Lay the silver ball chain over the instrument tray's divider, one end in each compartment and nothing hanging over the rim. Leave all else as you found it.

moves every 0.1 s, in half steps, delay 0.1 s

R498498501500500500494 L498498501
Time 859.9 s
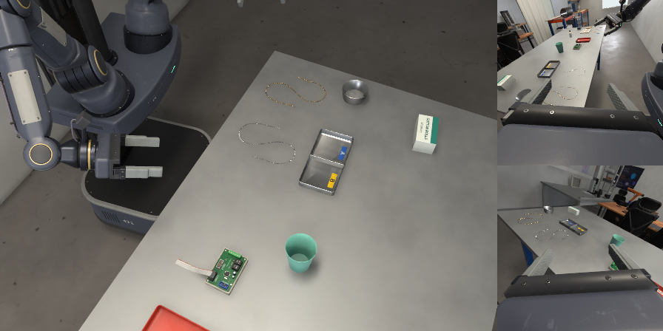C554 R446705403596526514522466409110e373638451 L502699526485530406405521522110e446640600

R511504505501500504500
R530512511501502513482
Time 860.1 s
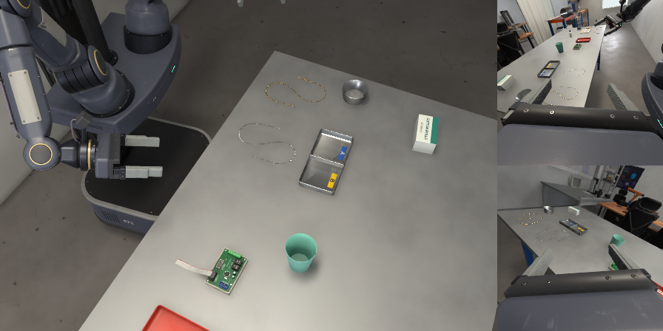C554 R447706403595527513522467408110e373638451 L501699526485530406405521522110e446640600

R557520520500502521500
R580528527500502529470 L499500502
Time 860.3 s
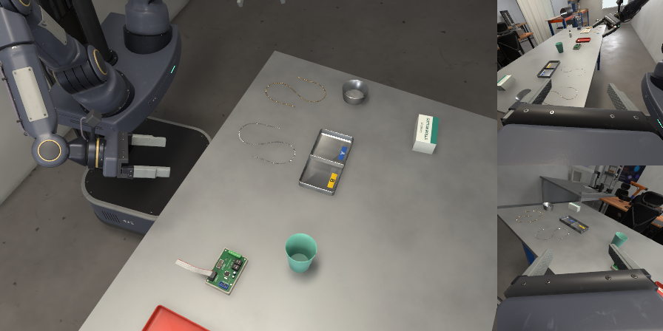C554 R453708405593534513524469408097e373637452 L502699526485530406405521522110e446640600

R593536531502504536500
R591536530502504538486
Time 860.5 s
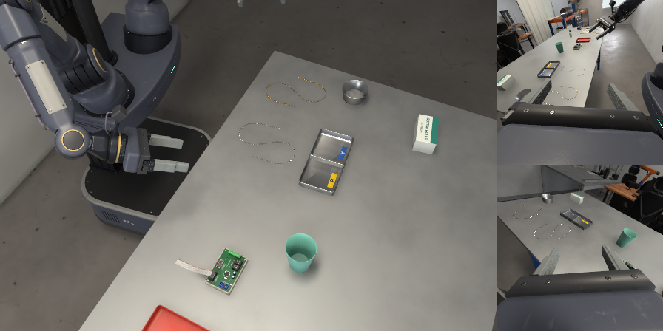C554 R463712409588546512527473408080e374638451 L502699526485530406405521522110e446640600

R591536532502504538500
R591534532500504537488
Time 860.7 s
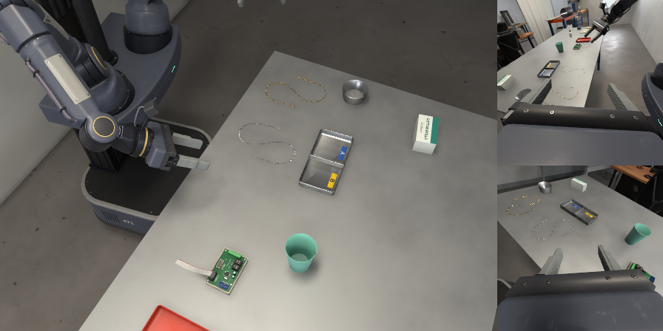C554 R473716412580558512530478407069e377639449 L502699526485530406405521522110e446640600

R591532530500504537500
R593532531500506535488
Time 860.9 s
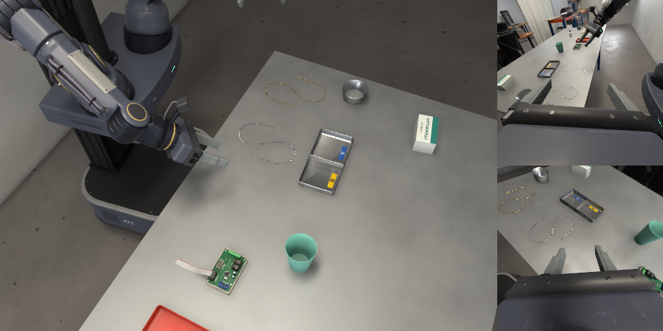C554 R484720415571569511532482407057e384641445 L502699526485530406405521522110e446640600

R589532530500506535500
R591532532502504538489
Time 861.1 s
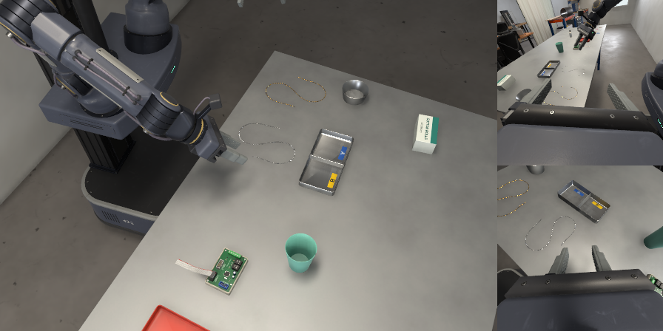C554 R494724419562578510532487406045e394643443 L502699526485530406405521522110e446640600

R587534531502504536500
R583534530501506534500
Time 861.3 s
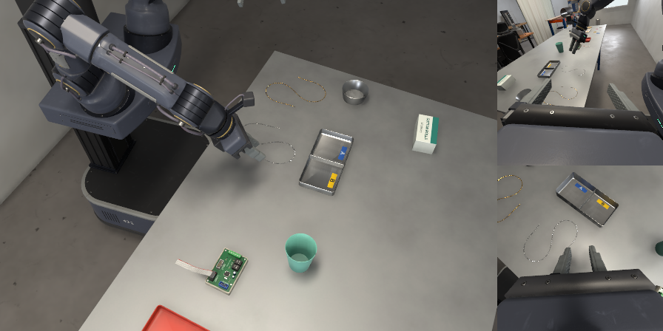C554 R503728422551586510533492406034e407646443 L502699526485530406405521521110e446640600

R573542527499504531500
R559552521501504527500
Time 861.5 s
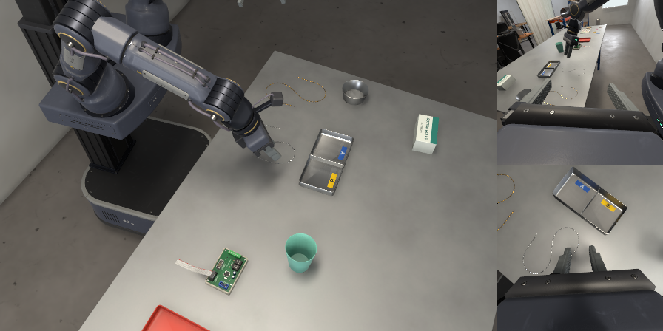C554 R512732425540591510532496405034e419651445 L502699526485530406405521521110e446640600

R538550513501504519500
R524540509501502513497
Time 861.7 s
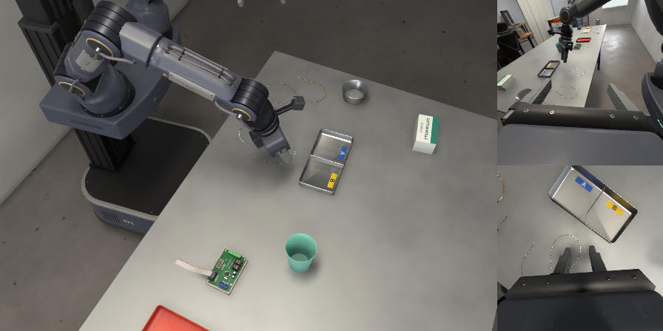C554 R517738427532594510531499405034e428656446 L502699526485530406405521522110e446640600

R511522505500500506497
R504510501499500502497
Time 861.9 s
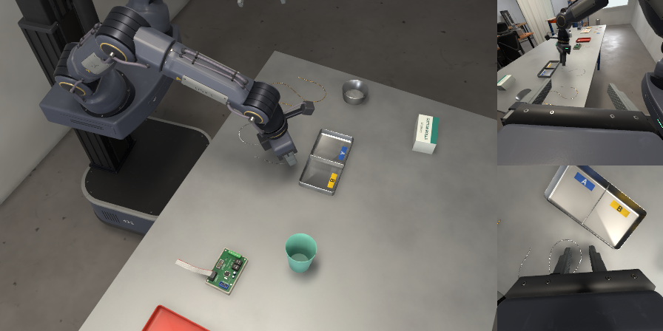C554 R519741427529595510531500405031e431659447 L502699526485530406405521522110e446640600

R498500499
hold
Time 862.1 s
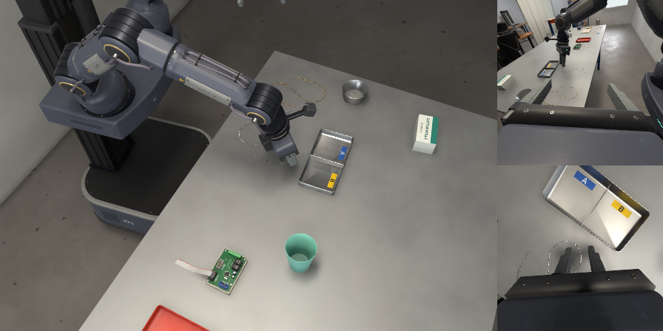C554 R519741427529595509531500405031e432659447 L502699526485530406405521522110e446640600

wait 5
R496496501
hold
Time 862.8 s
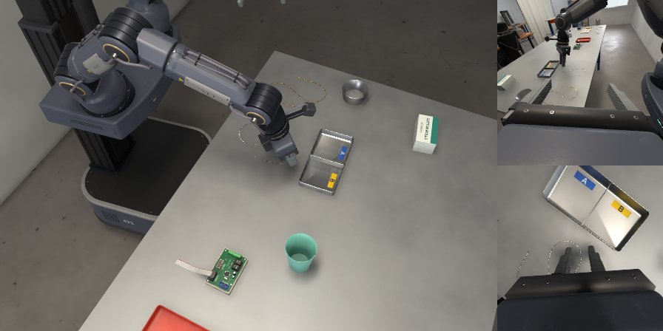C554 R519741427529595509531500405031e431659447 L502699526485530406405521522110e446640600

hold
hold
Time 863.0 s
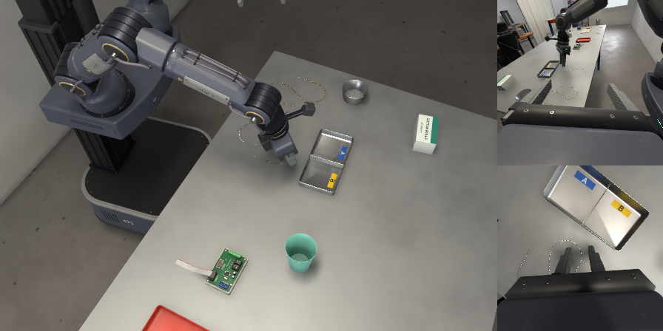C554 R518741427529595509531500405031e431659447 L502699526485530406405521522110e446640600

R500500500
R498504499
R498508499
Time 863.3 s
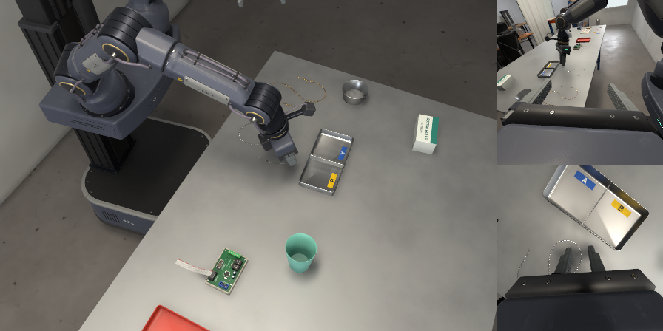C554 R518741427529595509531500405031e431659447 L502699526485530406405521522110e446640600

R498510501
R498510501
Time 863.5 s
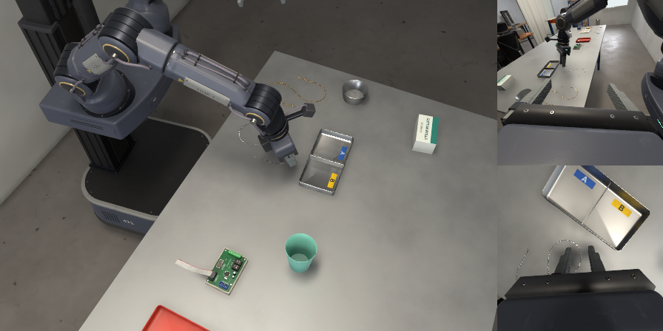C554 R518742427529595509531500405031e432659447 L502699526485530406405521522110e446640600

R498510499
R498508499
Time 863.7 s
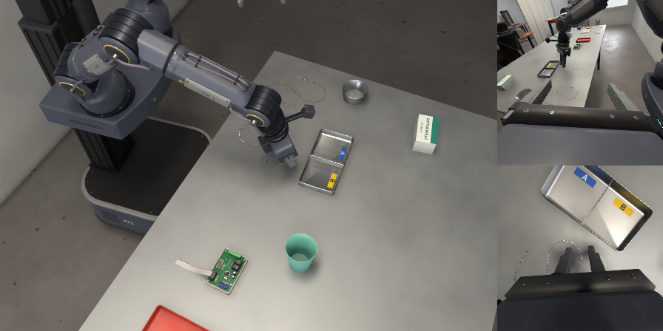C554 R518744427529595509531500405031e432660446 L502699526485530406405521522110e446640600

R498508501
R498510501
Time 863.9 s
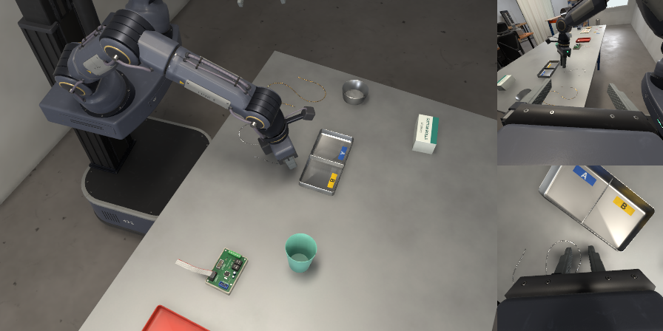C554 R518745427529595509531500405031e432660446 L502699526485530406405521522110e446640600

R498510499
R498498501
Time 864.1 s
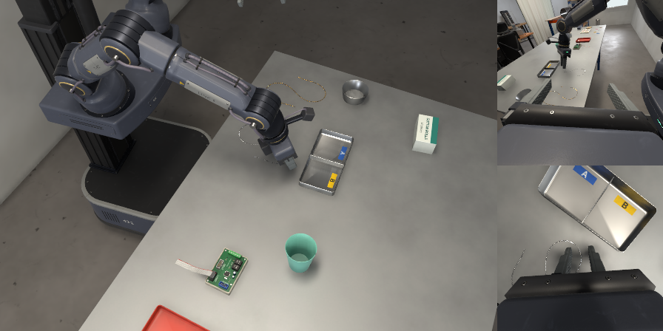C554 R518745427530595509531500405031e432660446 L502699526485530406405521522110e446640600

hold
hold
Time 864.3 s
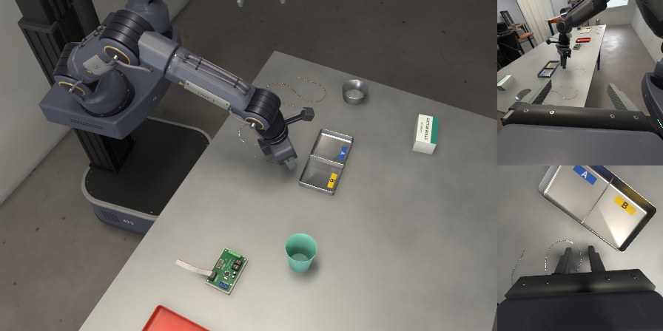C554 R518745427529595510531500405031e432660446 L502699526485530406405521522110e446640600

hold
hold
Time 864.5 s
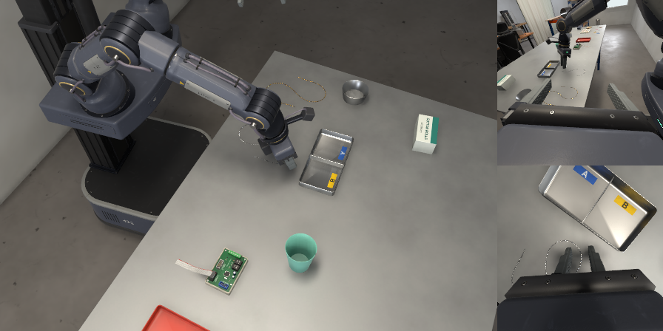C554 R518745427529595509531500405031e432660446 L502699526485530406405521522110e446640600

hold
R498500499
R498502499500500500469
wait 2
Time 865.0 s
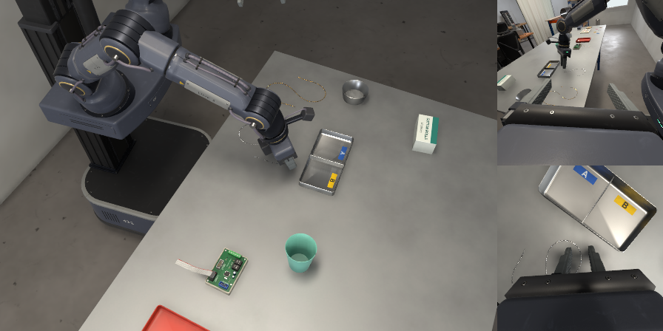C554 R518745427529595510531500405026e432660446 L502699526485530406405521522110e446640600

hold
hold
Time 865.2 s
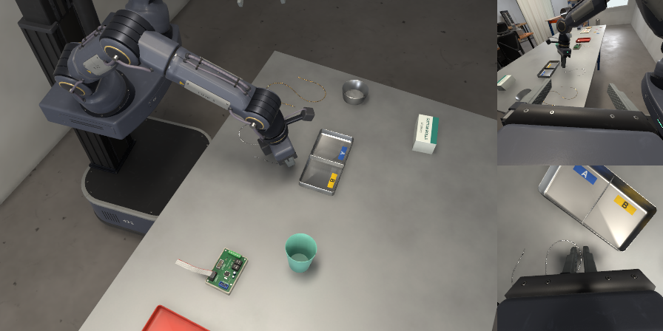C554 R518745427529595509531500405000e432660446 L502699526485530406405521522110e446640600

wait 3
R499498502 L498496499
R499490502e502492499 L498486499e502488499
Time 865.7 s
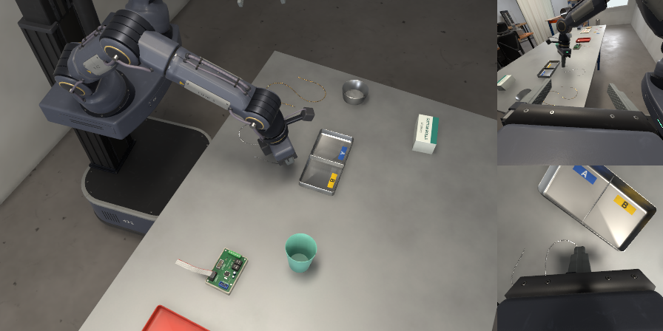C554 R518745427529595509531500405000e432660446 L502699526485530406405521522110e446640600

R500476500e502478499 L498474501e502474499
R498462499e502466499 L498462501e502464499
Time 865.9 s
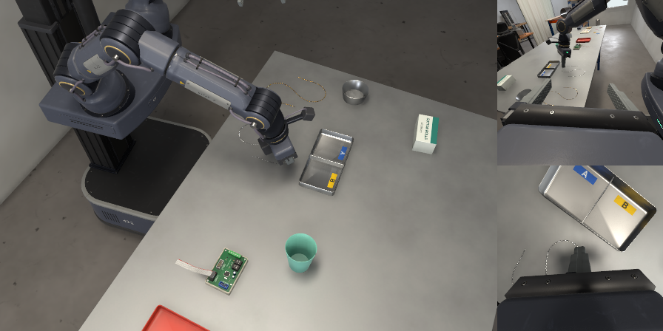C554 R518744427529595509531500405000e432657446 L502697526485530406405521522110e446638600

R498452501e500460500 L498454501e500460500
R498446501e499458502 L498448501e498460501
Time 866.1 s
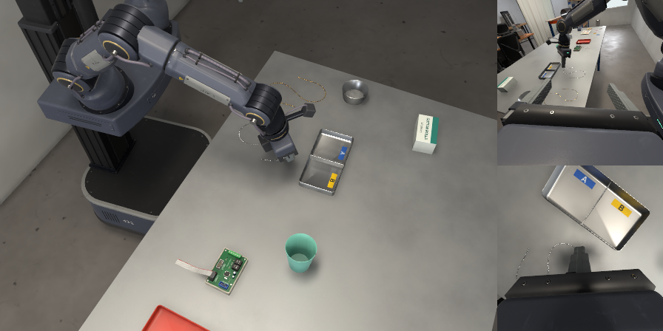C554 R518739427529595509531500405000e432653446 L502692526485530406405521522110e445633600

R498450499e501460502 L498452501e500460500
R498456499e502462501 L498456499e502460499
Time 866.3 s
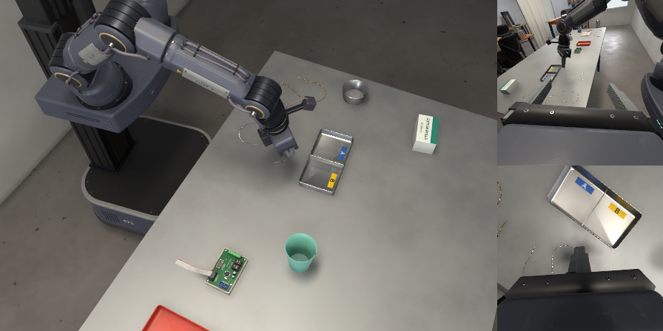C554 R518733427529595509531500405000e432648446 L502687526485530406405521522110e445628600

R498460499e502464499 L498460499e502462499
R499460502e502464499 L498460499e504462499
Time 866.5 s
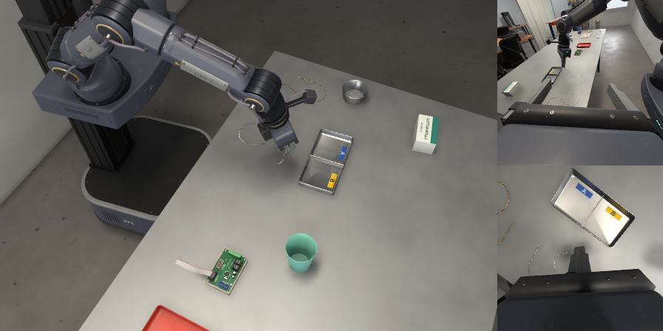C554 R518729427529595509531500405000e432644446 L502682526485530406405521522110e445624600

R498460501e502464499 L498460501e502462499
R498462499e502464499 L498462501e504462499
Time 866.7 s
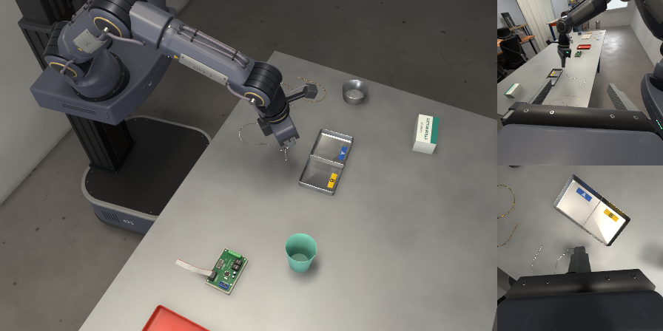C554 R518725427529595509531500405000e432639446 L502678526485530406405521522110e445620600

R498460499e504464499 L498462501e504462499
R498460501e504462501 L498460499e504460499
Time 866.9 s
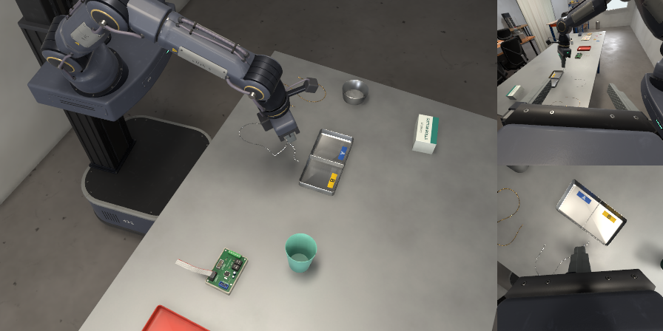C554 R518721427529595509531500405000e432635446 L502674526485530406405521522110e445616600

R498458501e502462501 L498458499e502460499
R498458499e502462499 L498460501e502460499
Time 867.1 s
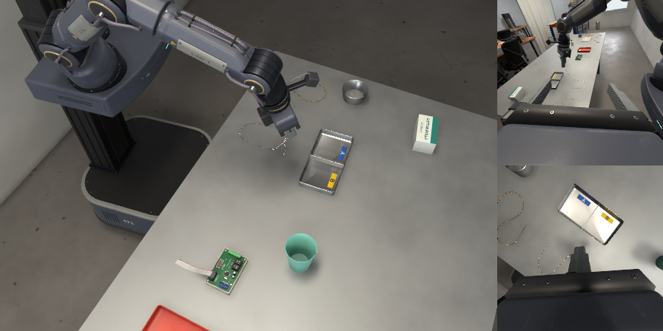C554 R518716427529595509531500405000e432631446 L502669526485530406405521522110e445611600

R498458499e502462499 L498458501e502460499
R498460501e504462499 L498460499e504460499
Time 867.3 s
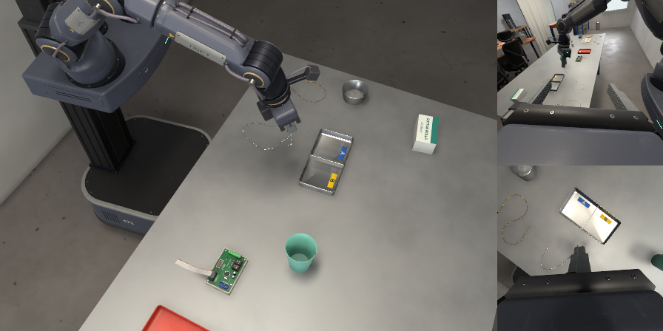C554 R518712427529595509531500405000e432626446 L502665526485530406405521522110e445607600

R498466501e504464499 L498464499e507460498
R498476501e505474497 L498478501e509470498
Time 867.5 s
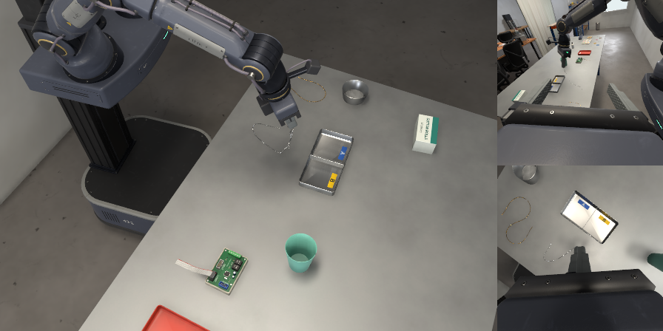C554 R518707427529595509531500405000e432622446 L502661526485530406405521522110e445602600

Re504490499 L498490501e507486498
hold
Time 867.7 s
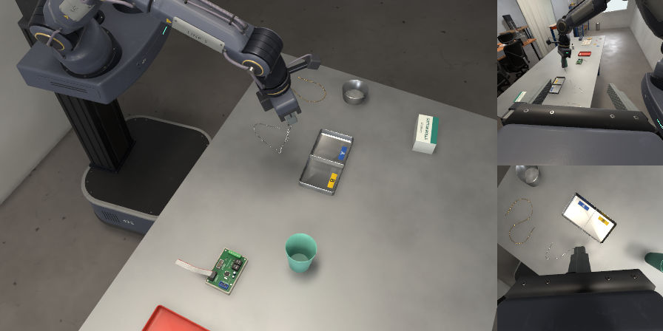C554 R518705427529595509531500405000e432620446 L502659526485530406405521522110e446600600

hold
hold
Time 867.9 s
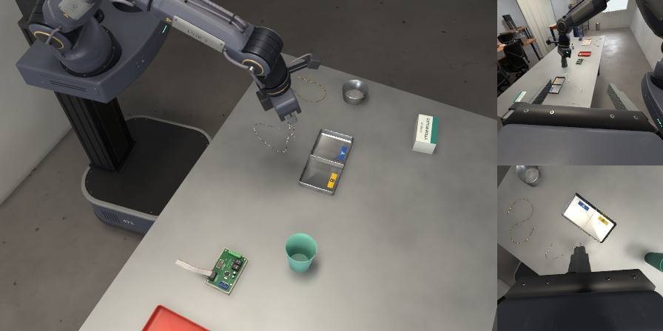C554 R518706427529595509531500405000e432620446 L502659526485530406405521522110e446600600

hold
hold
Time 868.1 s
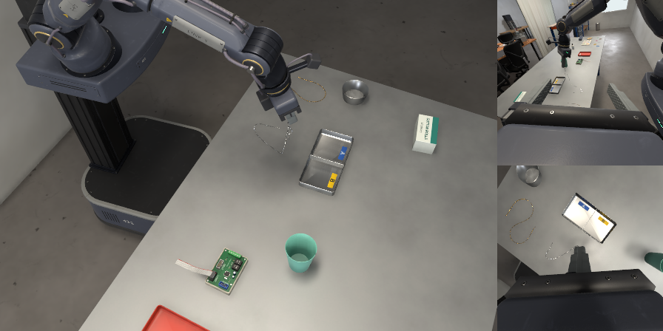C554 R518706427529595509531500405000e432620446 L502659526485530406405521522110e446600600

hold
hold
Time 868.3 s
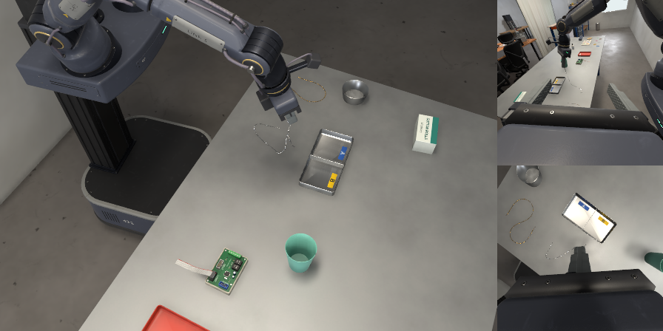C554 R518706427529595509531500405000e432620446 L502659526485530406405521522110e446600600

hold
hold
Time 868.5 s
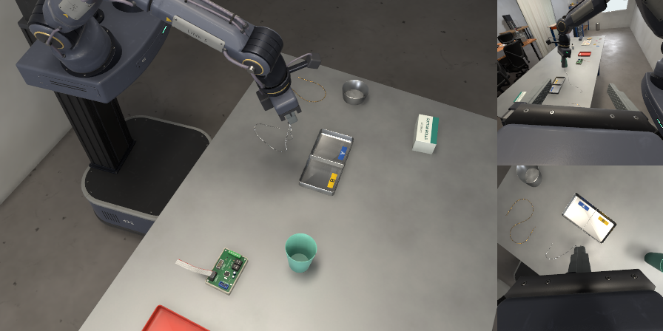C554 R518706427529595509531500405000e432620446 L502659526485530406405521522110e446600600

hold
hold
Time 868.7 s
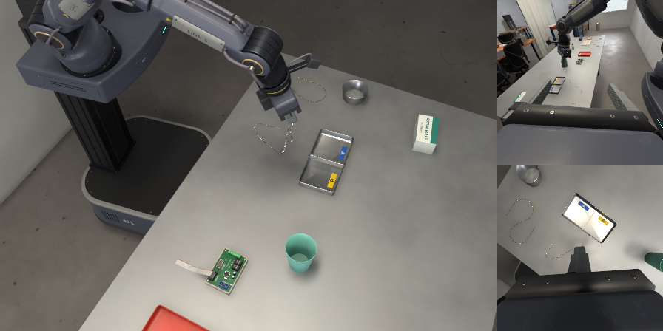C554 R518706427529595509531500405000e432620446 L502659526485530406405521522110e446600600

hold
hold
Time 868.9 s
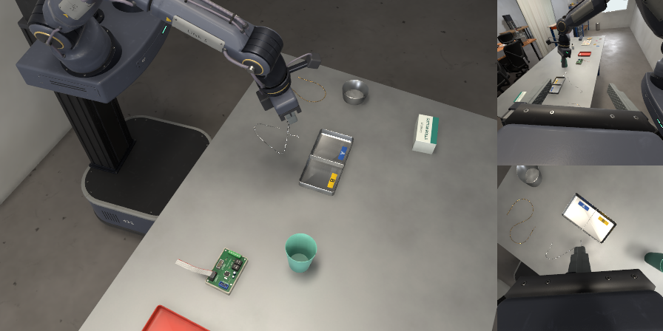C554 R518706427529595509531500405000e432620446 L502659526485530406405521522110e446600600

hold
hold
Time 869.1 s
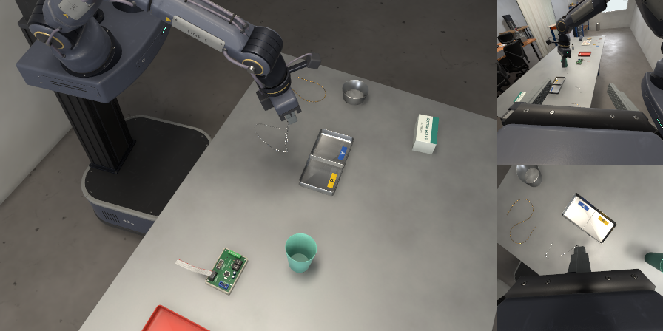C554 R518706427529595509531500405000e432620446 L502659526485530406405521522110e446600600

hold
hold
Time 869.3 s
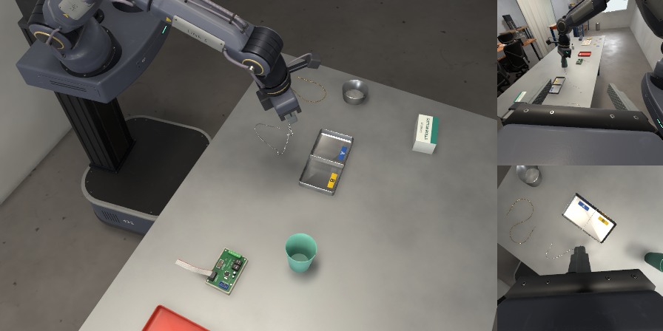C554 R518706427529595509531500405000e432620446 L502659526485530406405521522110e446600600

hold
hold
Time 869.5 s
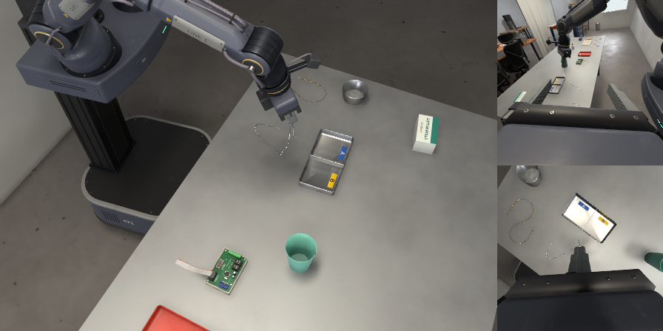C554 R518706427529595509531500405000e432620446 L502659526485530406405521522110e446600600

hold
hold
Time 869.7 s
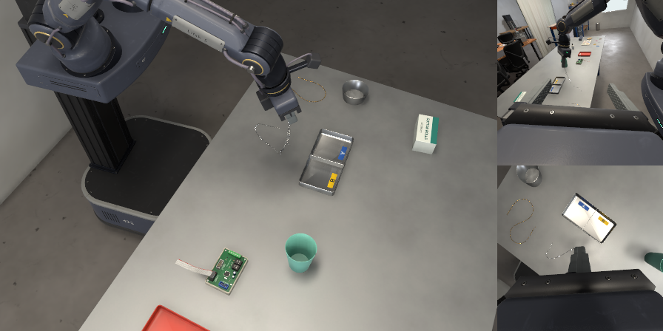C554 R518706427529595509531500405000e432620446 L502659526485530406405521522110e446600600

hold
hold
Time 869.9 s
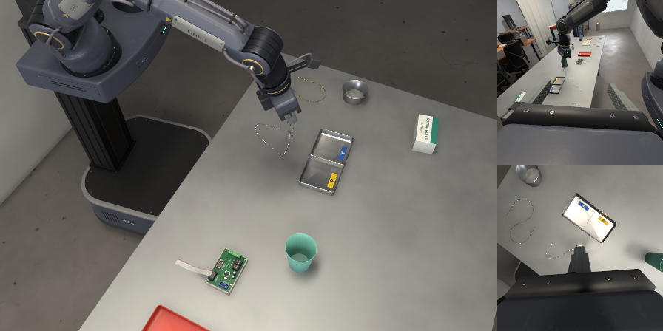C554 R518706427529595509531500405000e432620446 L502659526485530406405521522110e446600600

hold
hold
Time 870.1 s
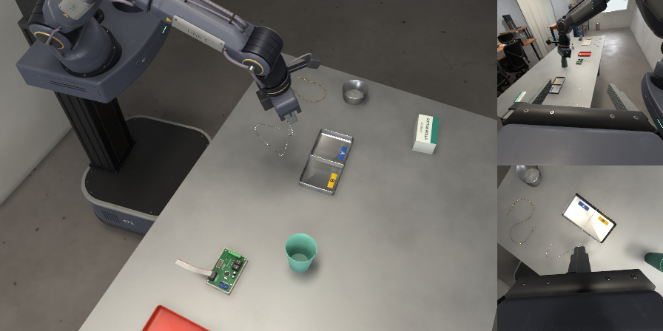C554 R518706427529595509531500405000e432620446 L502659526485530406405521522110e446600600

hold
hold
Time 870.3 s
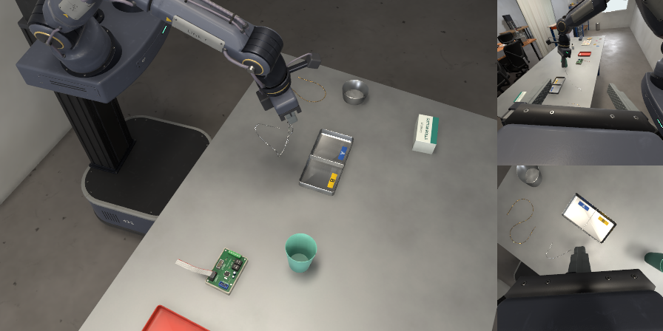C554 R518706427529595509531500405000e432620446 L502659526485530406405521522110e446600600

hold
hold
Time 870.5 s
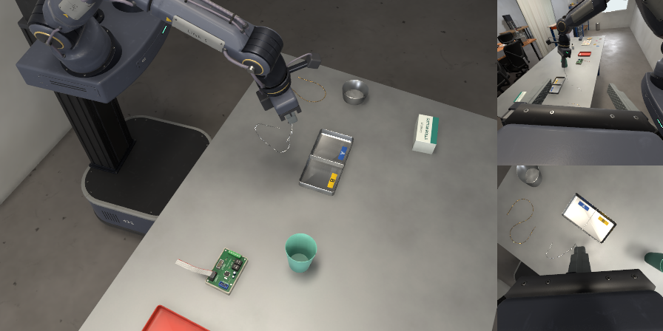C554 R518706427529595509531500405000e432620446 L502659526485530406405521522110e446600600

hold
hold
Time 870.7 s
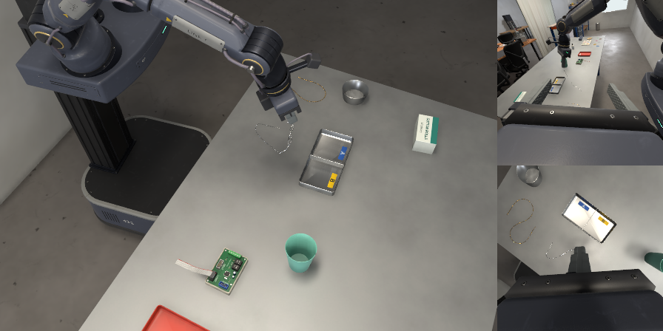C554 R518706427529595509531500405000e432620446 L502659526485530406405521522110e446600600

hold
hold
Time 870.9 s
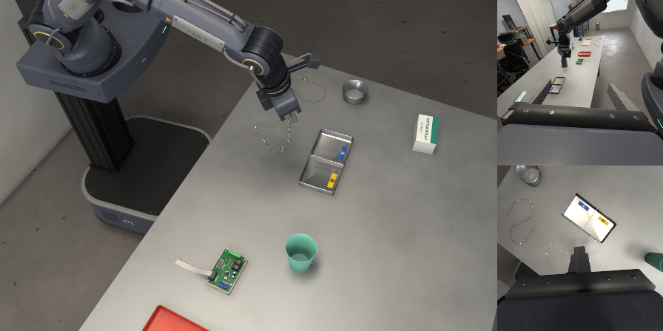C554 R518706427529595509531500405000e432620446 L502659526485530406405521522110e446600600

hold
hold
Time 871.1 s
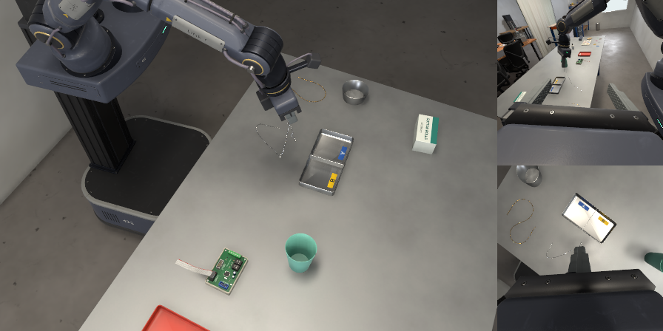C554 R518706427529595509531500405000e432620446 L502659526485530406405521522110e446600600

hold
hold
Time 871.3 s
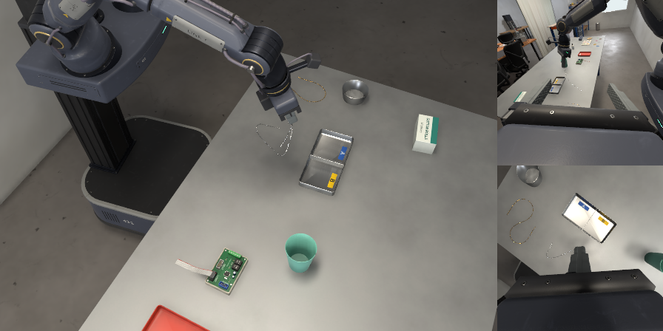C554 R518706427529595509531500405000e432620446 L502659526485530406405521522110e446600600

hold
hold
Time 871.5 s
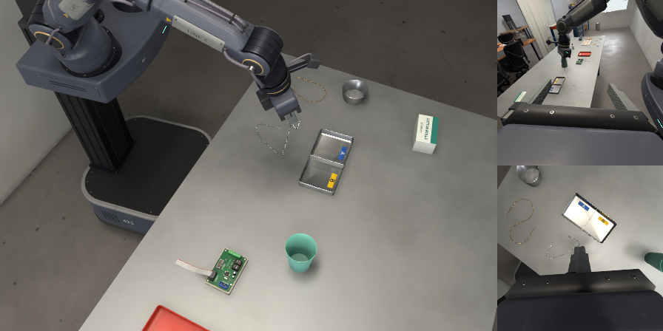C554 R518706427529595509531500405000e432620446 L502659526485530406405521522110e446600600

hold
hold
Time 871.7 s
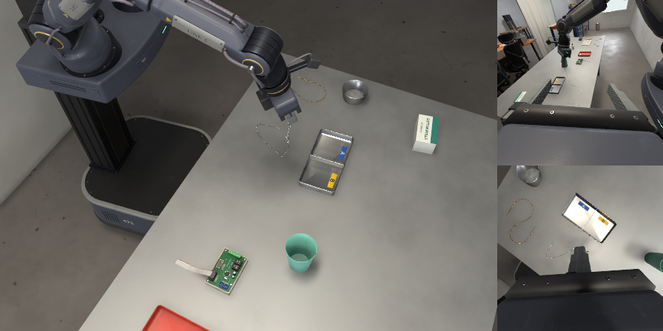C554 R518706427529595509531500405000e432620446 L502659526485530406405521522110e446600600

hold
hold
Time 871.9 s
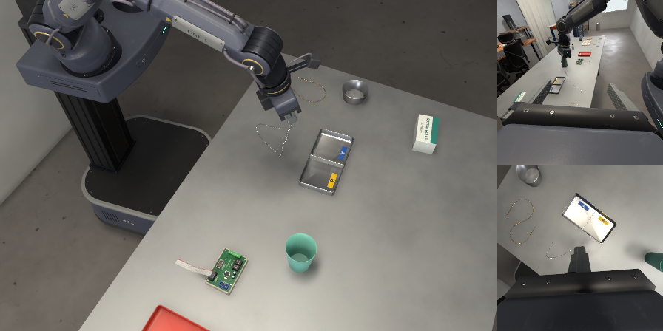C554 R518706427529595509531500405000e432620446 L502659526485530406405521522110e446600600

hold
hold
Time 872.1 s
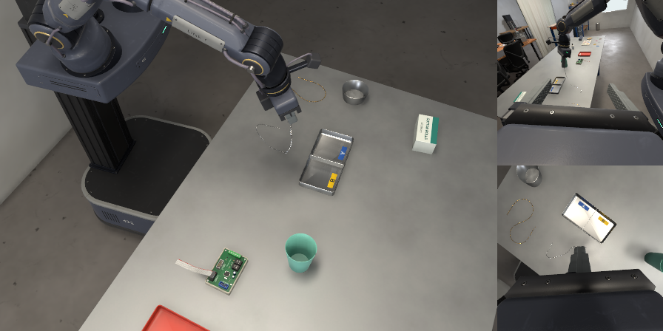C554 R518706427529595509531500405000e432620446 L502659526485530406405521522110e446600600

hold
hold
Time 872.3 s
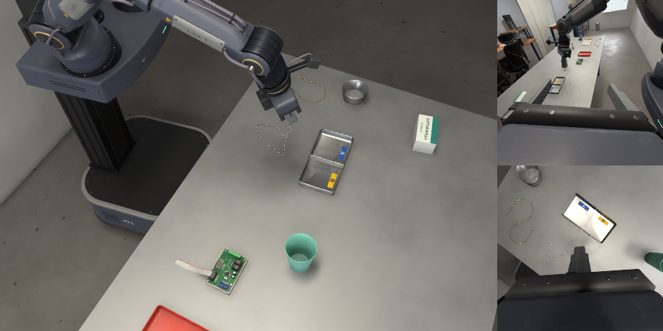C554 R518706427529595509531500405000e432620446 L502659526485530406405521522110e446600600

hold
hold
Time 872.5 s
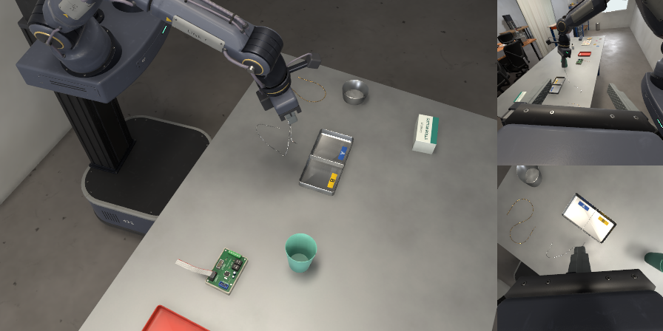C554 R518706427529595509531500405000e432620446 L502659526485530406405521522110e446600600

hold
hold
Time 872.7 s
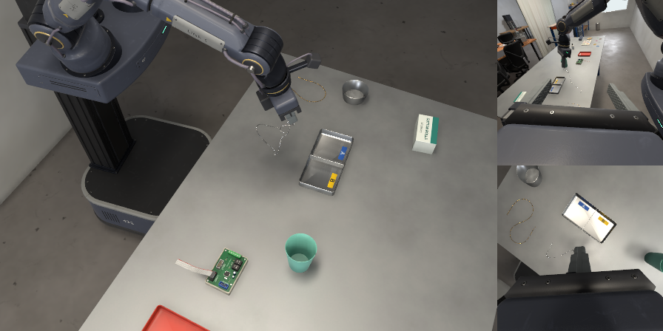C554 R518706427529595509531500405000e432620446 L502659526485530406405521522110e446600600

hold
hold
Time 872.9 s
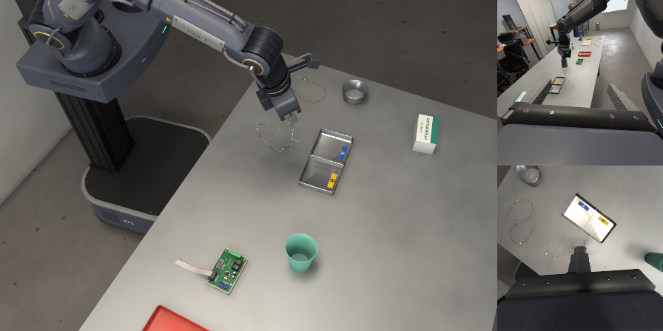C554 R518706427529595509531500405000e432620446 L502659526485530406405521522110e446600600

hold
hold
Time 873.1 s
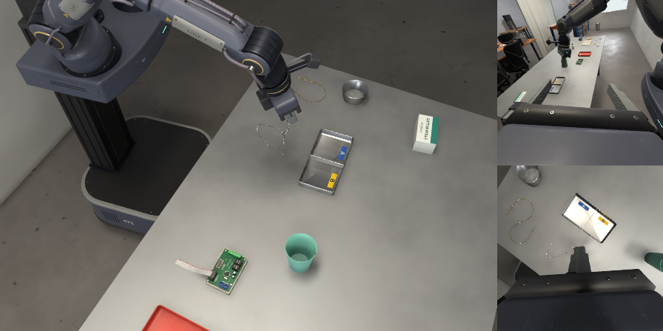C554 R518706427529595509531500405000e432620446 L502659526485530406405521522110e446600600

hold
hold
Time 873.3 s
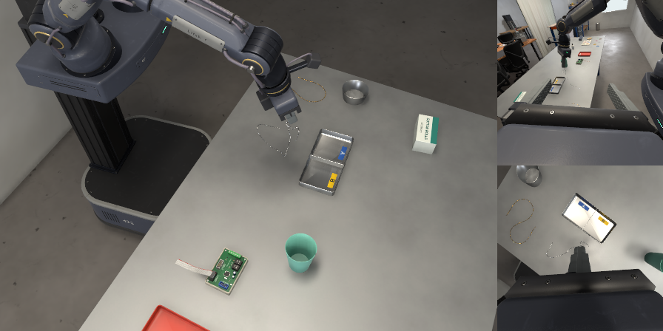C554 R518706427529595509531500405000e432620446 L502659526485530406405521522110e446600600

hold
hold
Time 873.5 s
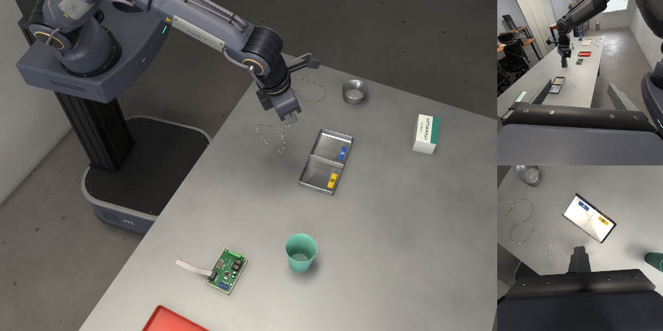C554 R518706427529595509531500405000e432620446 L502659526485530406405521522110e446600600

hold
hold
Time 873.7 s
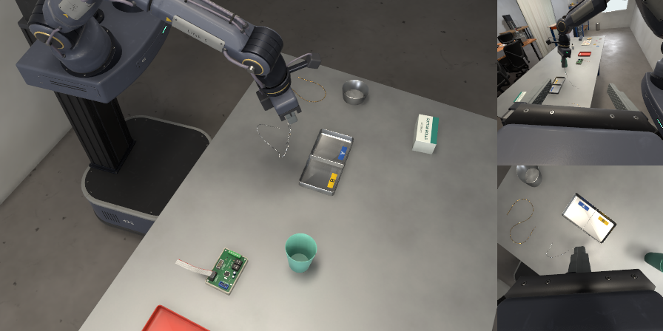C554 R518706427529595509531500405000e432620446 L502659526485530406405521522110e446600600

hold
hold
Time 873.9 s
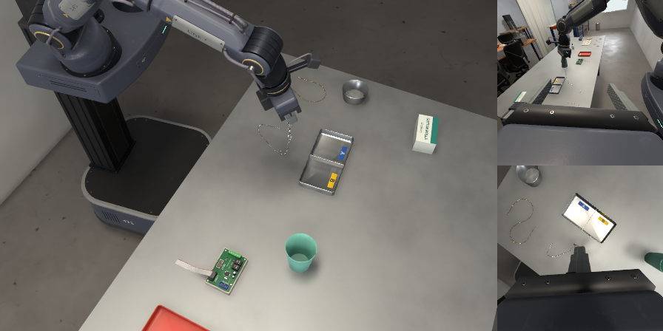C554 R518706427529595509531500405000e432620446 L502659526485530406405521522110e446600600

hold
hold
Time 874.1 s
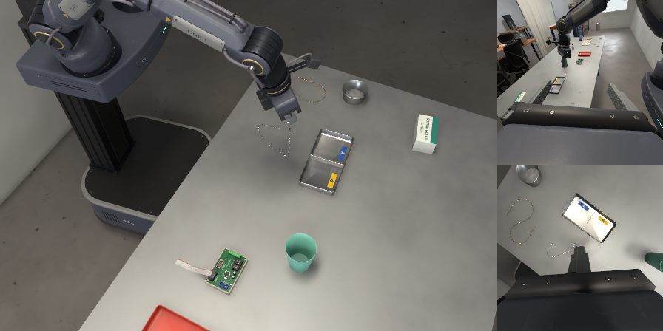C554 R518706427529595509531500405000e432620446 L502659526485530406405521522110e446600600

hold
hold
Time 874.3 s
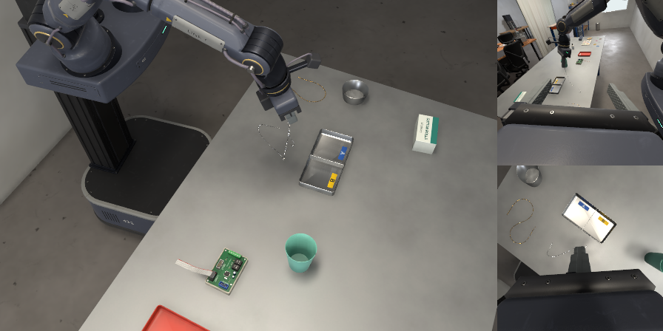C554 R518706427529595509531500405000e432620446 L502659526485530406405521522110e446600600

hold
hold
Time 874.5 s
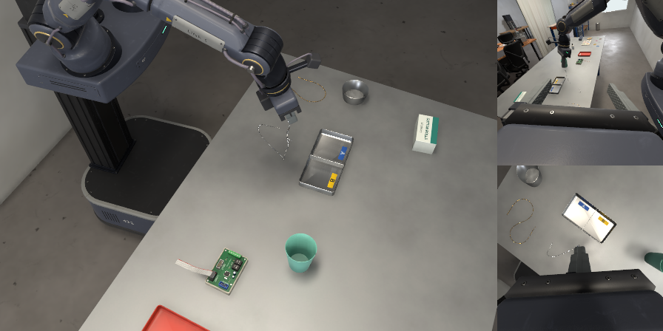C554 R518706427529595509531500405000e432620446 L502659526485530406405521522110e446600600

hold
hold
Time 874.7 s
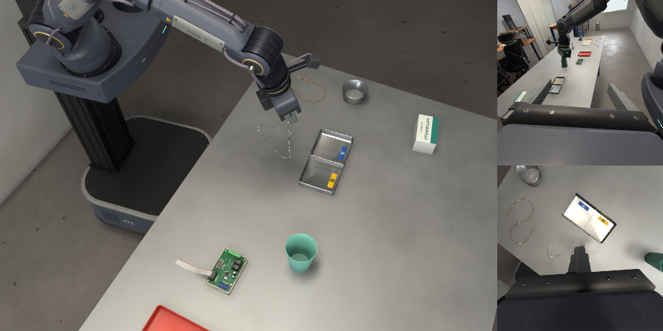C554 R518706427529595509531500405000e432620446 L502659526485530406405521522110e446600600

hold
hold
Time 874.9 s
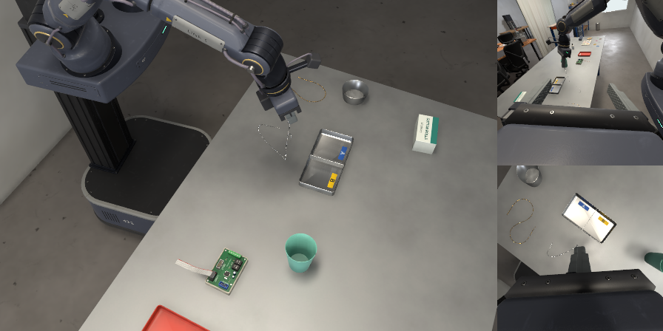C554 R518706427529595509531500405000e432620446 L502659526485530406405521522110e446600600

hold
hold
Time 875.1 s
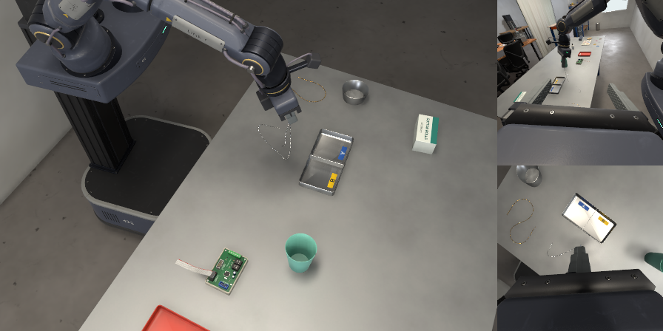C554 R518706427529595509531500405000e432620446 L502659526485530406405521522110e446600600

hold
hold
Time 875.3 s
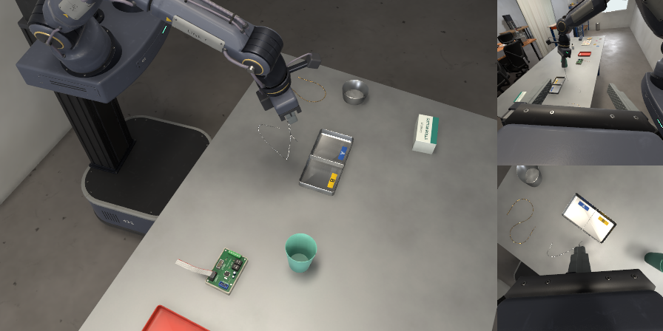C554 R518706427529595509531500405000e432620446 L502659526485530406405521522110e446600600

hold
hold
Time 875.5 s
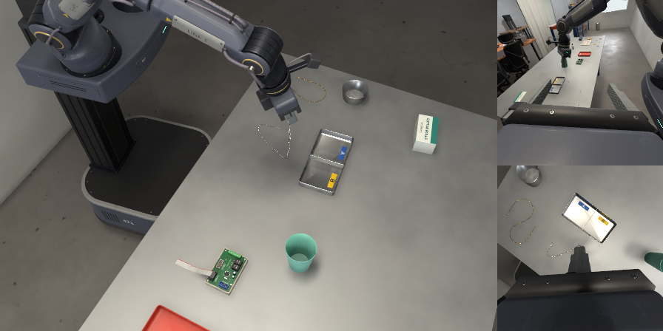C554 R518706427529595509531500405000e432620446 L502659526485530406405521522110e446600600

hold
hold
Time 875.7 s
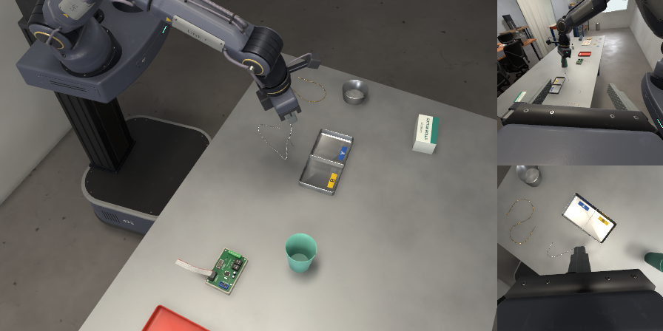C554 R518706427529595509531500405000e432620446 L502659526485530406405521522110e446600600

hold
hold
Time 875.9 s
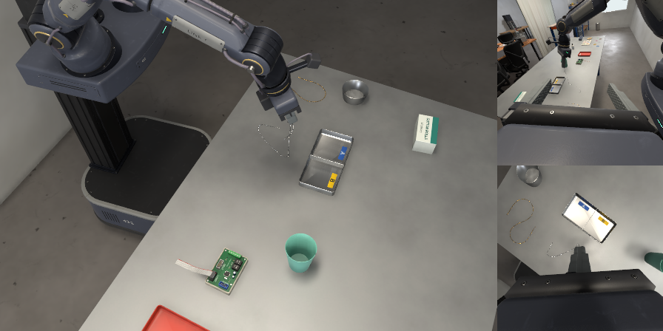C554 R518706427529595509531500405000e432620446 L502659526485530406405521522110e446600600

hold
hold
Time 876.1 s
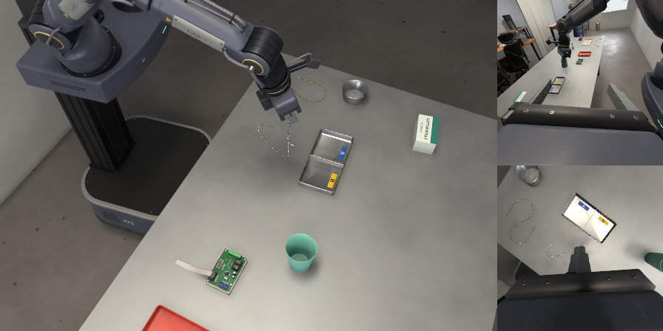C554 R518706427529595509531500405000e432620446 L502659526485530406405521522110e446600600

hold
hold
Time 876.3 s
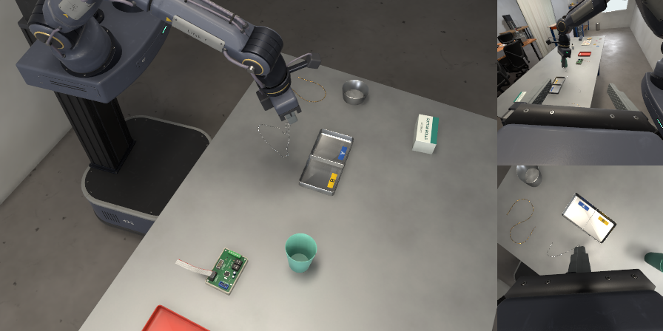C554 R518706427529595509531500405000e432620446 L502659526485530406405521522110e446600600

hold
hold
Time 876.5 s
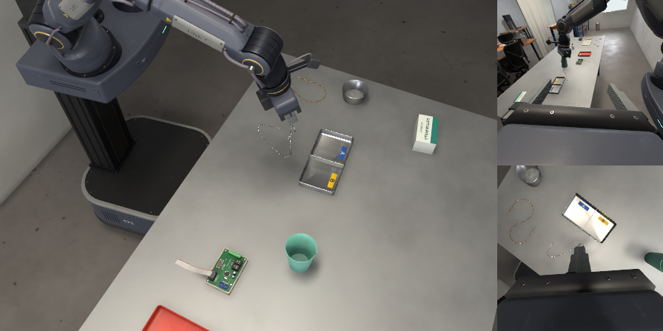C554 R518706427529595509531500405000e432620446 L502659526485530406405521522110e446600600

hold
hold
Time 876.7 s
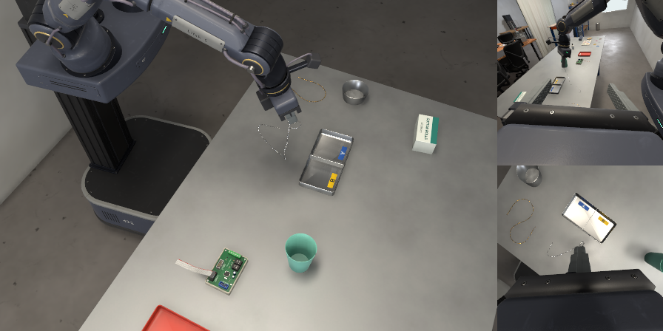C554 R518706427529595509531500405000e432620446 L502659526485530406405521522110e446600600

hold
hold
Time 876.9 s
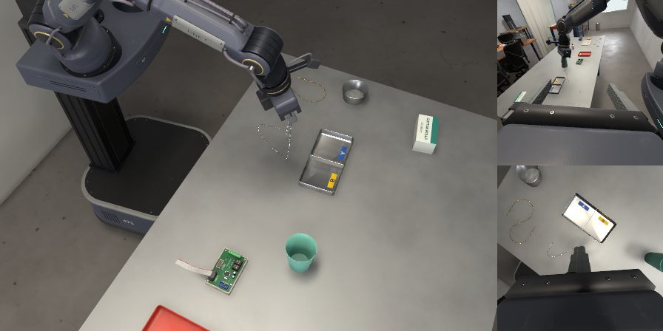C554 R518706427529595509531500405000e432620446 L502659526485530406405521522110e446600600

hold
hold
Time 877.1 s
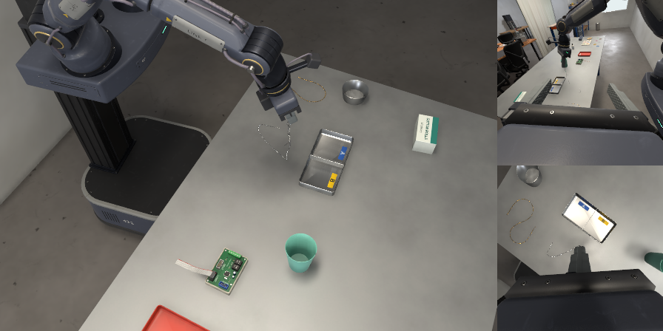C554 R518706427529595509531500405000e432620446 L502659526485530406405521522110e446600600

hold
hold
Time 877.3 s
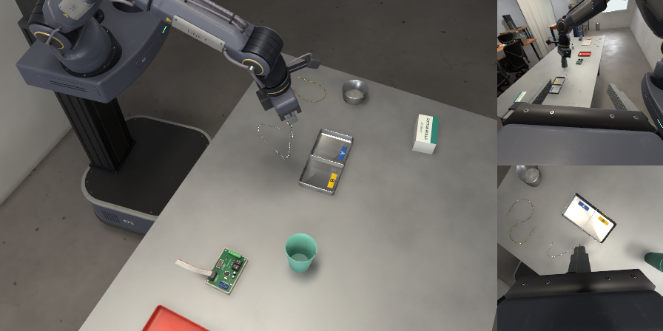C554 R518706427529595509531500405000e432620446 L502659526485530406405521522110e446600600

hold
hold
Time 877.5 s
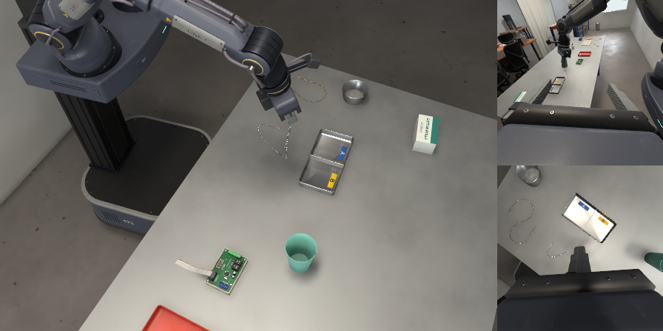C554 R518706427529595509531500405000e432620446 L502659526485530406405521522110e446600600

hold
hold
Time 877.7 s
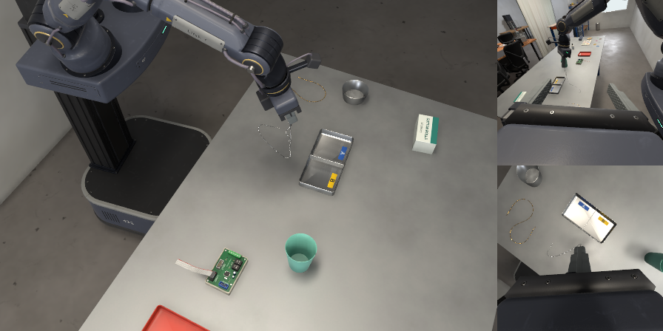C554 R518706427529595509531500405000e432620446 L502659526485530406405521522110e446600600

hold
hold
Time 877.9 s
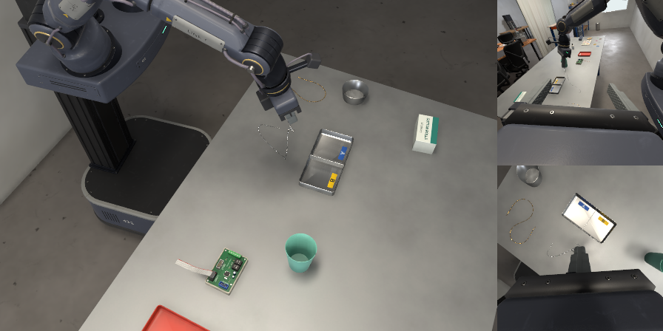C554 R518706427529595509531500405000e432620446 L502659526485530406405521522110e446600600

hold
hold
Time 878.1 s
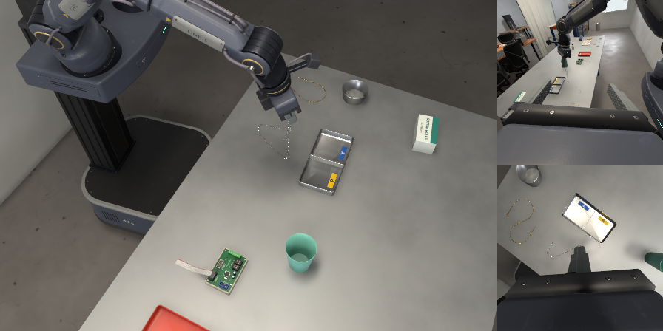C554 R518706427529595509531500405000e432620446 L502659526485530406405521522110e446600600

R498492499
R498486499501500498500
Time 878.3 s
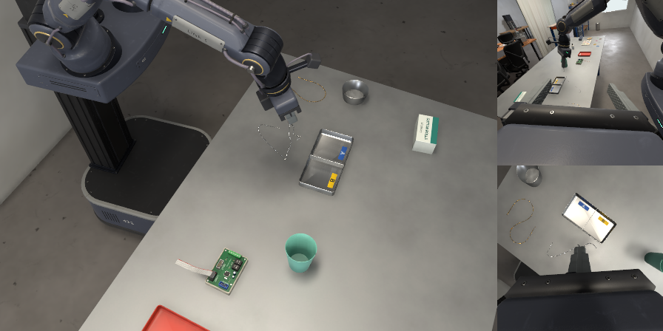C554 R518705427529595509531500405000e432620446 L502659526485530406405521522110e446600600

R498476501501502498500
R498468501501504496500
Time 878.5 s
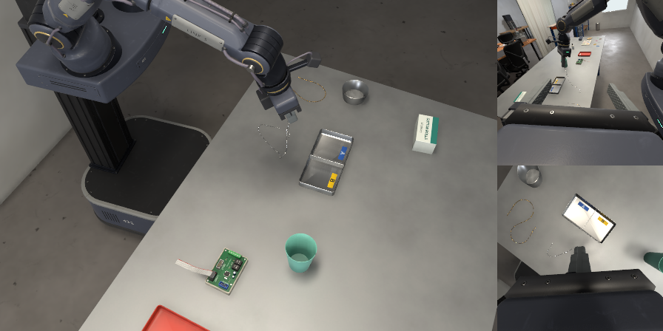C554 R518704427530595510531500405000e431619446 L502659526485530406405521522110e446600600

R498456499499504496500
R498446499499504496500
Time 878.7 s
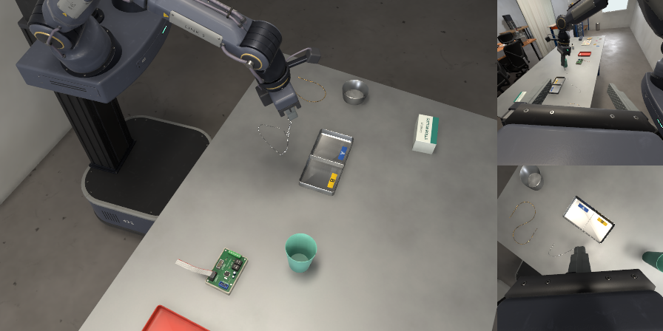C554 R518700427531594509529500404000e430617447 L502659526485530406405521522110e446600600

R498436501502506494500
R498426501502508492500
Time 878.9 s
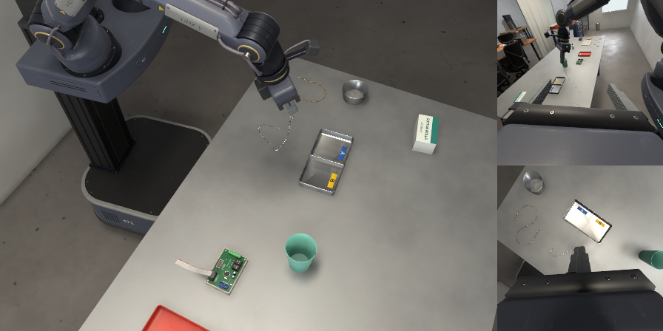C554 R518694427533594509527499404000e427615448 L502659526485530406405521522110e446600600

R498414499502508492500
R500408500500510492500
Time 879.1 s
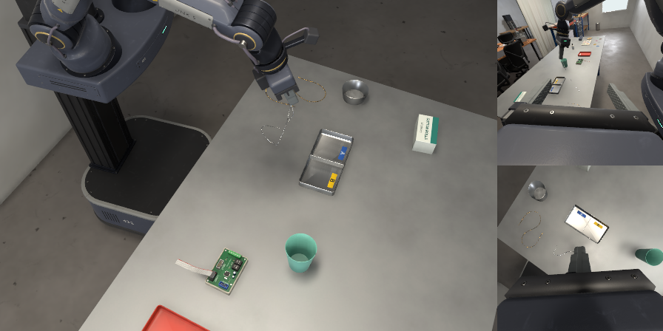C554 R518685427536593508524499403000e424612449 L502659526485530406405521522110e446600600

R503404497501510490500
R508404494501512490500
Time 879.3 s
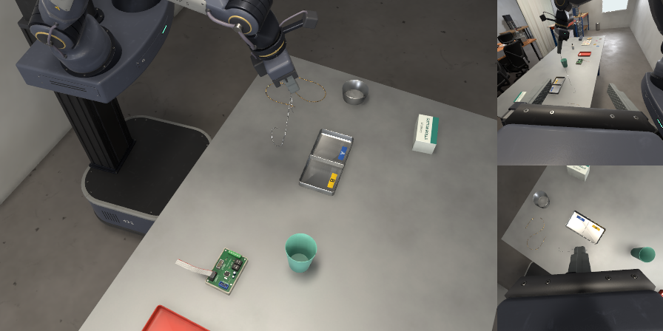C554 R518675427540592507520499402000e422609451 L502659526485530406405521522110e446600600

R515410490503512488500
R523420486501512488500
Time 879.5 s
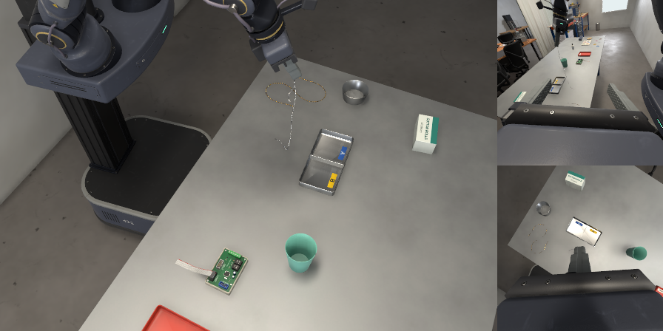C554 R520665426544590506516499401000e421609452 L502659526485530406405521522110e446600600

R528434481501512488500
R530442482501512488500
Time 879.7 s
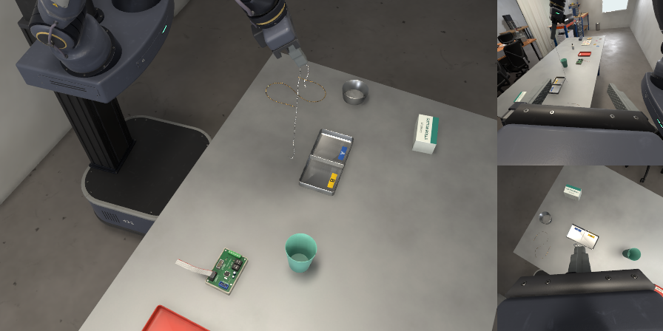C554 R523657424548588504511499401000e423609452 L502659526485530406405521522110e446600600

R531452480501512490500
R533460480501512490500
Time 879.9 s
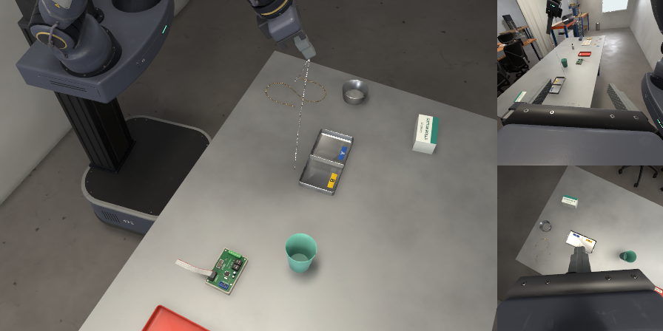C554 R526651422552586502507499400000e426611452 L502659526485530406405521522110e446600600

R533474480502510492500
R531482480500508492500
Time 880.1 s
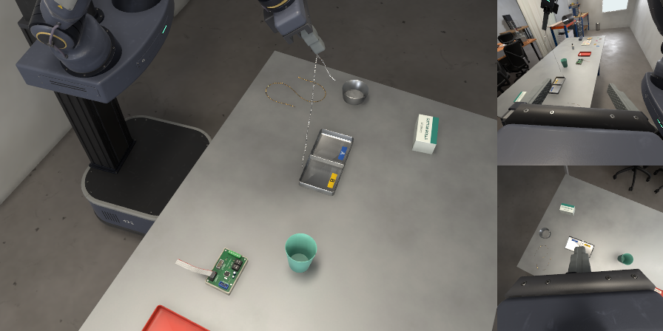C554 R530647420554584501502499400000e429615451 L502659526485530406405521522110e446600600

R528490481500506492500
R523494484500506494500
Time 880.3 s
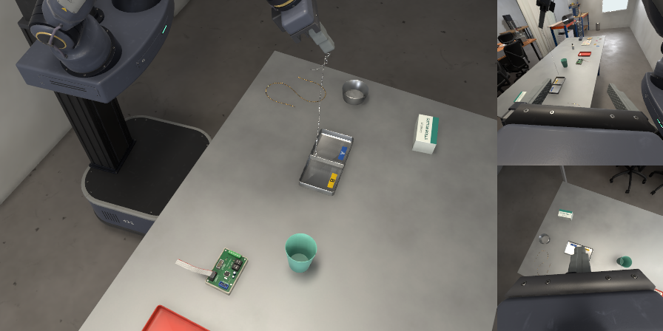C554 R534646417557582499500500400000e433618451 L502659526485530406405521522110e446600600

R518498488501504496500
R510498493501502496500
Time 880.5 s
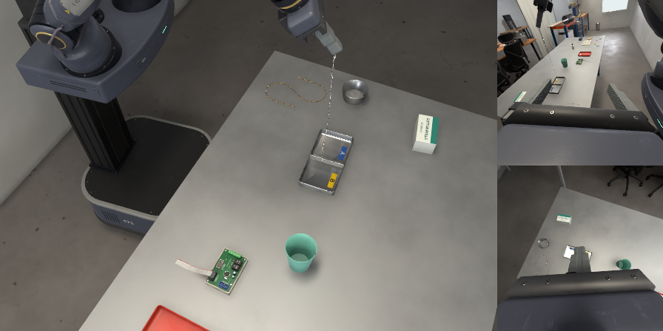C554 R536646416558582499498500400000e436621450 L502659526485530406405521522110e446600600

R503498497
hold
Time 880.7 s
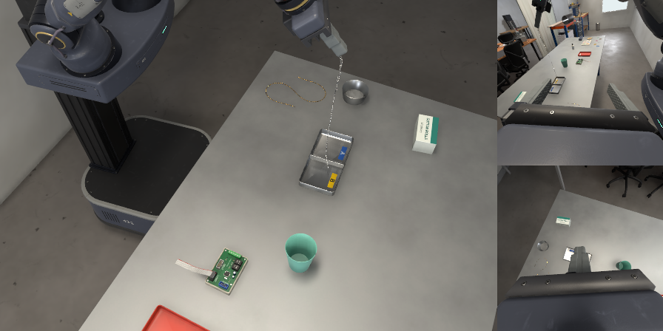C554 R538645415559581499497501400000e436622450 L502659526485530406405521522110e446600600

hold
hold
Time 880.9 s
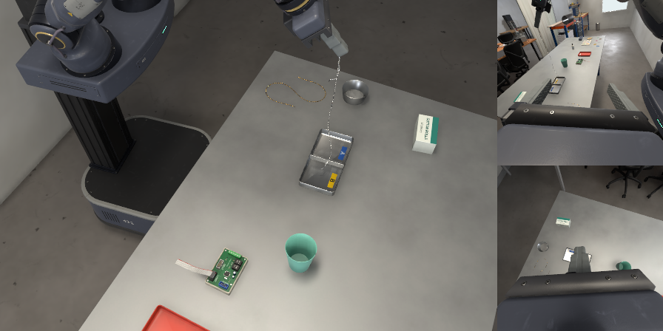C554 R538645415559581499497501400000e436622450 L502659526485530406405521522110e446600600

R498498501
hold
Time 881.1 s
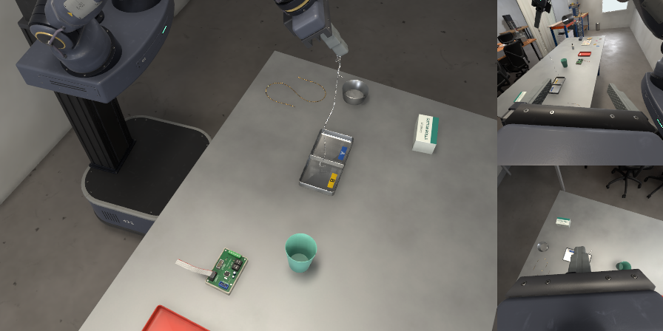C554 R538645415559581499497500400000e436622450 L502659526485530406405521522110e446600600

hold
hold
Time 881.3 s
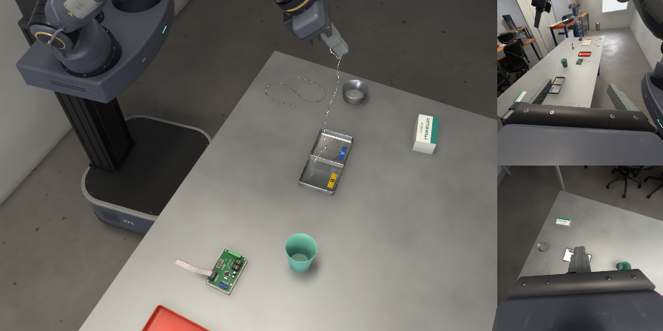C554 R538645415559581499497500400000e436622450 L502659526485530406405521522110e446600600

hold
hold
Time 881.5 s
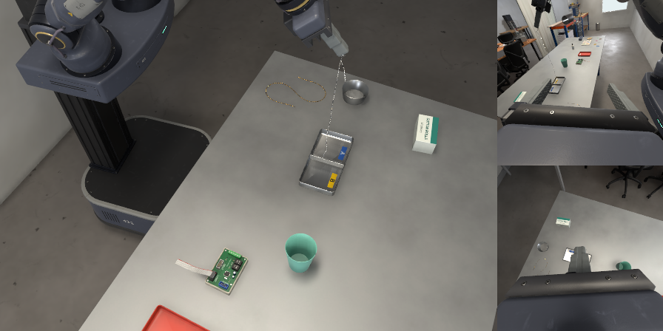C554 R538645415559581499497500400000e436622450 L502659526485530406405521522110e446600600

hold
hold
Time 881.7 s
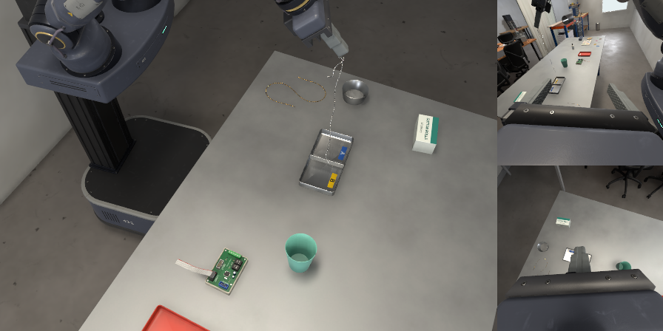C554 R538645415559581499497500400000e436622450 L502659526485530406405521522110e446600600

hold
hold
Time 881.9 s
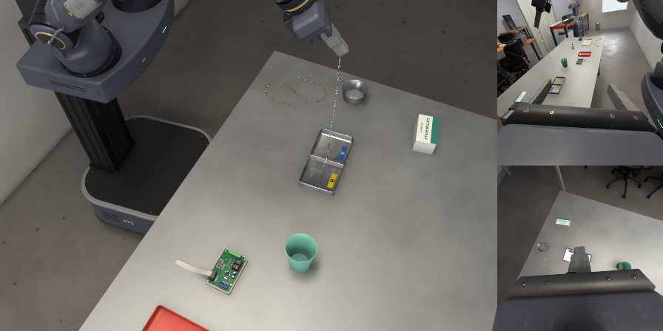C554 R538645415559581499497500400000e436622450 L502659526485530406405521522110e446600600

hold
hold
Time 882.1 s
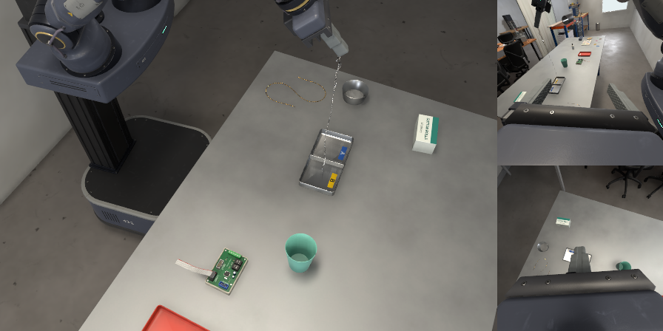C554 R538645415559581499497500400000e436622450 L502659526485530406405521522110e446600600

hold
hold
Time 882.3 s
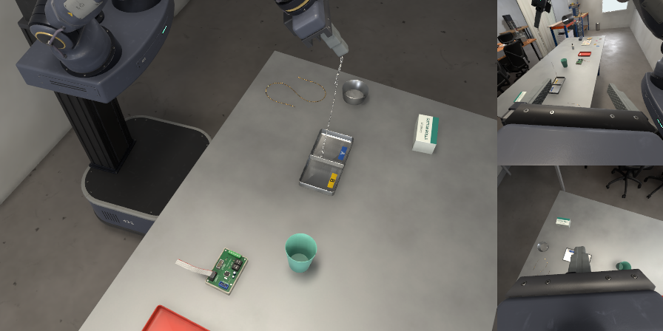C554 R538645415559581499497500400000e436622450 L502659526485530406405521522110e446600600

hold
hold
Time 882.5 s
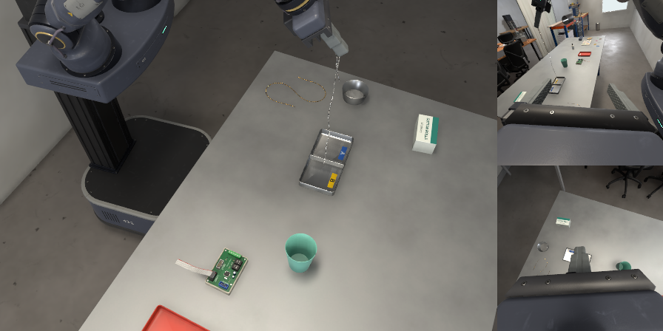C554 R538645415559581499497500400000e436622450 L502659526485530406405521522110e446600600

hold
hold
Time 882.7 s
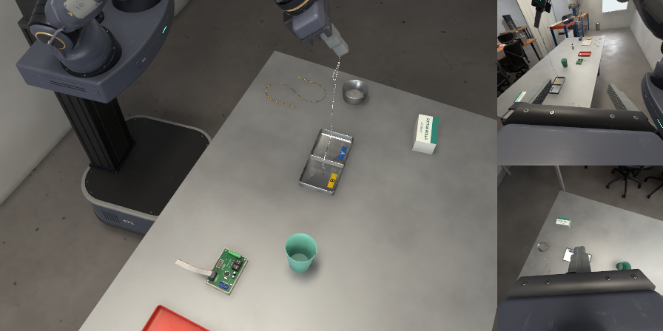C554 R538645415559581499497500400000e436622450 L502659526485530406405521522110e446600600

hold
hold
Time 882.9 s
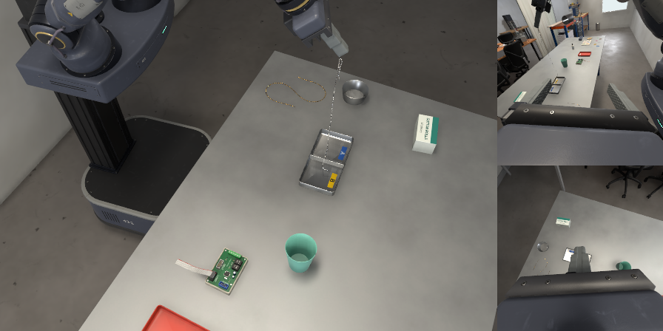C554 R538645415559581499497500400000e436622450 L502659526485530406405521522110e446600600

hold
hold
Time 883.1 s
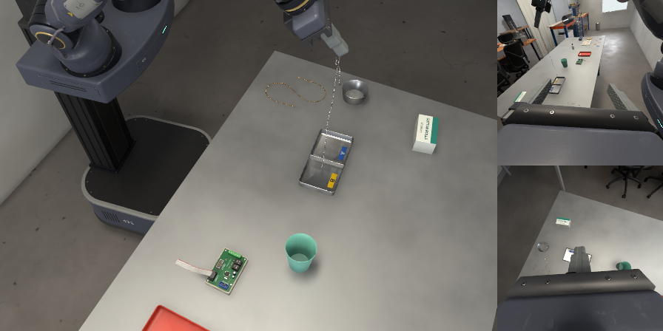C554 R538645415559581499497500400000e436622450 L502659526485530406405521522110e446600600

hold
hold
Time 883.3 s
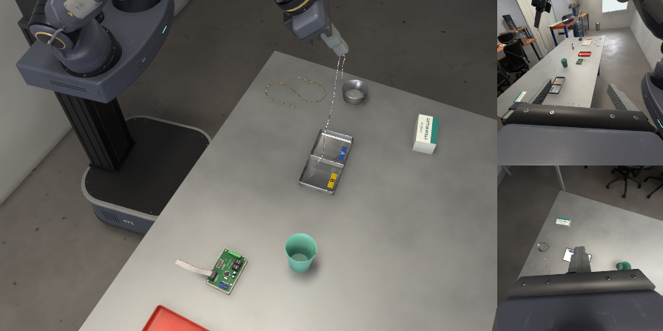C554 R538645415559581499497500400000e436622450 L502659526485530406405521522110e446600600

hold
hold
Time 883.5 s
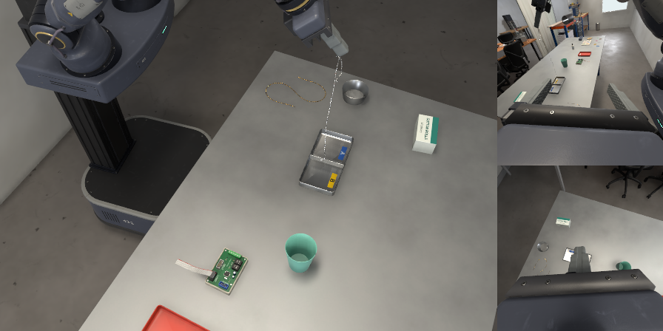C554 R538645415559581499497500400000e436622450 L502659526485530406405521522110e446600600

hold
hold
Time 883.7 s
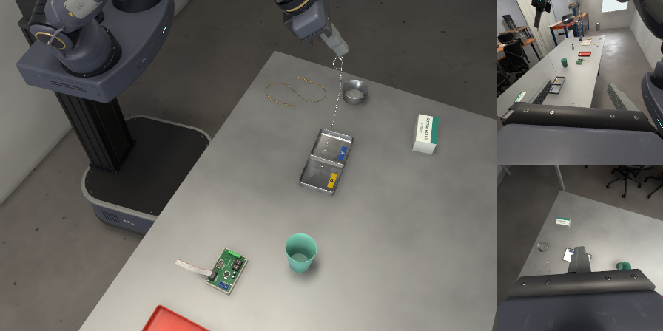C554 R538645415559581499497500400000e436622450 L502659526485530406405521522110e446600600

hold
hold
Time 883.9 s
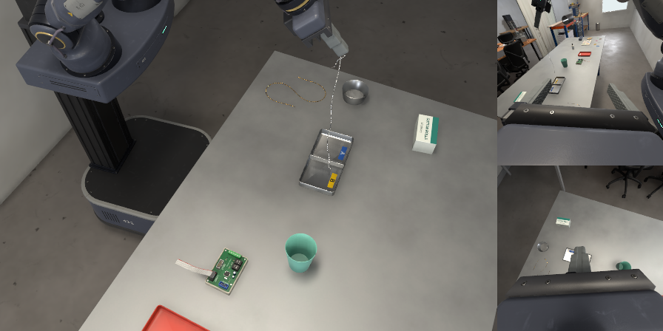C554 R538645415559581499497500400000e436622450 L502659526485530406405521522110e446600600

hold
hold
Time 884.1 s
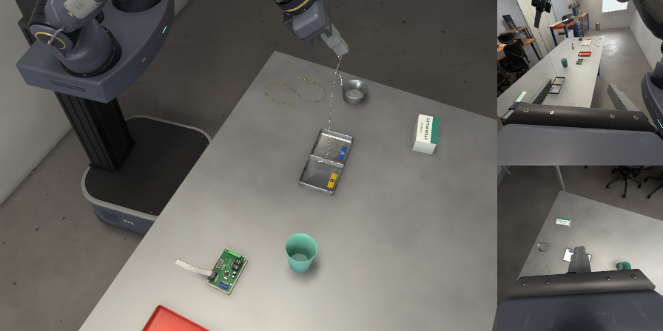C554 R538645415559581499497500400000e436622450 L502659526485530406405521522110e446600600

hold
hold
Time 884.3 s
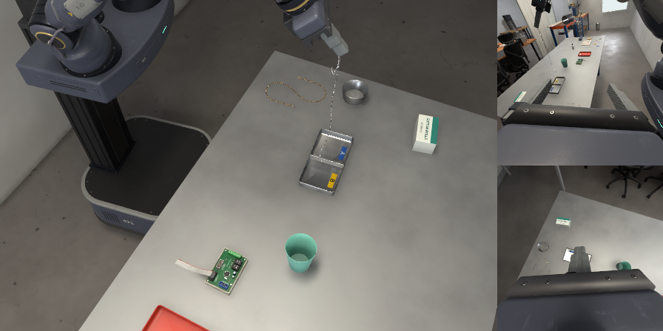C554 R538645415559581499497500400000e436622450 L502659526485530406405521522110e446600600

hold
hold
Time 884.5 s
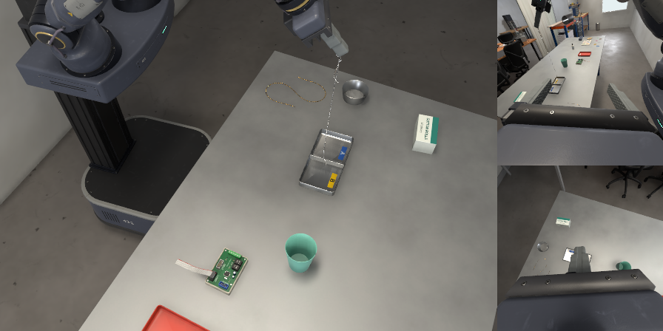C554 R538645415559581499497500400000e436622450 L502659526485530406405521522110e446600600

hold
hold
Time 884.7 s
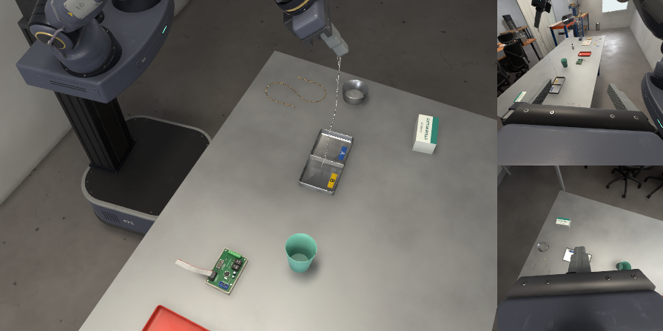C554 R538645415559581499497500400000e436622450 L502659526485530406405521522110e446600600

hold
hold
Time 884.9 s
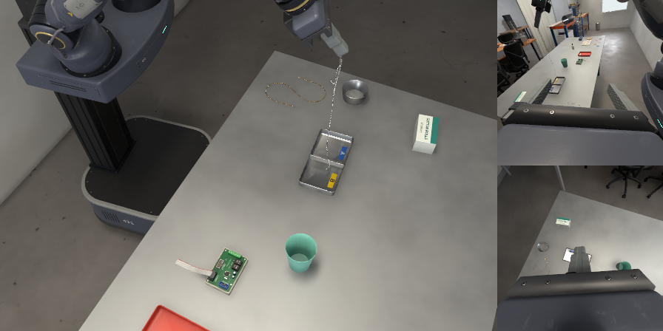C554 R538645415559581499497500400000e436622450 L502659526485530406405521522110e446600600

hold
hold
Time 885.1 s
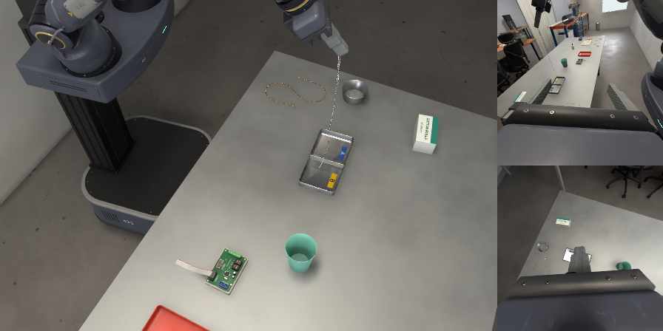C554 R538645415559581499497500400000e436622450 L502659526485530406405521522110e446600600

hold
hold
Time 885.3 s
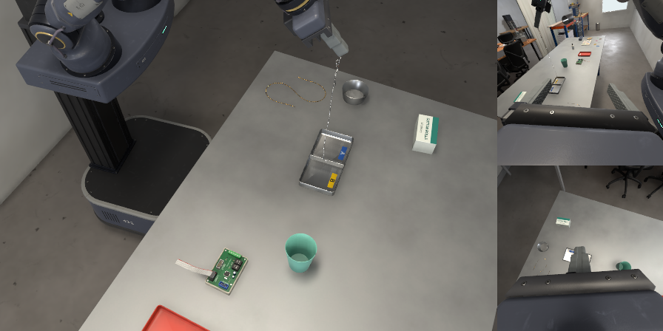C554 R538645415559581499497500400000e436622450 L502659526485530406405521522110e446600600

hold
hold
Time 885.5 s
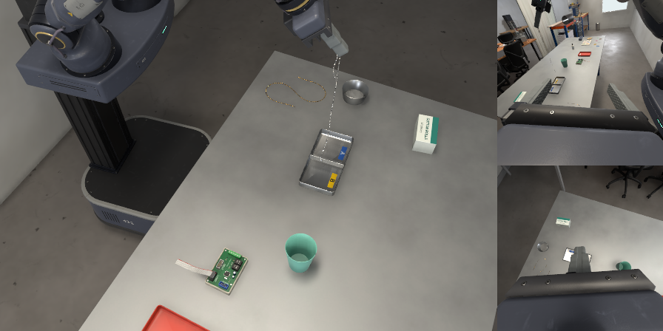C554 R538645415559581499497500400000e436622450 L502659526485530406405521522110e446600600

hold
hold
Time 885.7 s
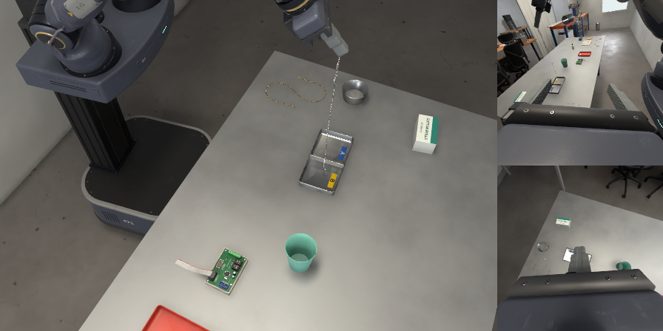C554 R538645415559581499497500400000e436622450 L502659526485530406405521522110e446600600

hold
hold
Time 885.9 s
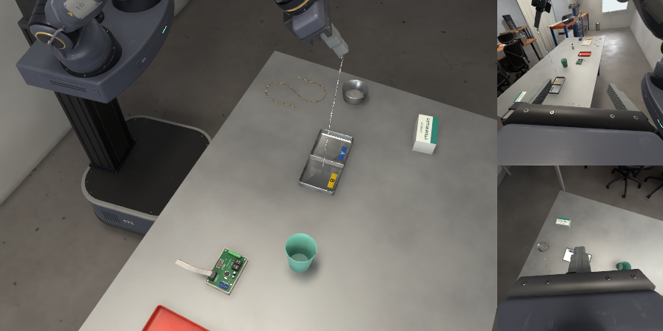C554 R538645415559581499497500400000e436622450 L502659526485530406405521522110e446600600

hold
hold
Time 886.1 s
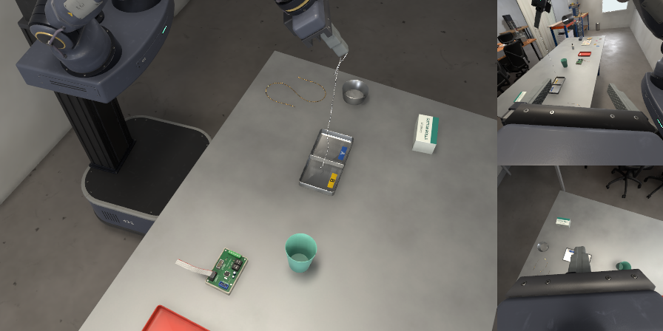C554 R538645415559581499497500400000e436622450 L502659526485530406405521522110e446600600

hold
hold
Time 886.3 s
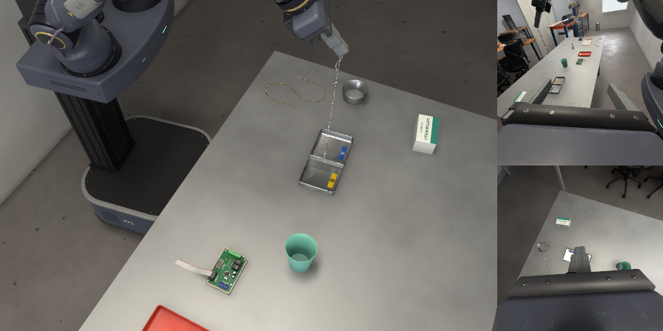C554 R538645415559581499497500400000e436622450 L502659526485530406405521522110e446600600

hold
hold
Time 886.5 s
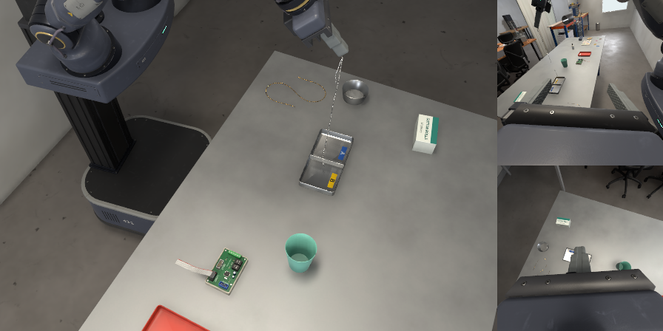C554 R538645415559581499497500400000e436622450 L502659526485530406405521522110e446600600

hold
hold
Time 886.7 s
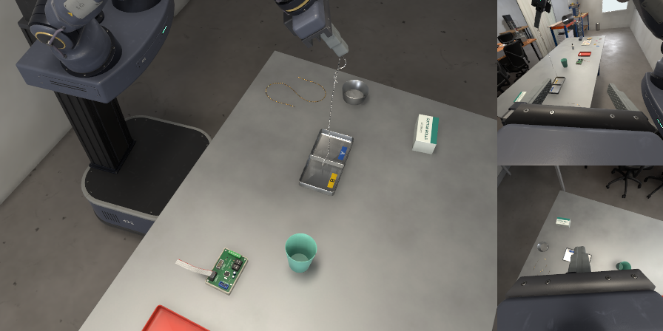C554 R538645415559581499497500400000e436622450 L502659526485530406405521522110e446600600

hold
hold
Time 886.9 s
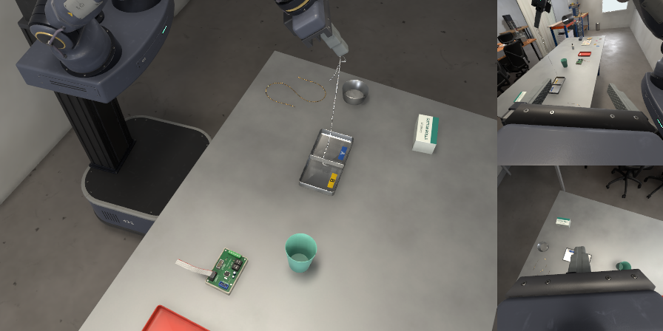C554 R538645415559581499497500400000e436622450 L502659526485530406405521522110e446600600

hold
hold
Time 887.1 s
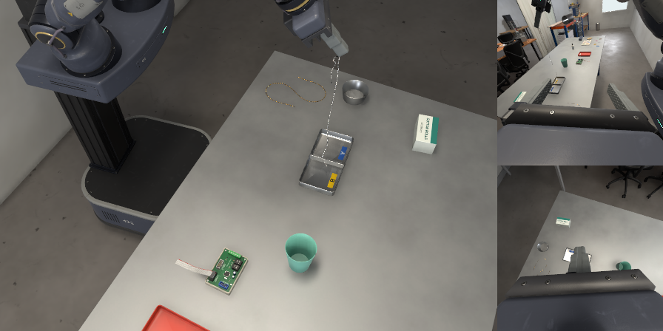C554 R538645415559581499497500400000e436622450 L502659526485530406405521522110e446600600

hold
hold
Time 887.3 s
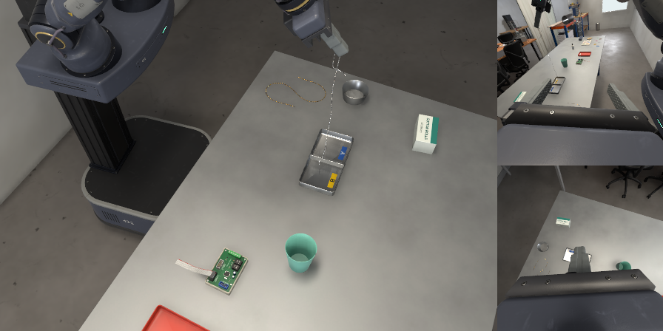C554 R538645415559581499497500400000e436622450 L502659526485530406405521522110e446600600

hold
hold
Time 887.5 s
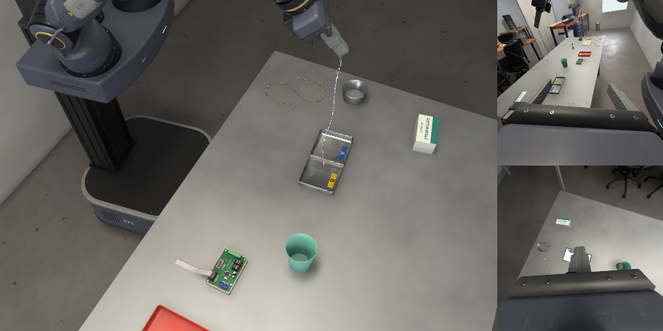C554 R538645415559581499497500400000e436622450 L502659526485530406405521522110e446600600

hold
hold
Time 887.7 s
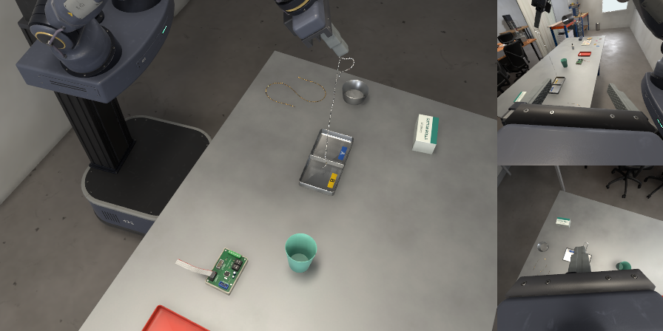C554 R538645415559581499497500400000e436622450 L502659526485530406405521522110e446600600

hold
hold
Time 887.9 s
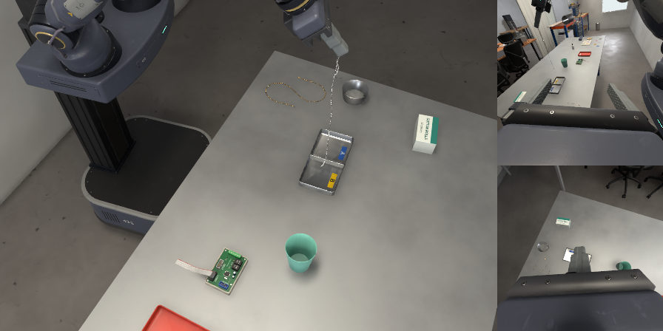C554 R538645415559581499497500400000e436622450 L502659526485530406405521522110e446600600

hold
hold
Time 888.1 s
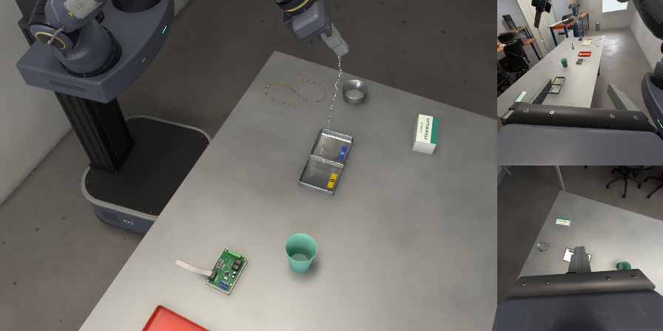C554 R538645415559581499497500400000e436622450 L502659526485530406405521522110e446600600

hold
hold
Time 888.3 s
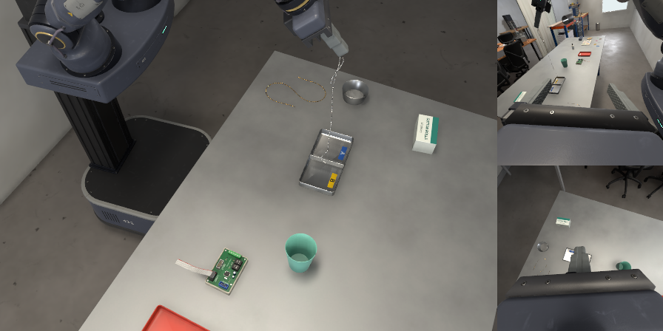C554 R538645415559581499497500400000e436622450 L502659526485530406405521522110e446600600

hold
hold
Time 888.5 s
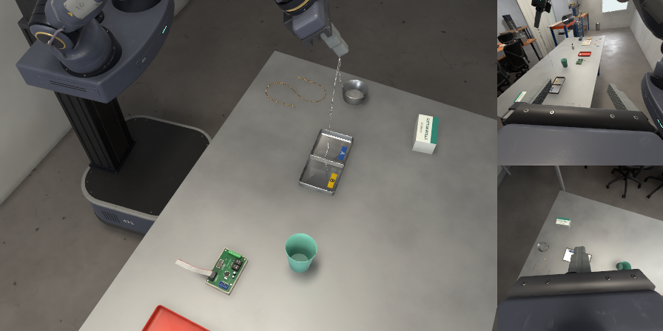C554 R538645415559581499497500400000e436622450 L502659526485530406405521522110e446600600

hold
hold
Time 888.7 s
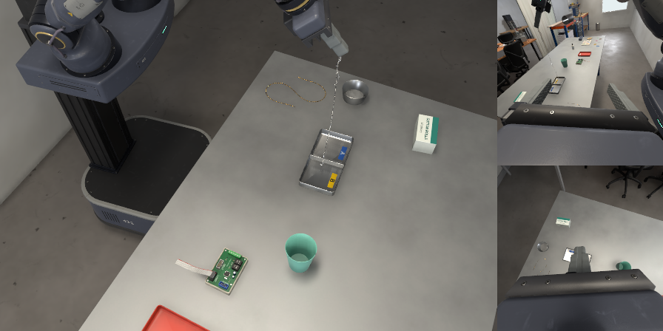C554 R538645415559581499497500400000e436622450 L502659526485530406405521522110e446600600

hold
hold
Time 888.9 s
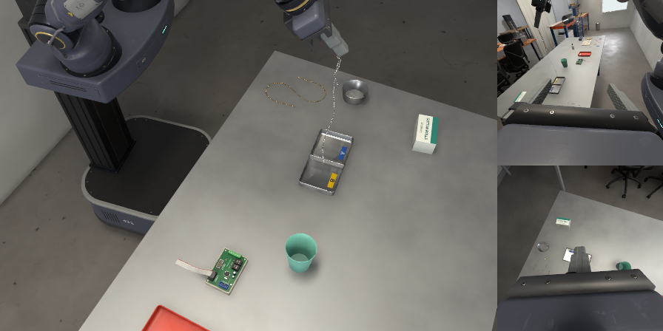C554 R538645415559581499497500400000e436622450 L502659526485530406405521522110e446600600

hold
hold
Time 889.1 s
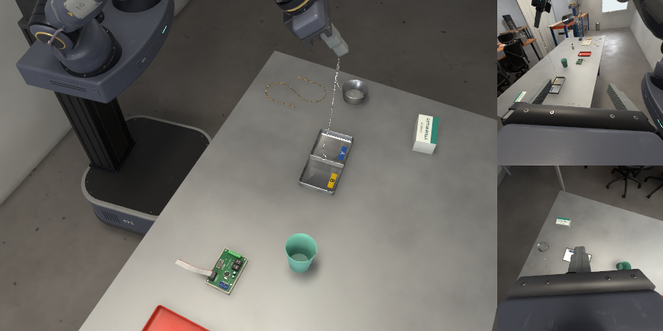C554 R538645415559581499497500400000e436622450 L502659526485530406405521522110e446600600

hold
hold
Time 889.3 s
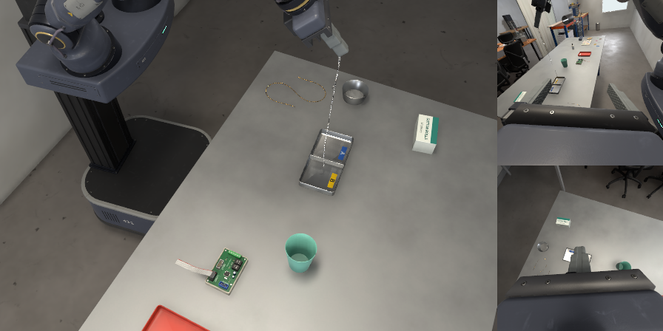C554 R538645415559581499497500400000e436622450 L502659526485530406405521522110e446600600

hold
hold
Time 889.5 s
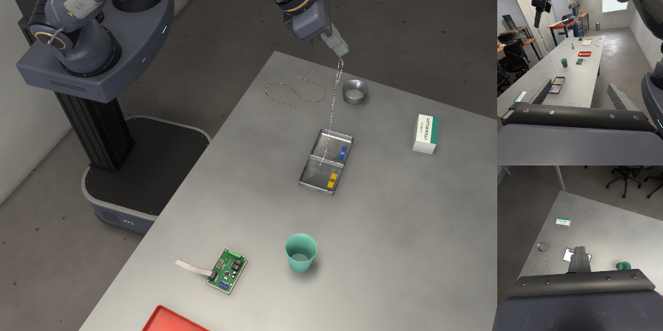C554 R538645415559581499497500400000e436622450 L502659526485530406405521522110e446600600

hold
hold
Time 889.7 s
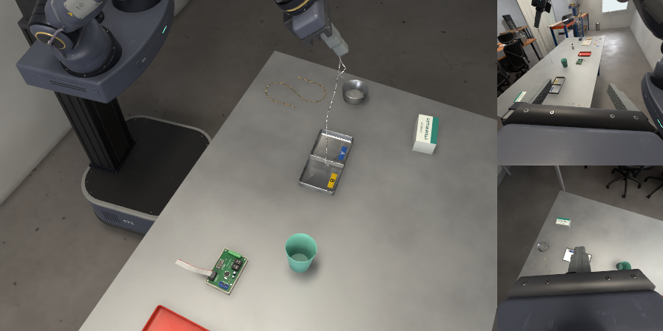C554 R538645415559581499497500400000e436622450 L502659526485530406405521522110e446600600

hold
hold
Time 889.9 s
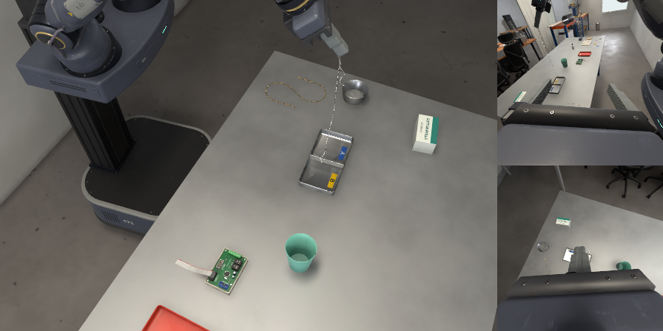C554 R538645415559581499497500400000e436622450 L502659526485530406405521522110e446600600

hold
hold
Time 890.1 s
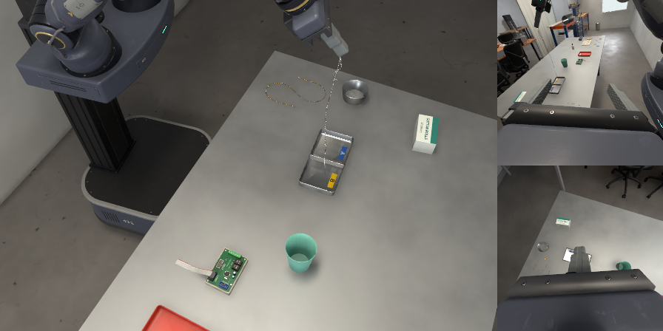C554 R538645415559581499497500400000e436622450 L502659526485530406405521522110e446600600

hold
hold
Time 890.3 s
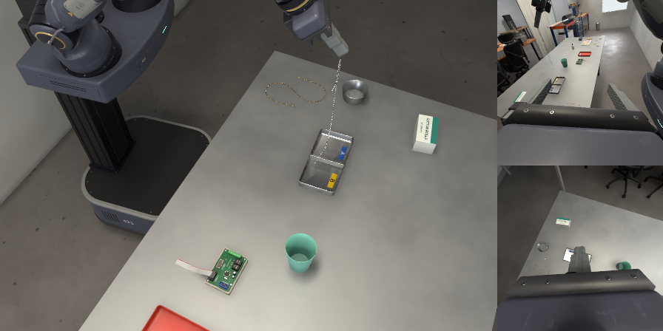C554 R538645415559581499497500400000e436622450 L502659526485530406405521522110e446600600

hold
hold
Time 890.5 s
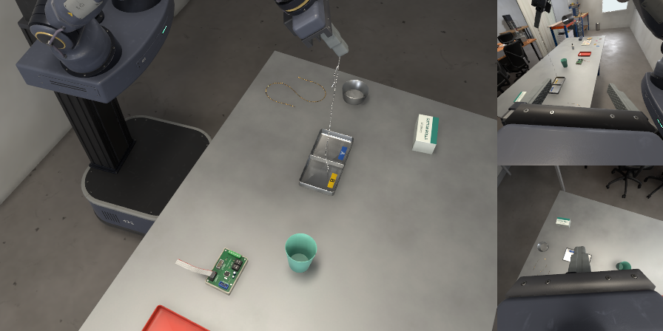C554 R538645415559581499497500400000e436622450 L502659526485530406405521522110e446600600

hold
hold
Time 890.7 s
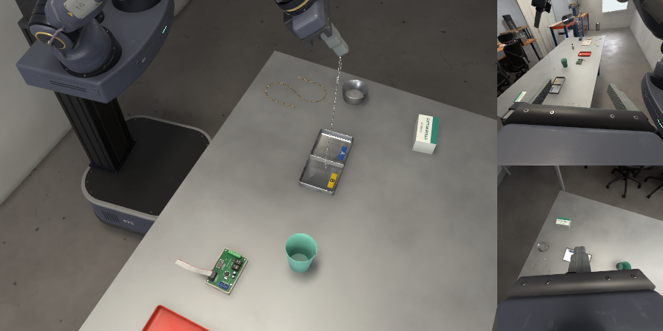C554 R538645415559581499497500400000e436622450 L502659526485530406405521522110e446600600

hold
hold
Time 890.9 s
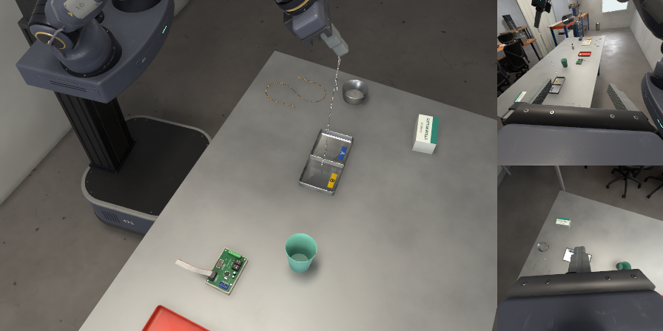C554 R538645415559581499497500400000e436622450 L502659526485530406405521522110e446600600

hold
hold
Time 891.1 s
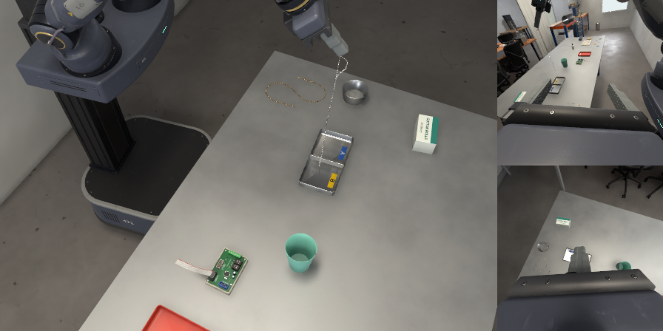C554 R538645415559581499497500400000e436622450 L502659526485530406405521522110e446600600

R498506501
R498516501499502502500
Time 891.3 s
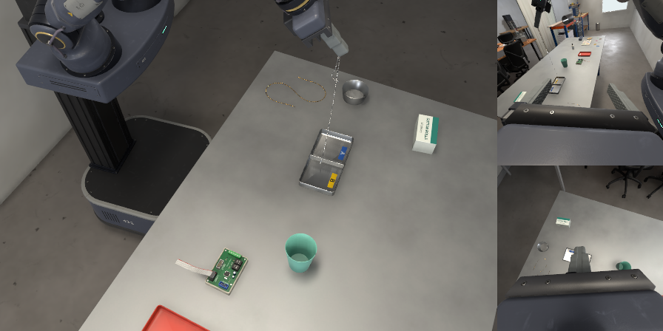C554 R538645415559581499497500400000e436622450 L502659526485530406405521522110e446600600

R498528501499502504500
R497540503500500506500
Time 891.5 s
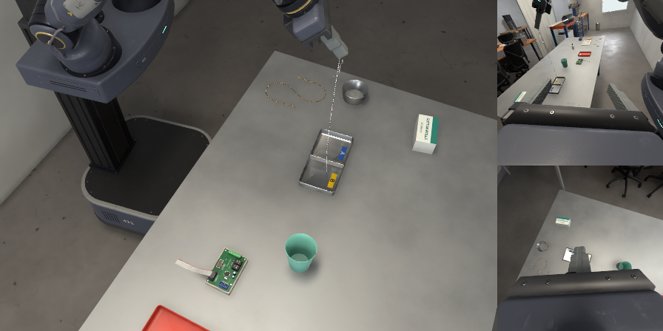C554 R538648415558581498496500400000e436621450 L502659526485530406405521522110e446600600

R497556503500500508500
R498572501500500508500
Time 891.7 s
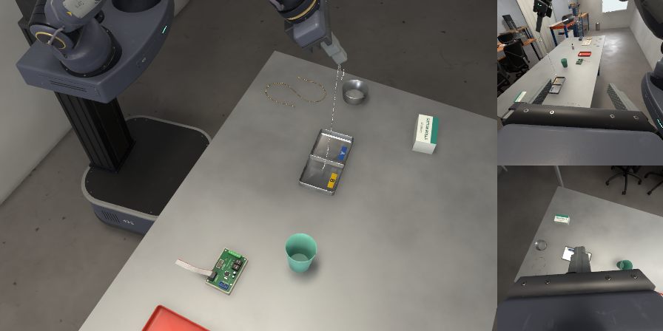C554 R538653415556583498497500400000e436621450 L502659526485530406405521522110e446600600

R499580504500500508500
R497588503501500511500
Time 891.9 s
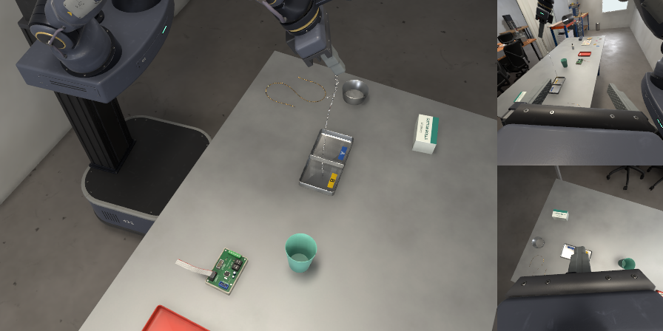C554 R538662415553585498497500400000e436622450 L502659526485530406405521522110e446600600

R499590504501500513500
R499592502501500513500
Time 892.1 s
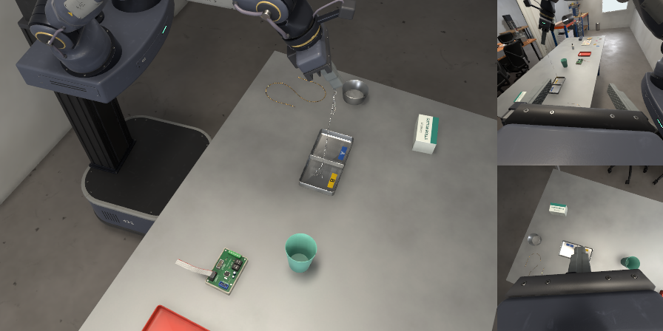C554 R538672416549587498497500400000e438624450 L502659526485530406405521522110e446600600

R499588504499500510500
R500588508499498510500
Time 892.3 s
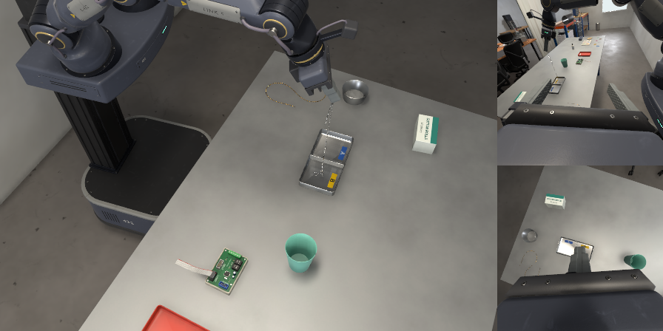C554 R538682416545589499497500400000e441627449 L502659526485530406405521522110e446600600

R502578515499498510500
R506568523500496508500
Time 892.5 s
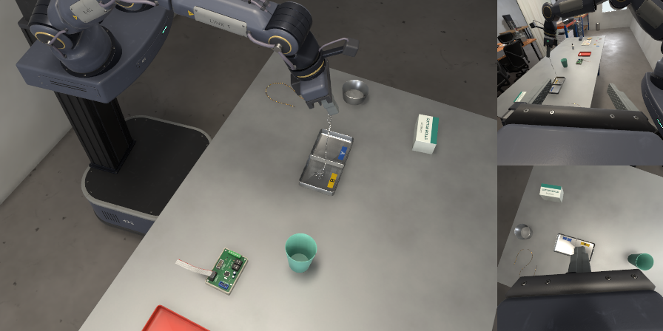C554 R539691417542591499498500400000e443630450 L502659526485530406405521522110e446600600

R511560534500494506500
R515552542501492504500
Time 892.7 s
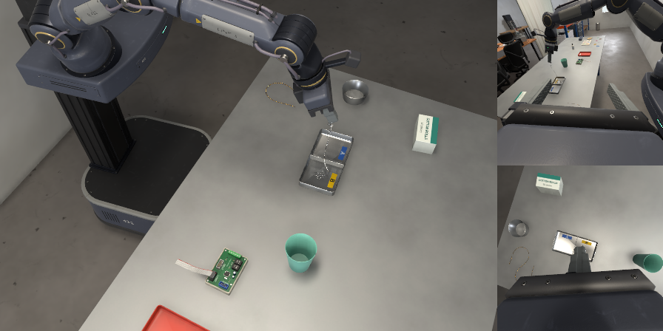C554 R540699420539592499499500400000e446633451 L502659526485530406405521522110e446600600

R519544551499492502500
R521536556500490500500
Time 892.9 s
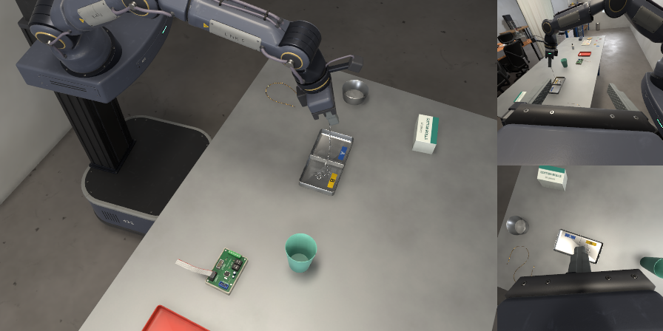C554 R542705425537593501502500400000e448635453 L502659526485530406405521522110e446600600

R519538551500490500500
R515544542499492502500e519530507
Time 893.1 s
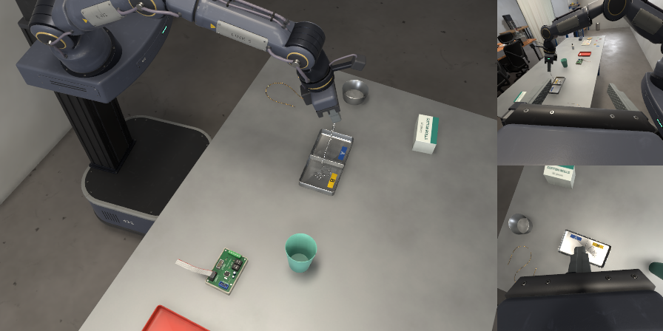C554 R545709431537593502506500400000e450637455 L502659526485530406405521522110e446600600

R511552534499494502500
R508558523
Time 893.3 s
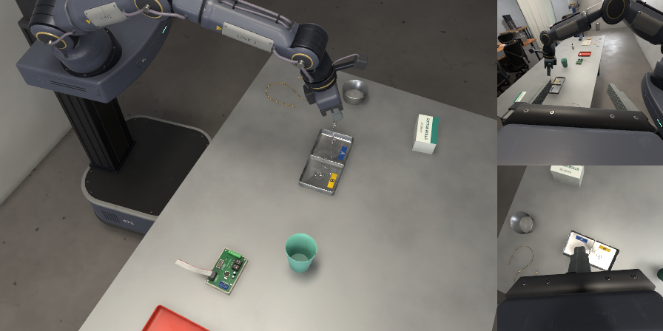C554 R546714435536593503509499400000e452640455 L502659526485530406405521522110e446600600

R504568516500498500500
R500572506
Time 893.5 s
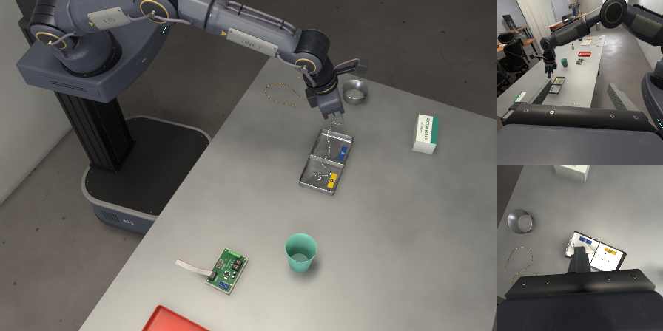C554 R547721437536593503510499400000e454644456 L502659526485530406405521522110e446600600

R498572499501500502500
R497566497
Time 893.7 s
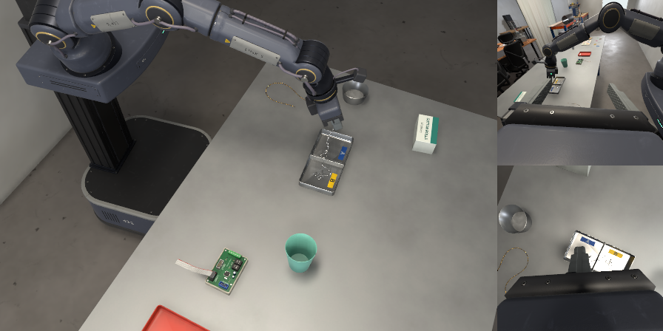C554 R547729438535593503510499401000e456649455 L502659526485530406405521522110e446600600

R497554497
R496542499
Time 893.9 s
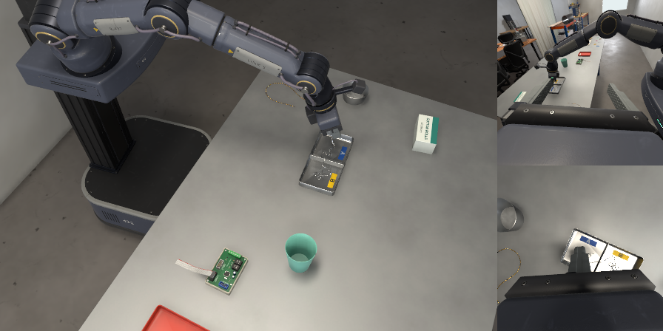C554 R547736437534594504510500400000e457653455 L502659526485530406405521522110e446600600

R496526499
R496518499
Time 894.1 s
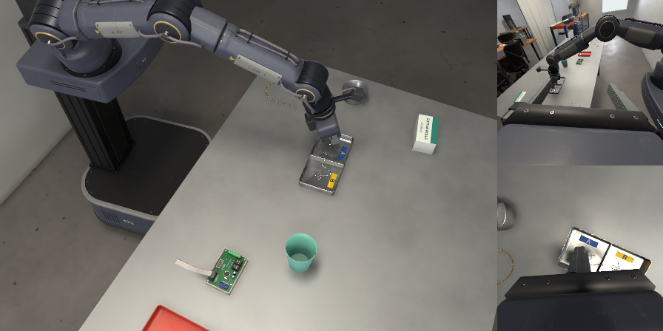C554 R547741437535594504510500400000e457655455 L502659526485530406405521522110e446600600

hold
R498500499
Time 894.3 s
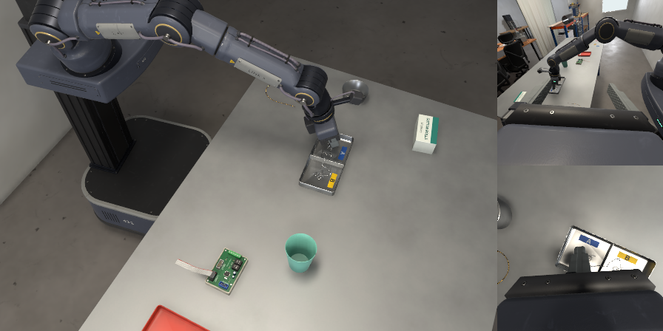C554 R547742437535594503510500400000e457655455 L502659526485530406405521522110e446600600

hold
hold
R498498501499500502520
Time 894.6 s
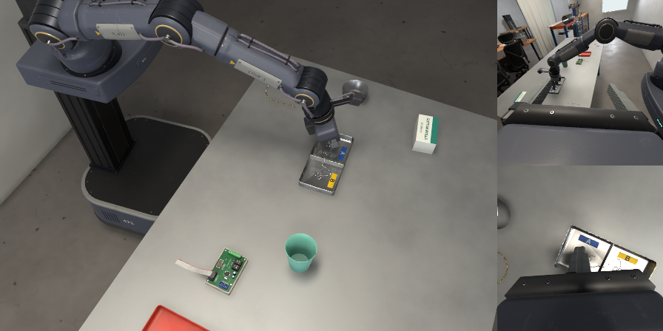C554 R547742437535594503510500400000e457655454 L502659526485530406405521522110e446600600

hold
hold
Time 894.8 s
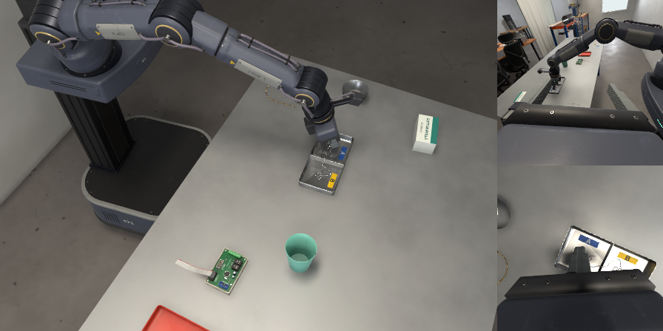C554 R547742437534594503510500400000e458656455 L502659526485530406405521522110e446600600

hold
hold
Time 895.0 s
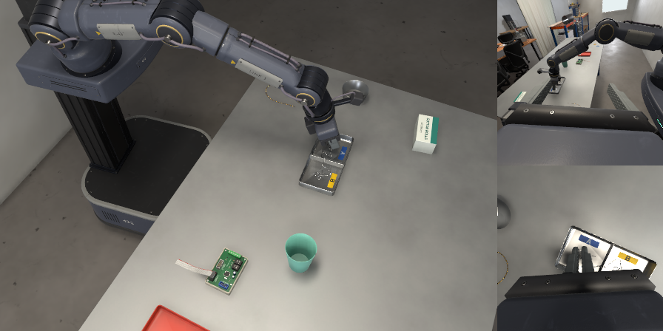C554 R547742437534594503510500400019e458656455 L502659526485530406405521522110e446600600

hold
R498496499
hold
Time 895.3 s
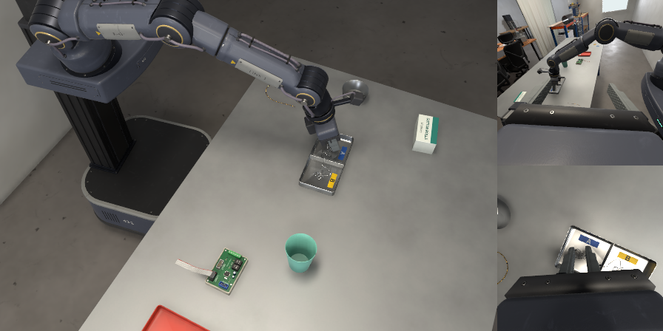C554 R547742437534594503510500400020e458656455 L502659526485530406405521522110e446600600

R496494501
R496492501
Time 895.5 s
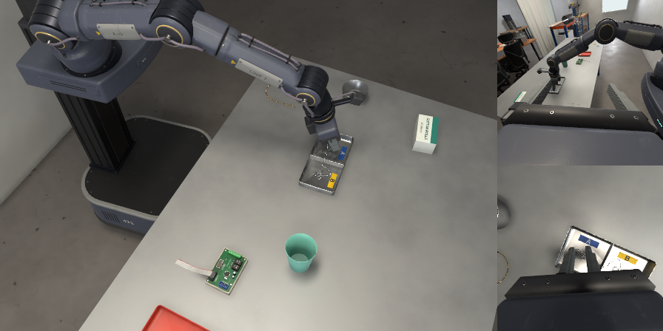C554 R547742437534594503510500400020e458655455 L502659526485530406405521522110e446600600

R498480501500500500508
R496462501
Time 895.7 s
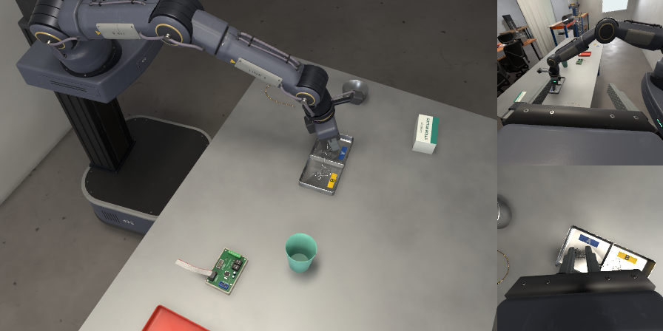C554 R547741437534594503510500400020e457654455 L502659526485530406405521522110e446600600

R487438502501500498537
R471418508
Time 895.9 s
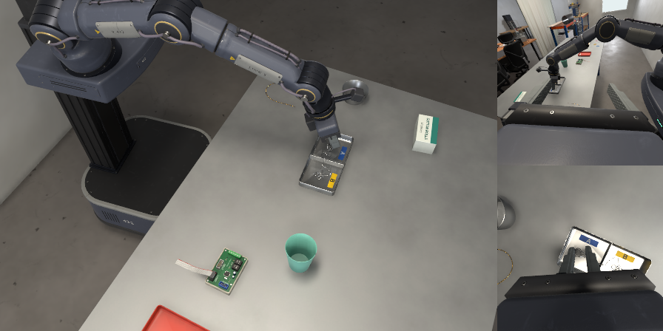C554 R547736437534594503510500400020e456649455 L502659526485530406405521522110e446600600

R456404515498500499540
R446404516499500502540
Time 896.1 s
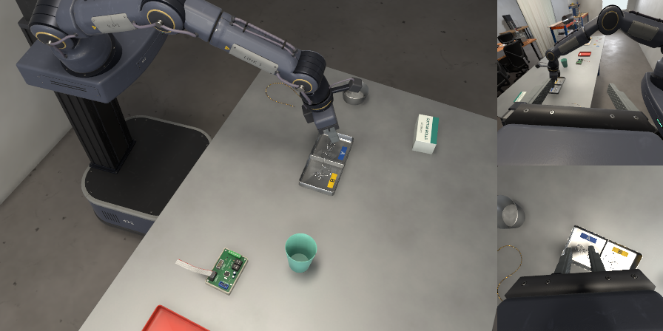C554 R543727438535594503510500400046e451638456 L502659526485530406405521522110e446600600

R446416516500500500540
R457438513500500500540
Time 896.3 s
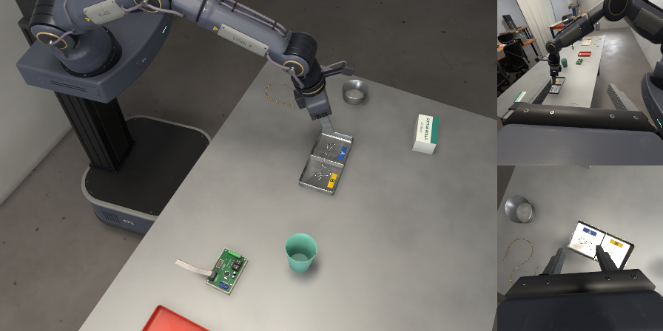C554 R538717440535594503510499400075e446628457 L502659526485530406405521522110e446600600

R473462507499500502528
R489482503
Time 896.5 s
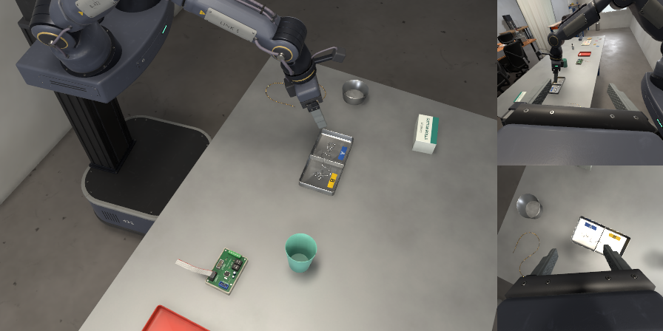C554 R534711441535594503510499400103e443624458 L502659526485530406405521522110e446600600

hold
hold
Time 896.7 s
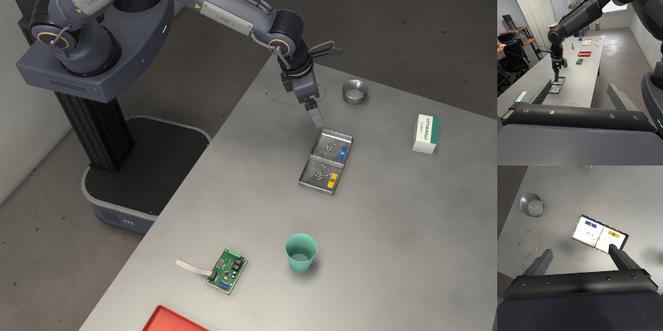C554 R533710441534594502510499400110e442624458 L502659526485530406405521522110e446600600

hold
hold
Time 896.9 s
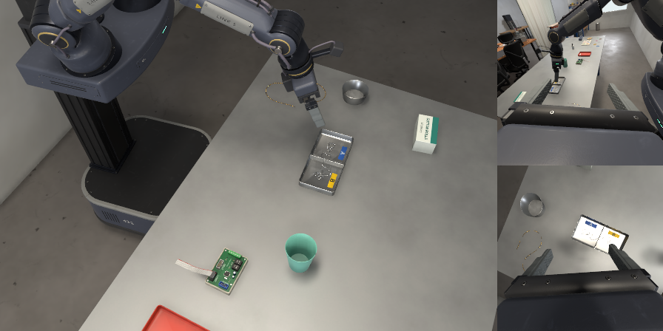C554 R533710441534594502510499400110e443624458 L502659526485530406405521522110e446600600

hold
hold
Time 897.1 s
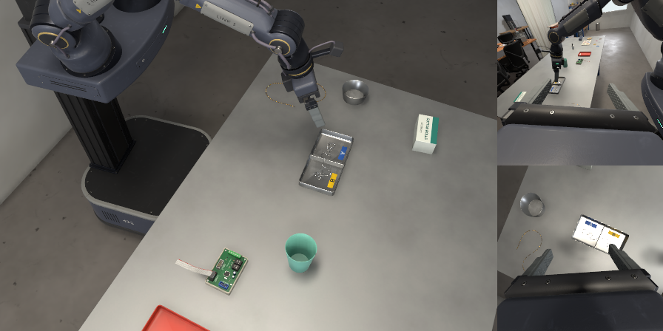C554 R533710441534594503510499400110e443624458 L502659526485530406405521522110e446600600

hold
hold
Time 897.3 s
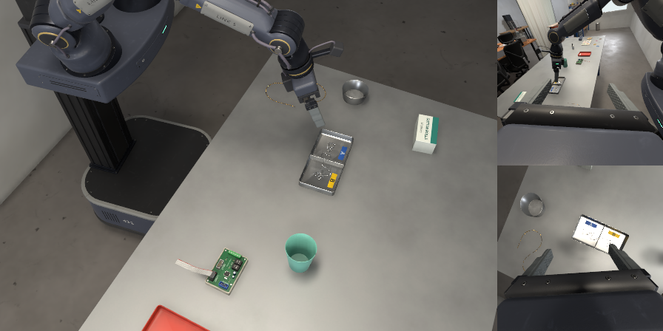C554 R533710442534594503510499400110e443624458 L502659526485530406405521522110e446600600

hold
hold
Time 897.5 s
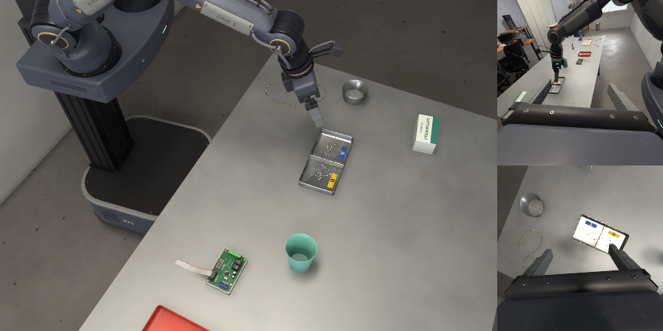C554 R533710442534594503510499400110e443624458 L502659526485530406405521522110e446600600

done
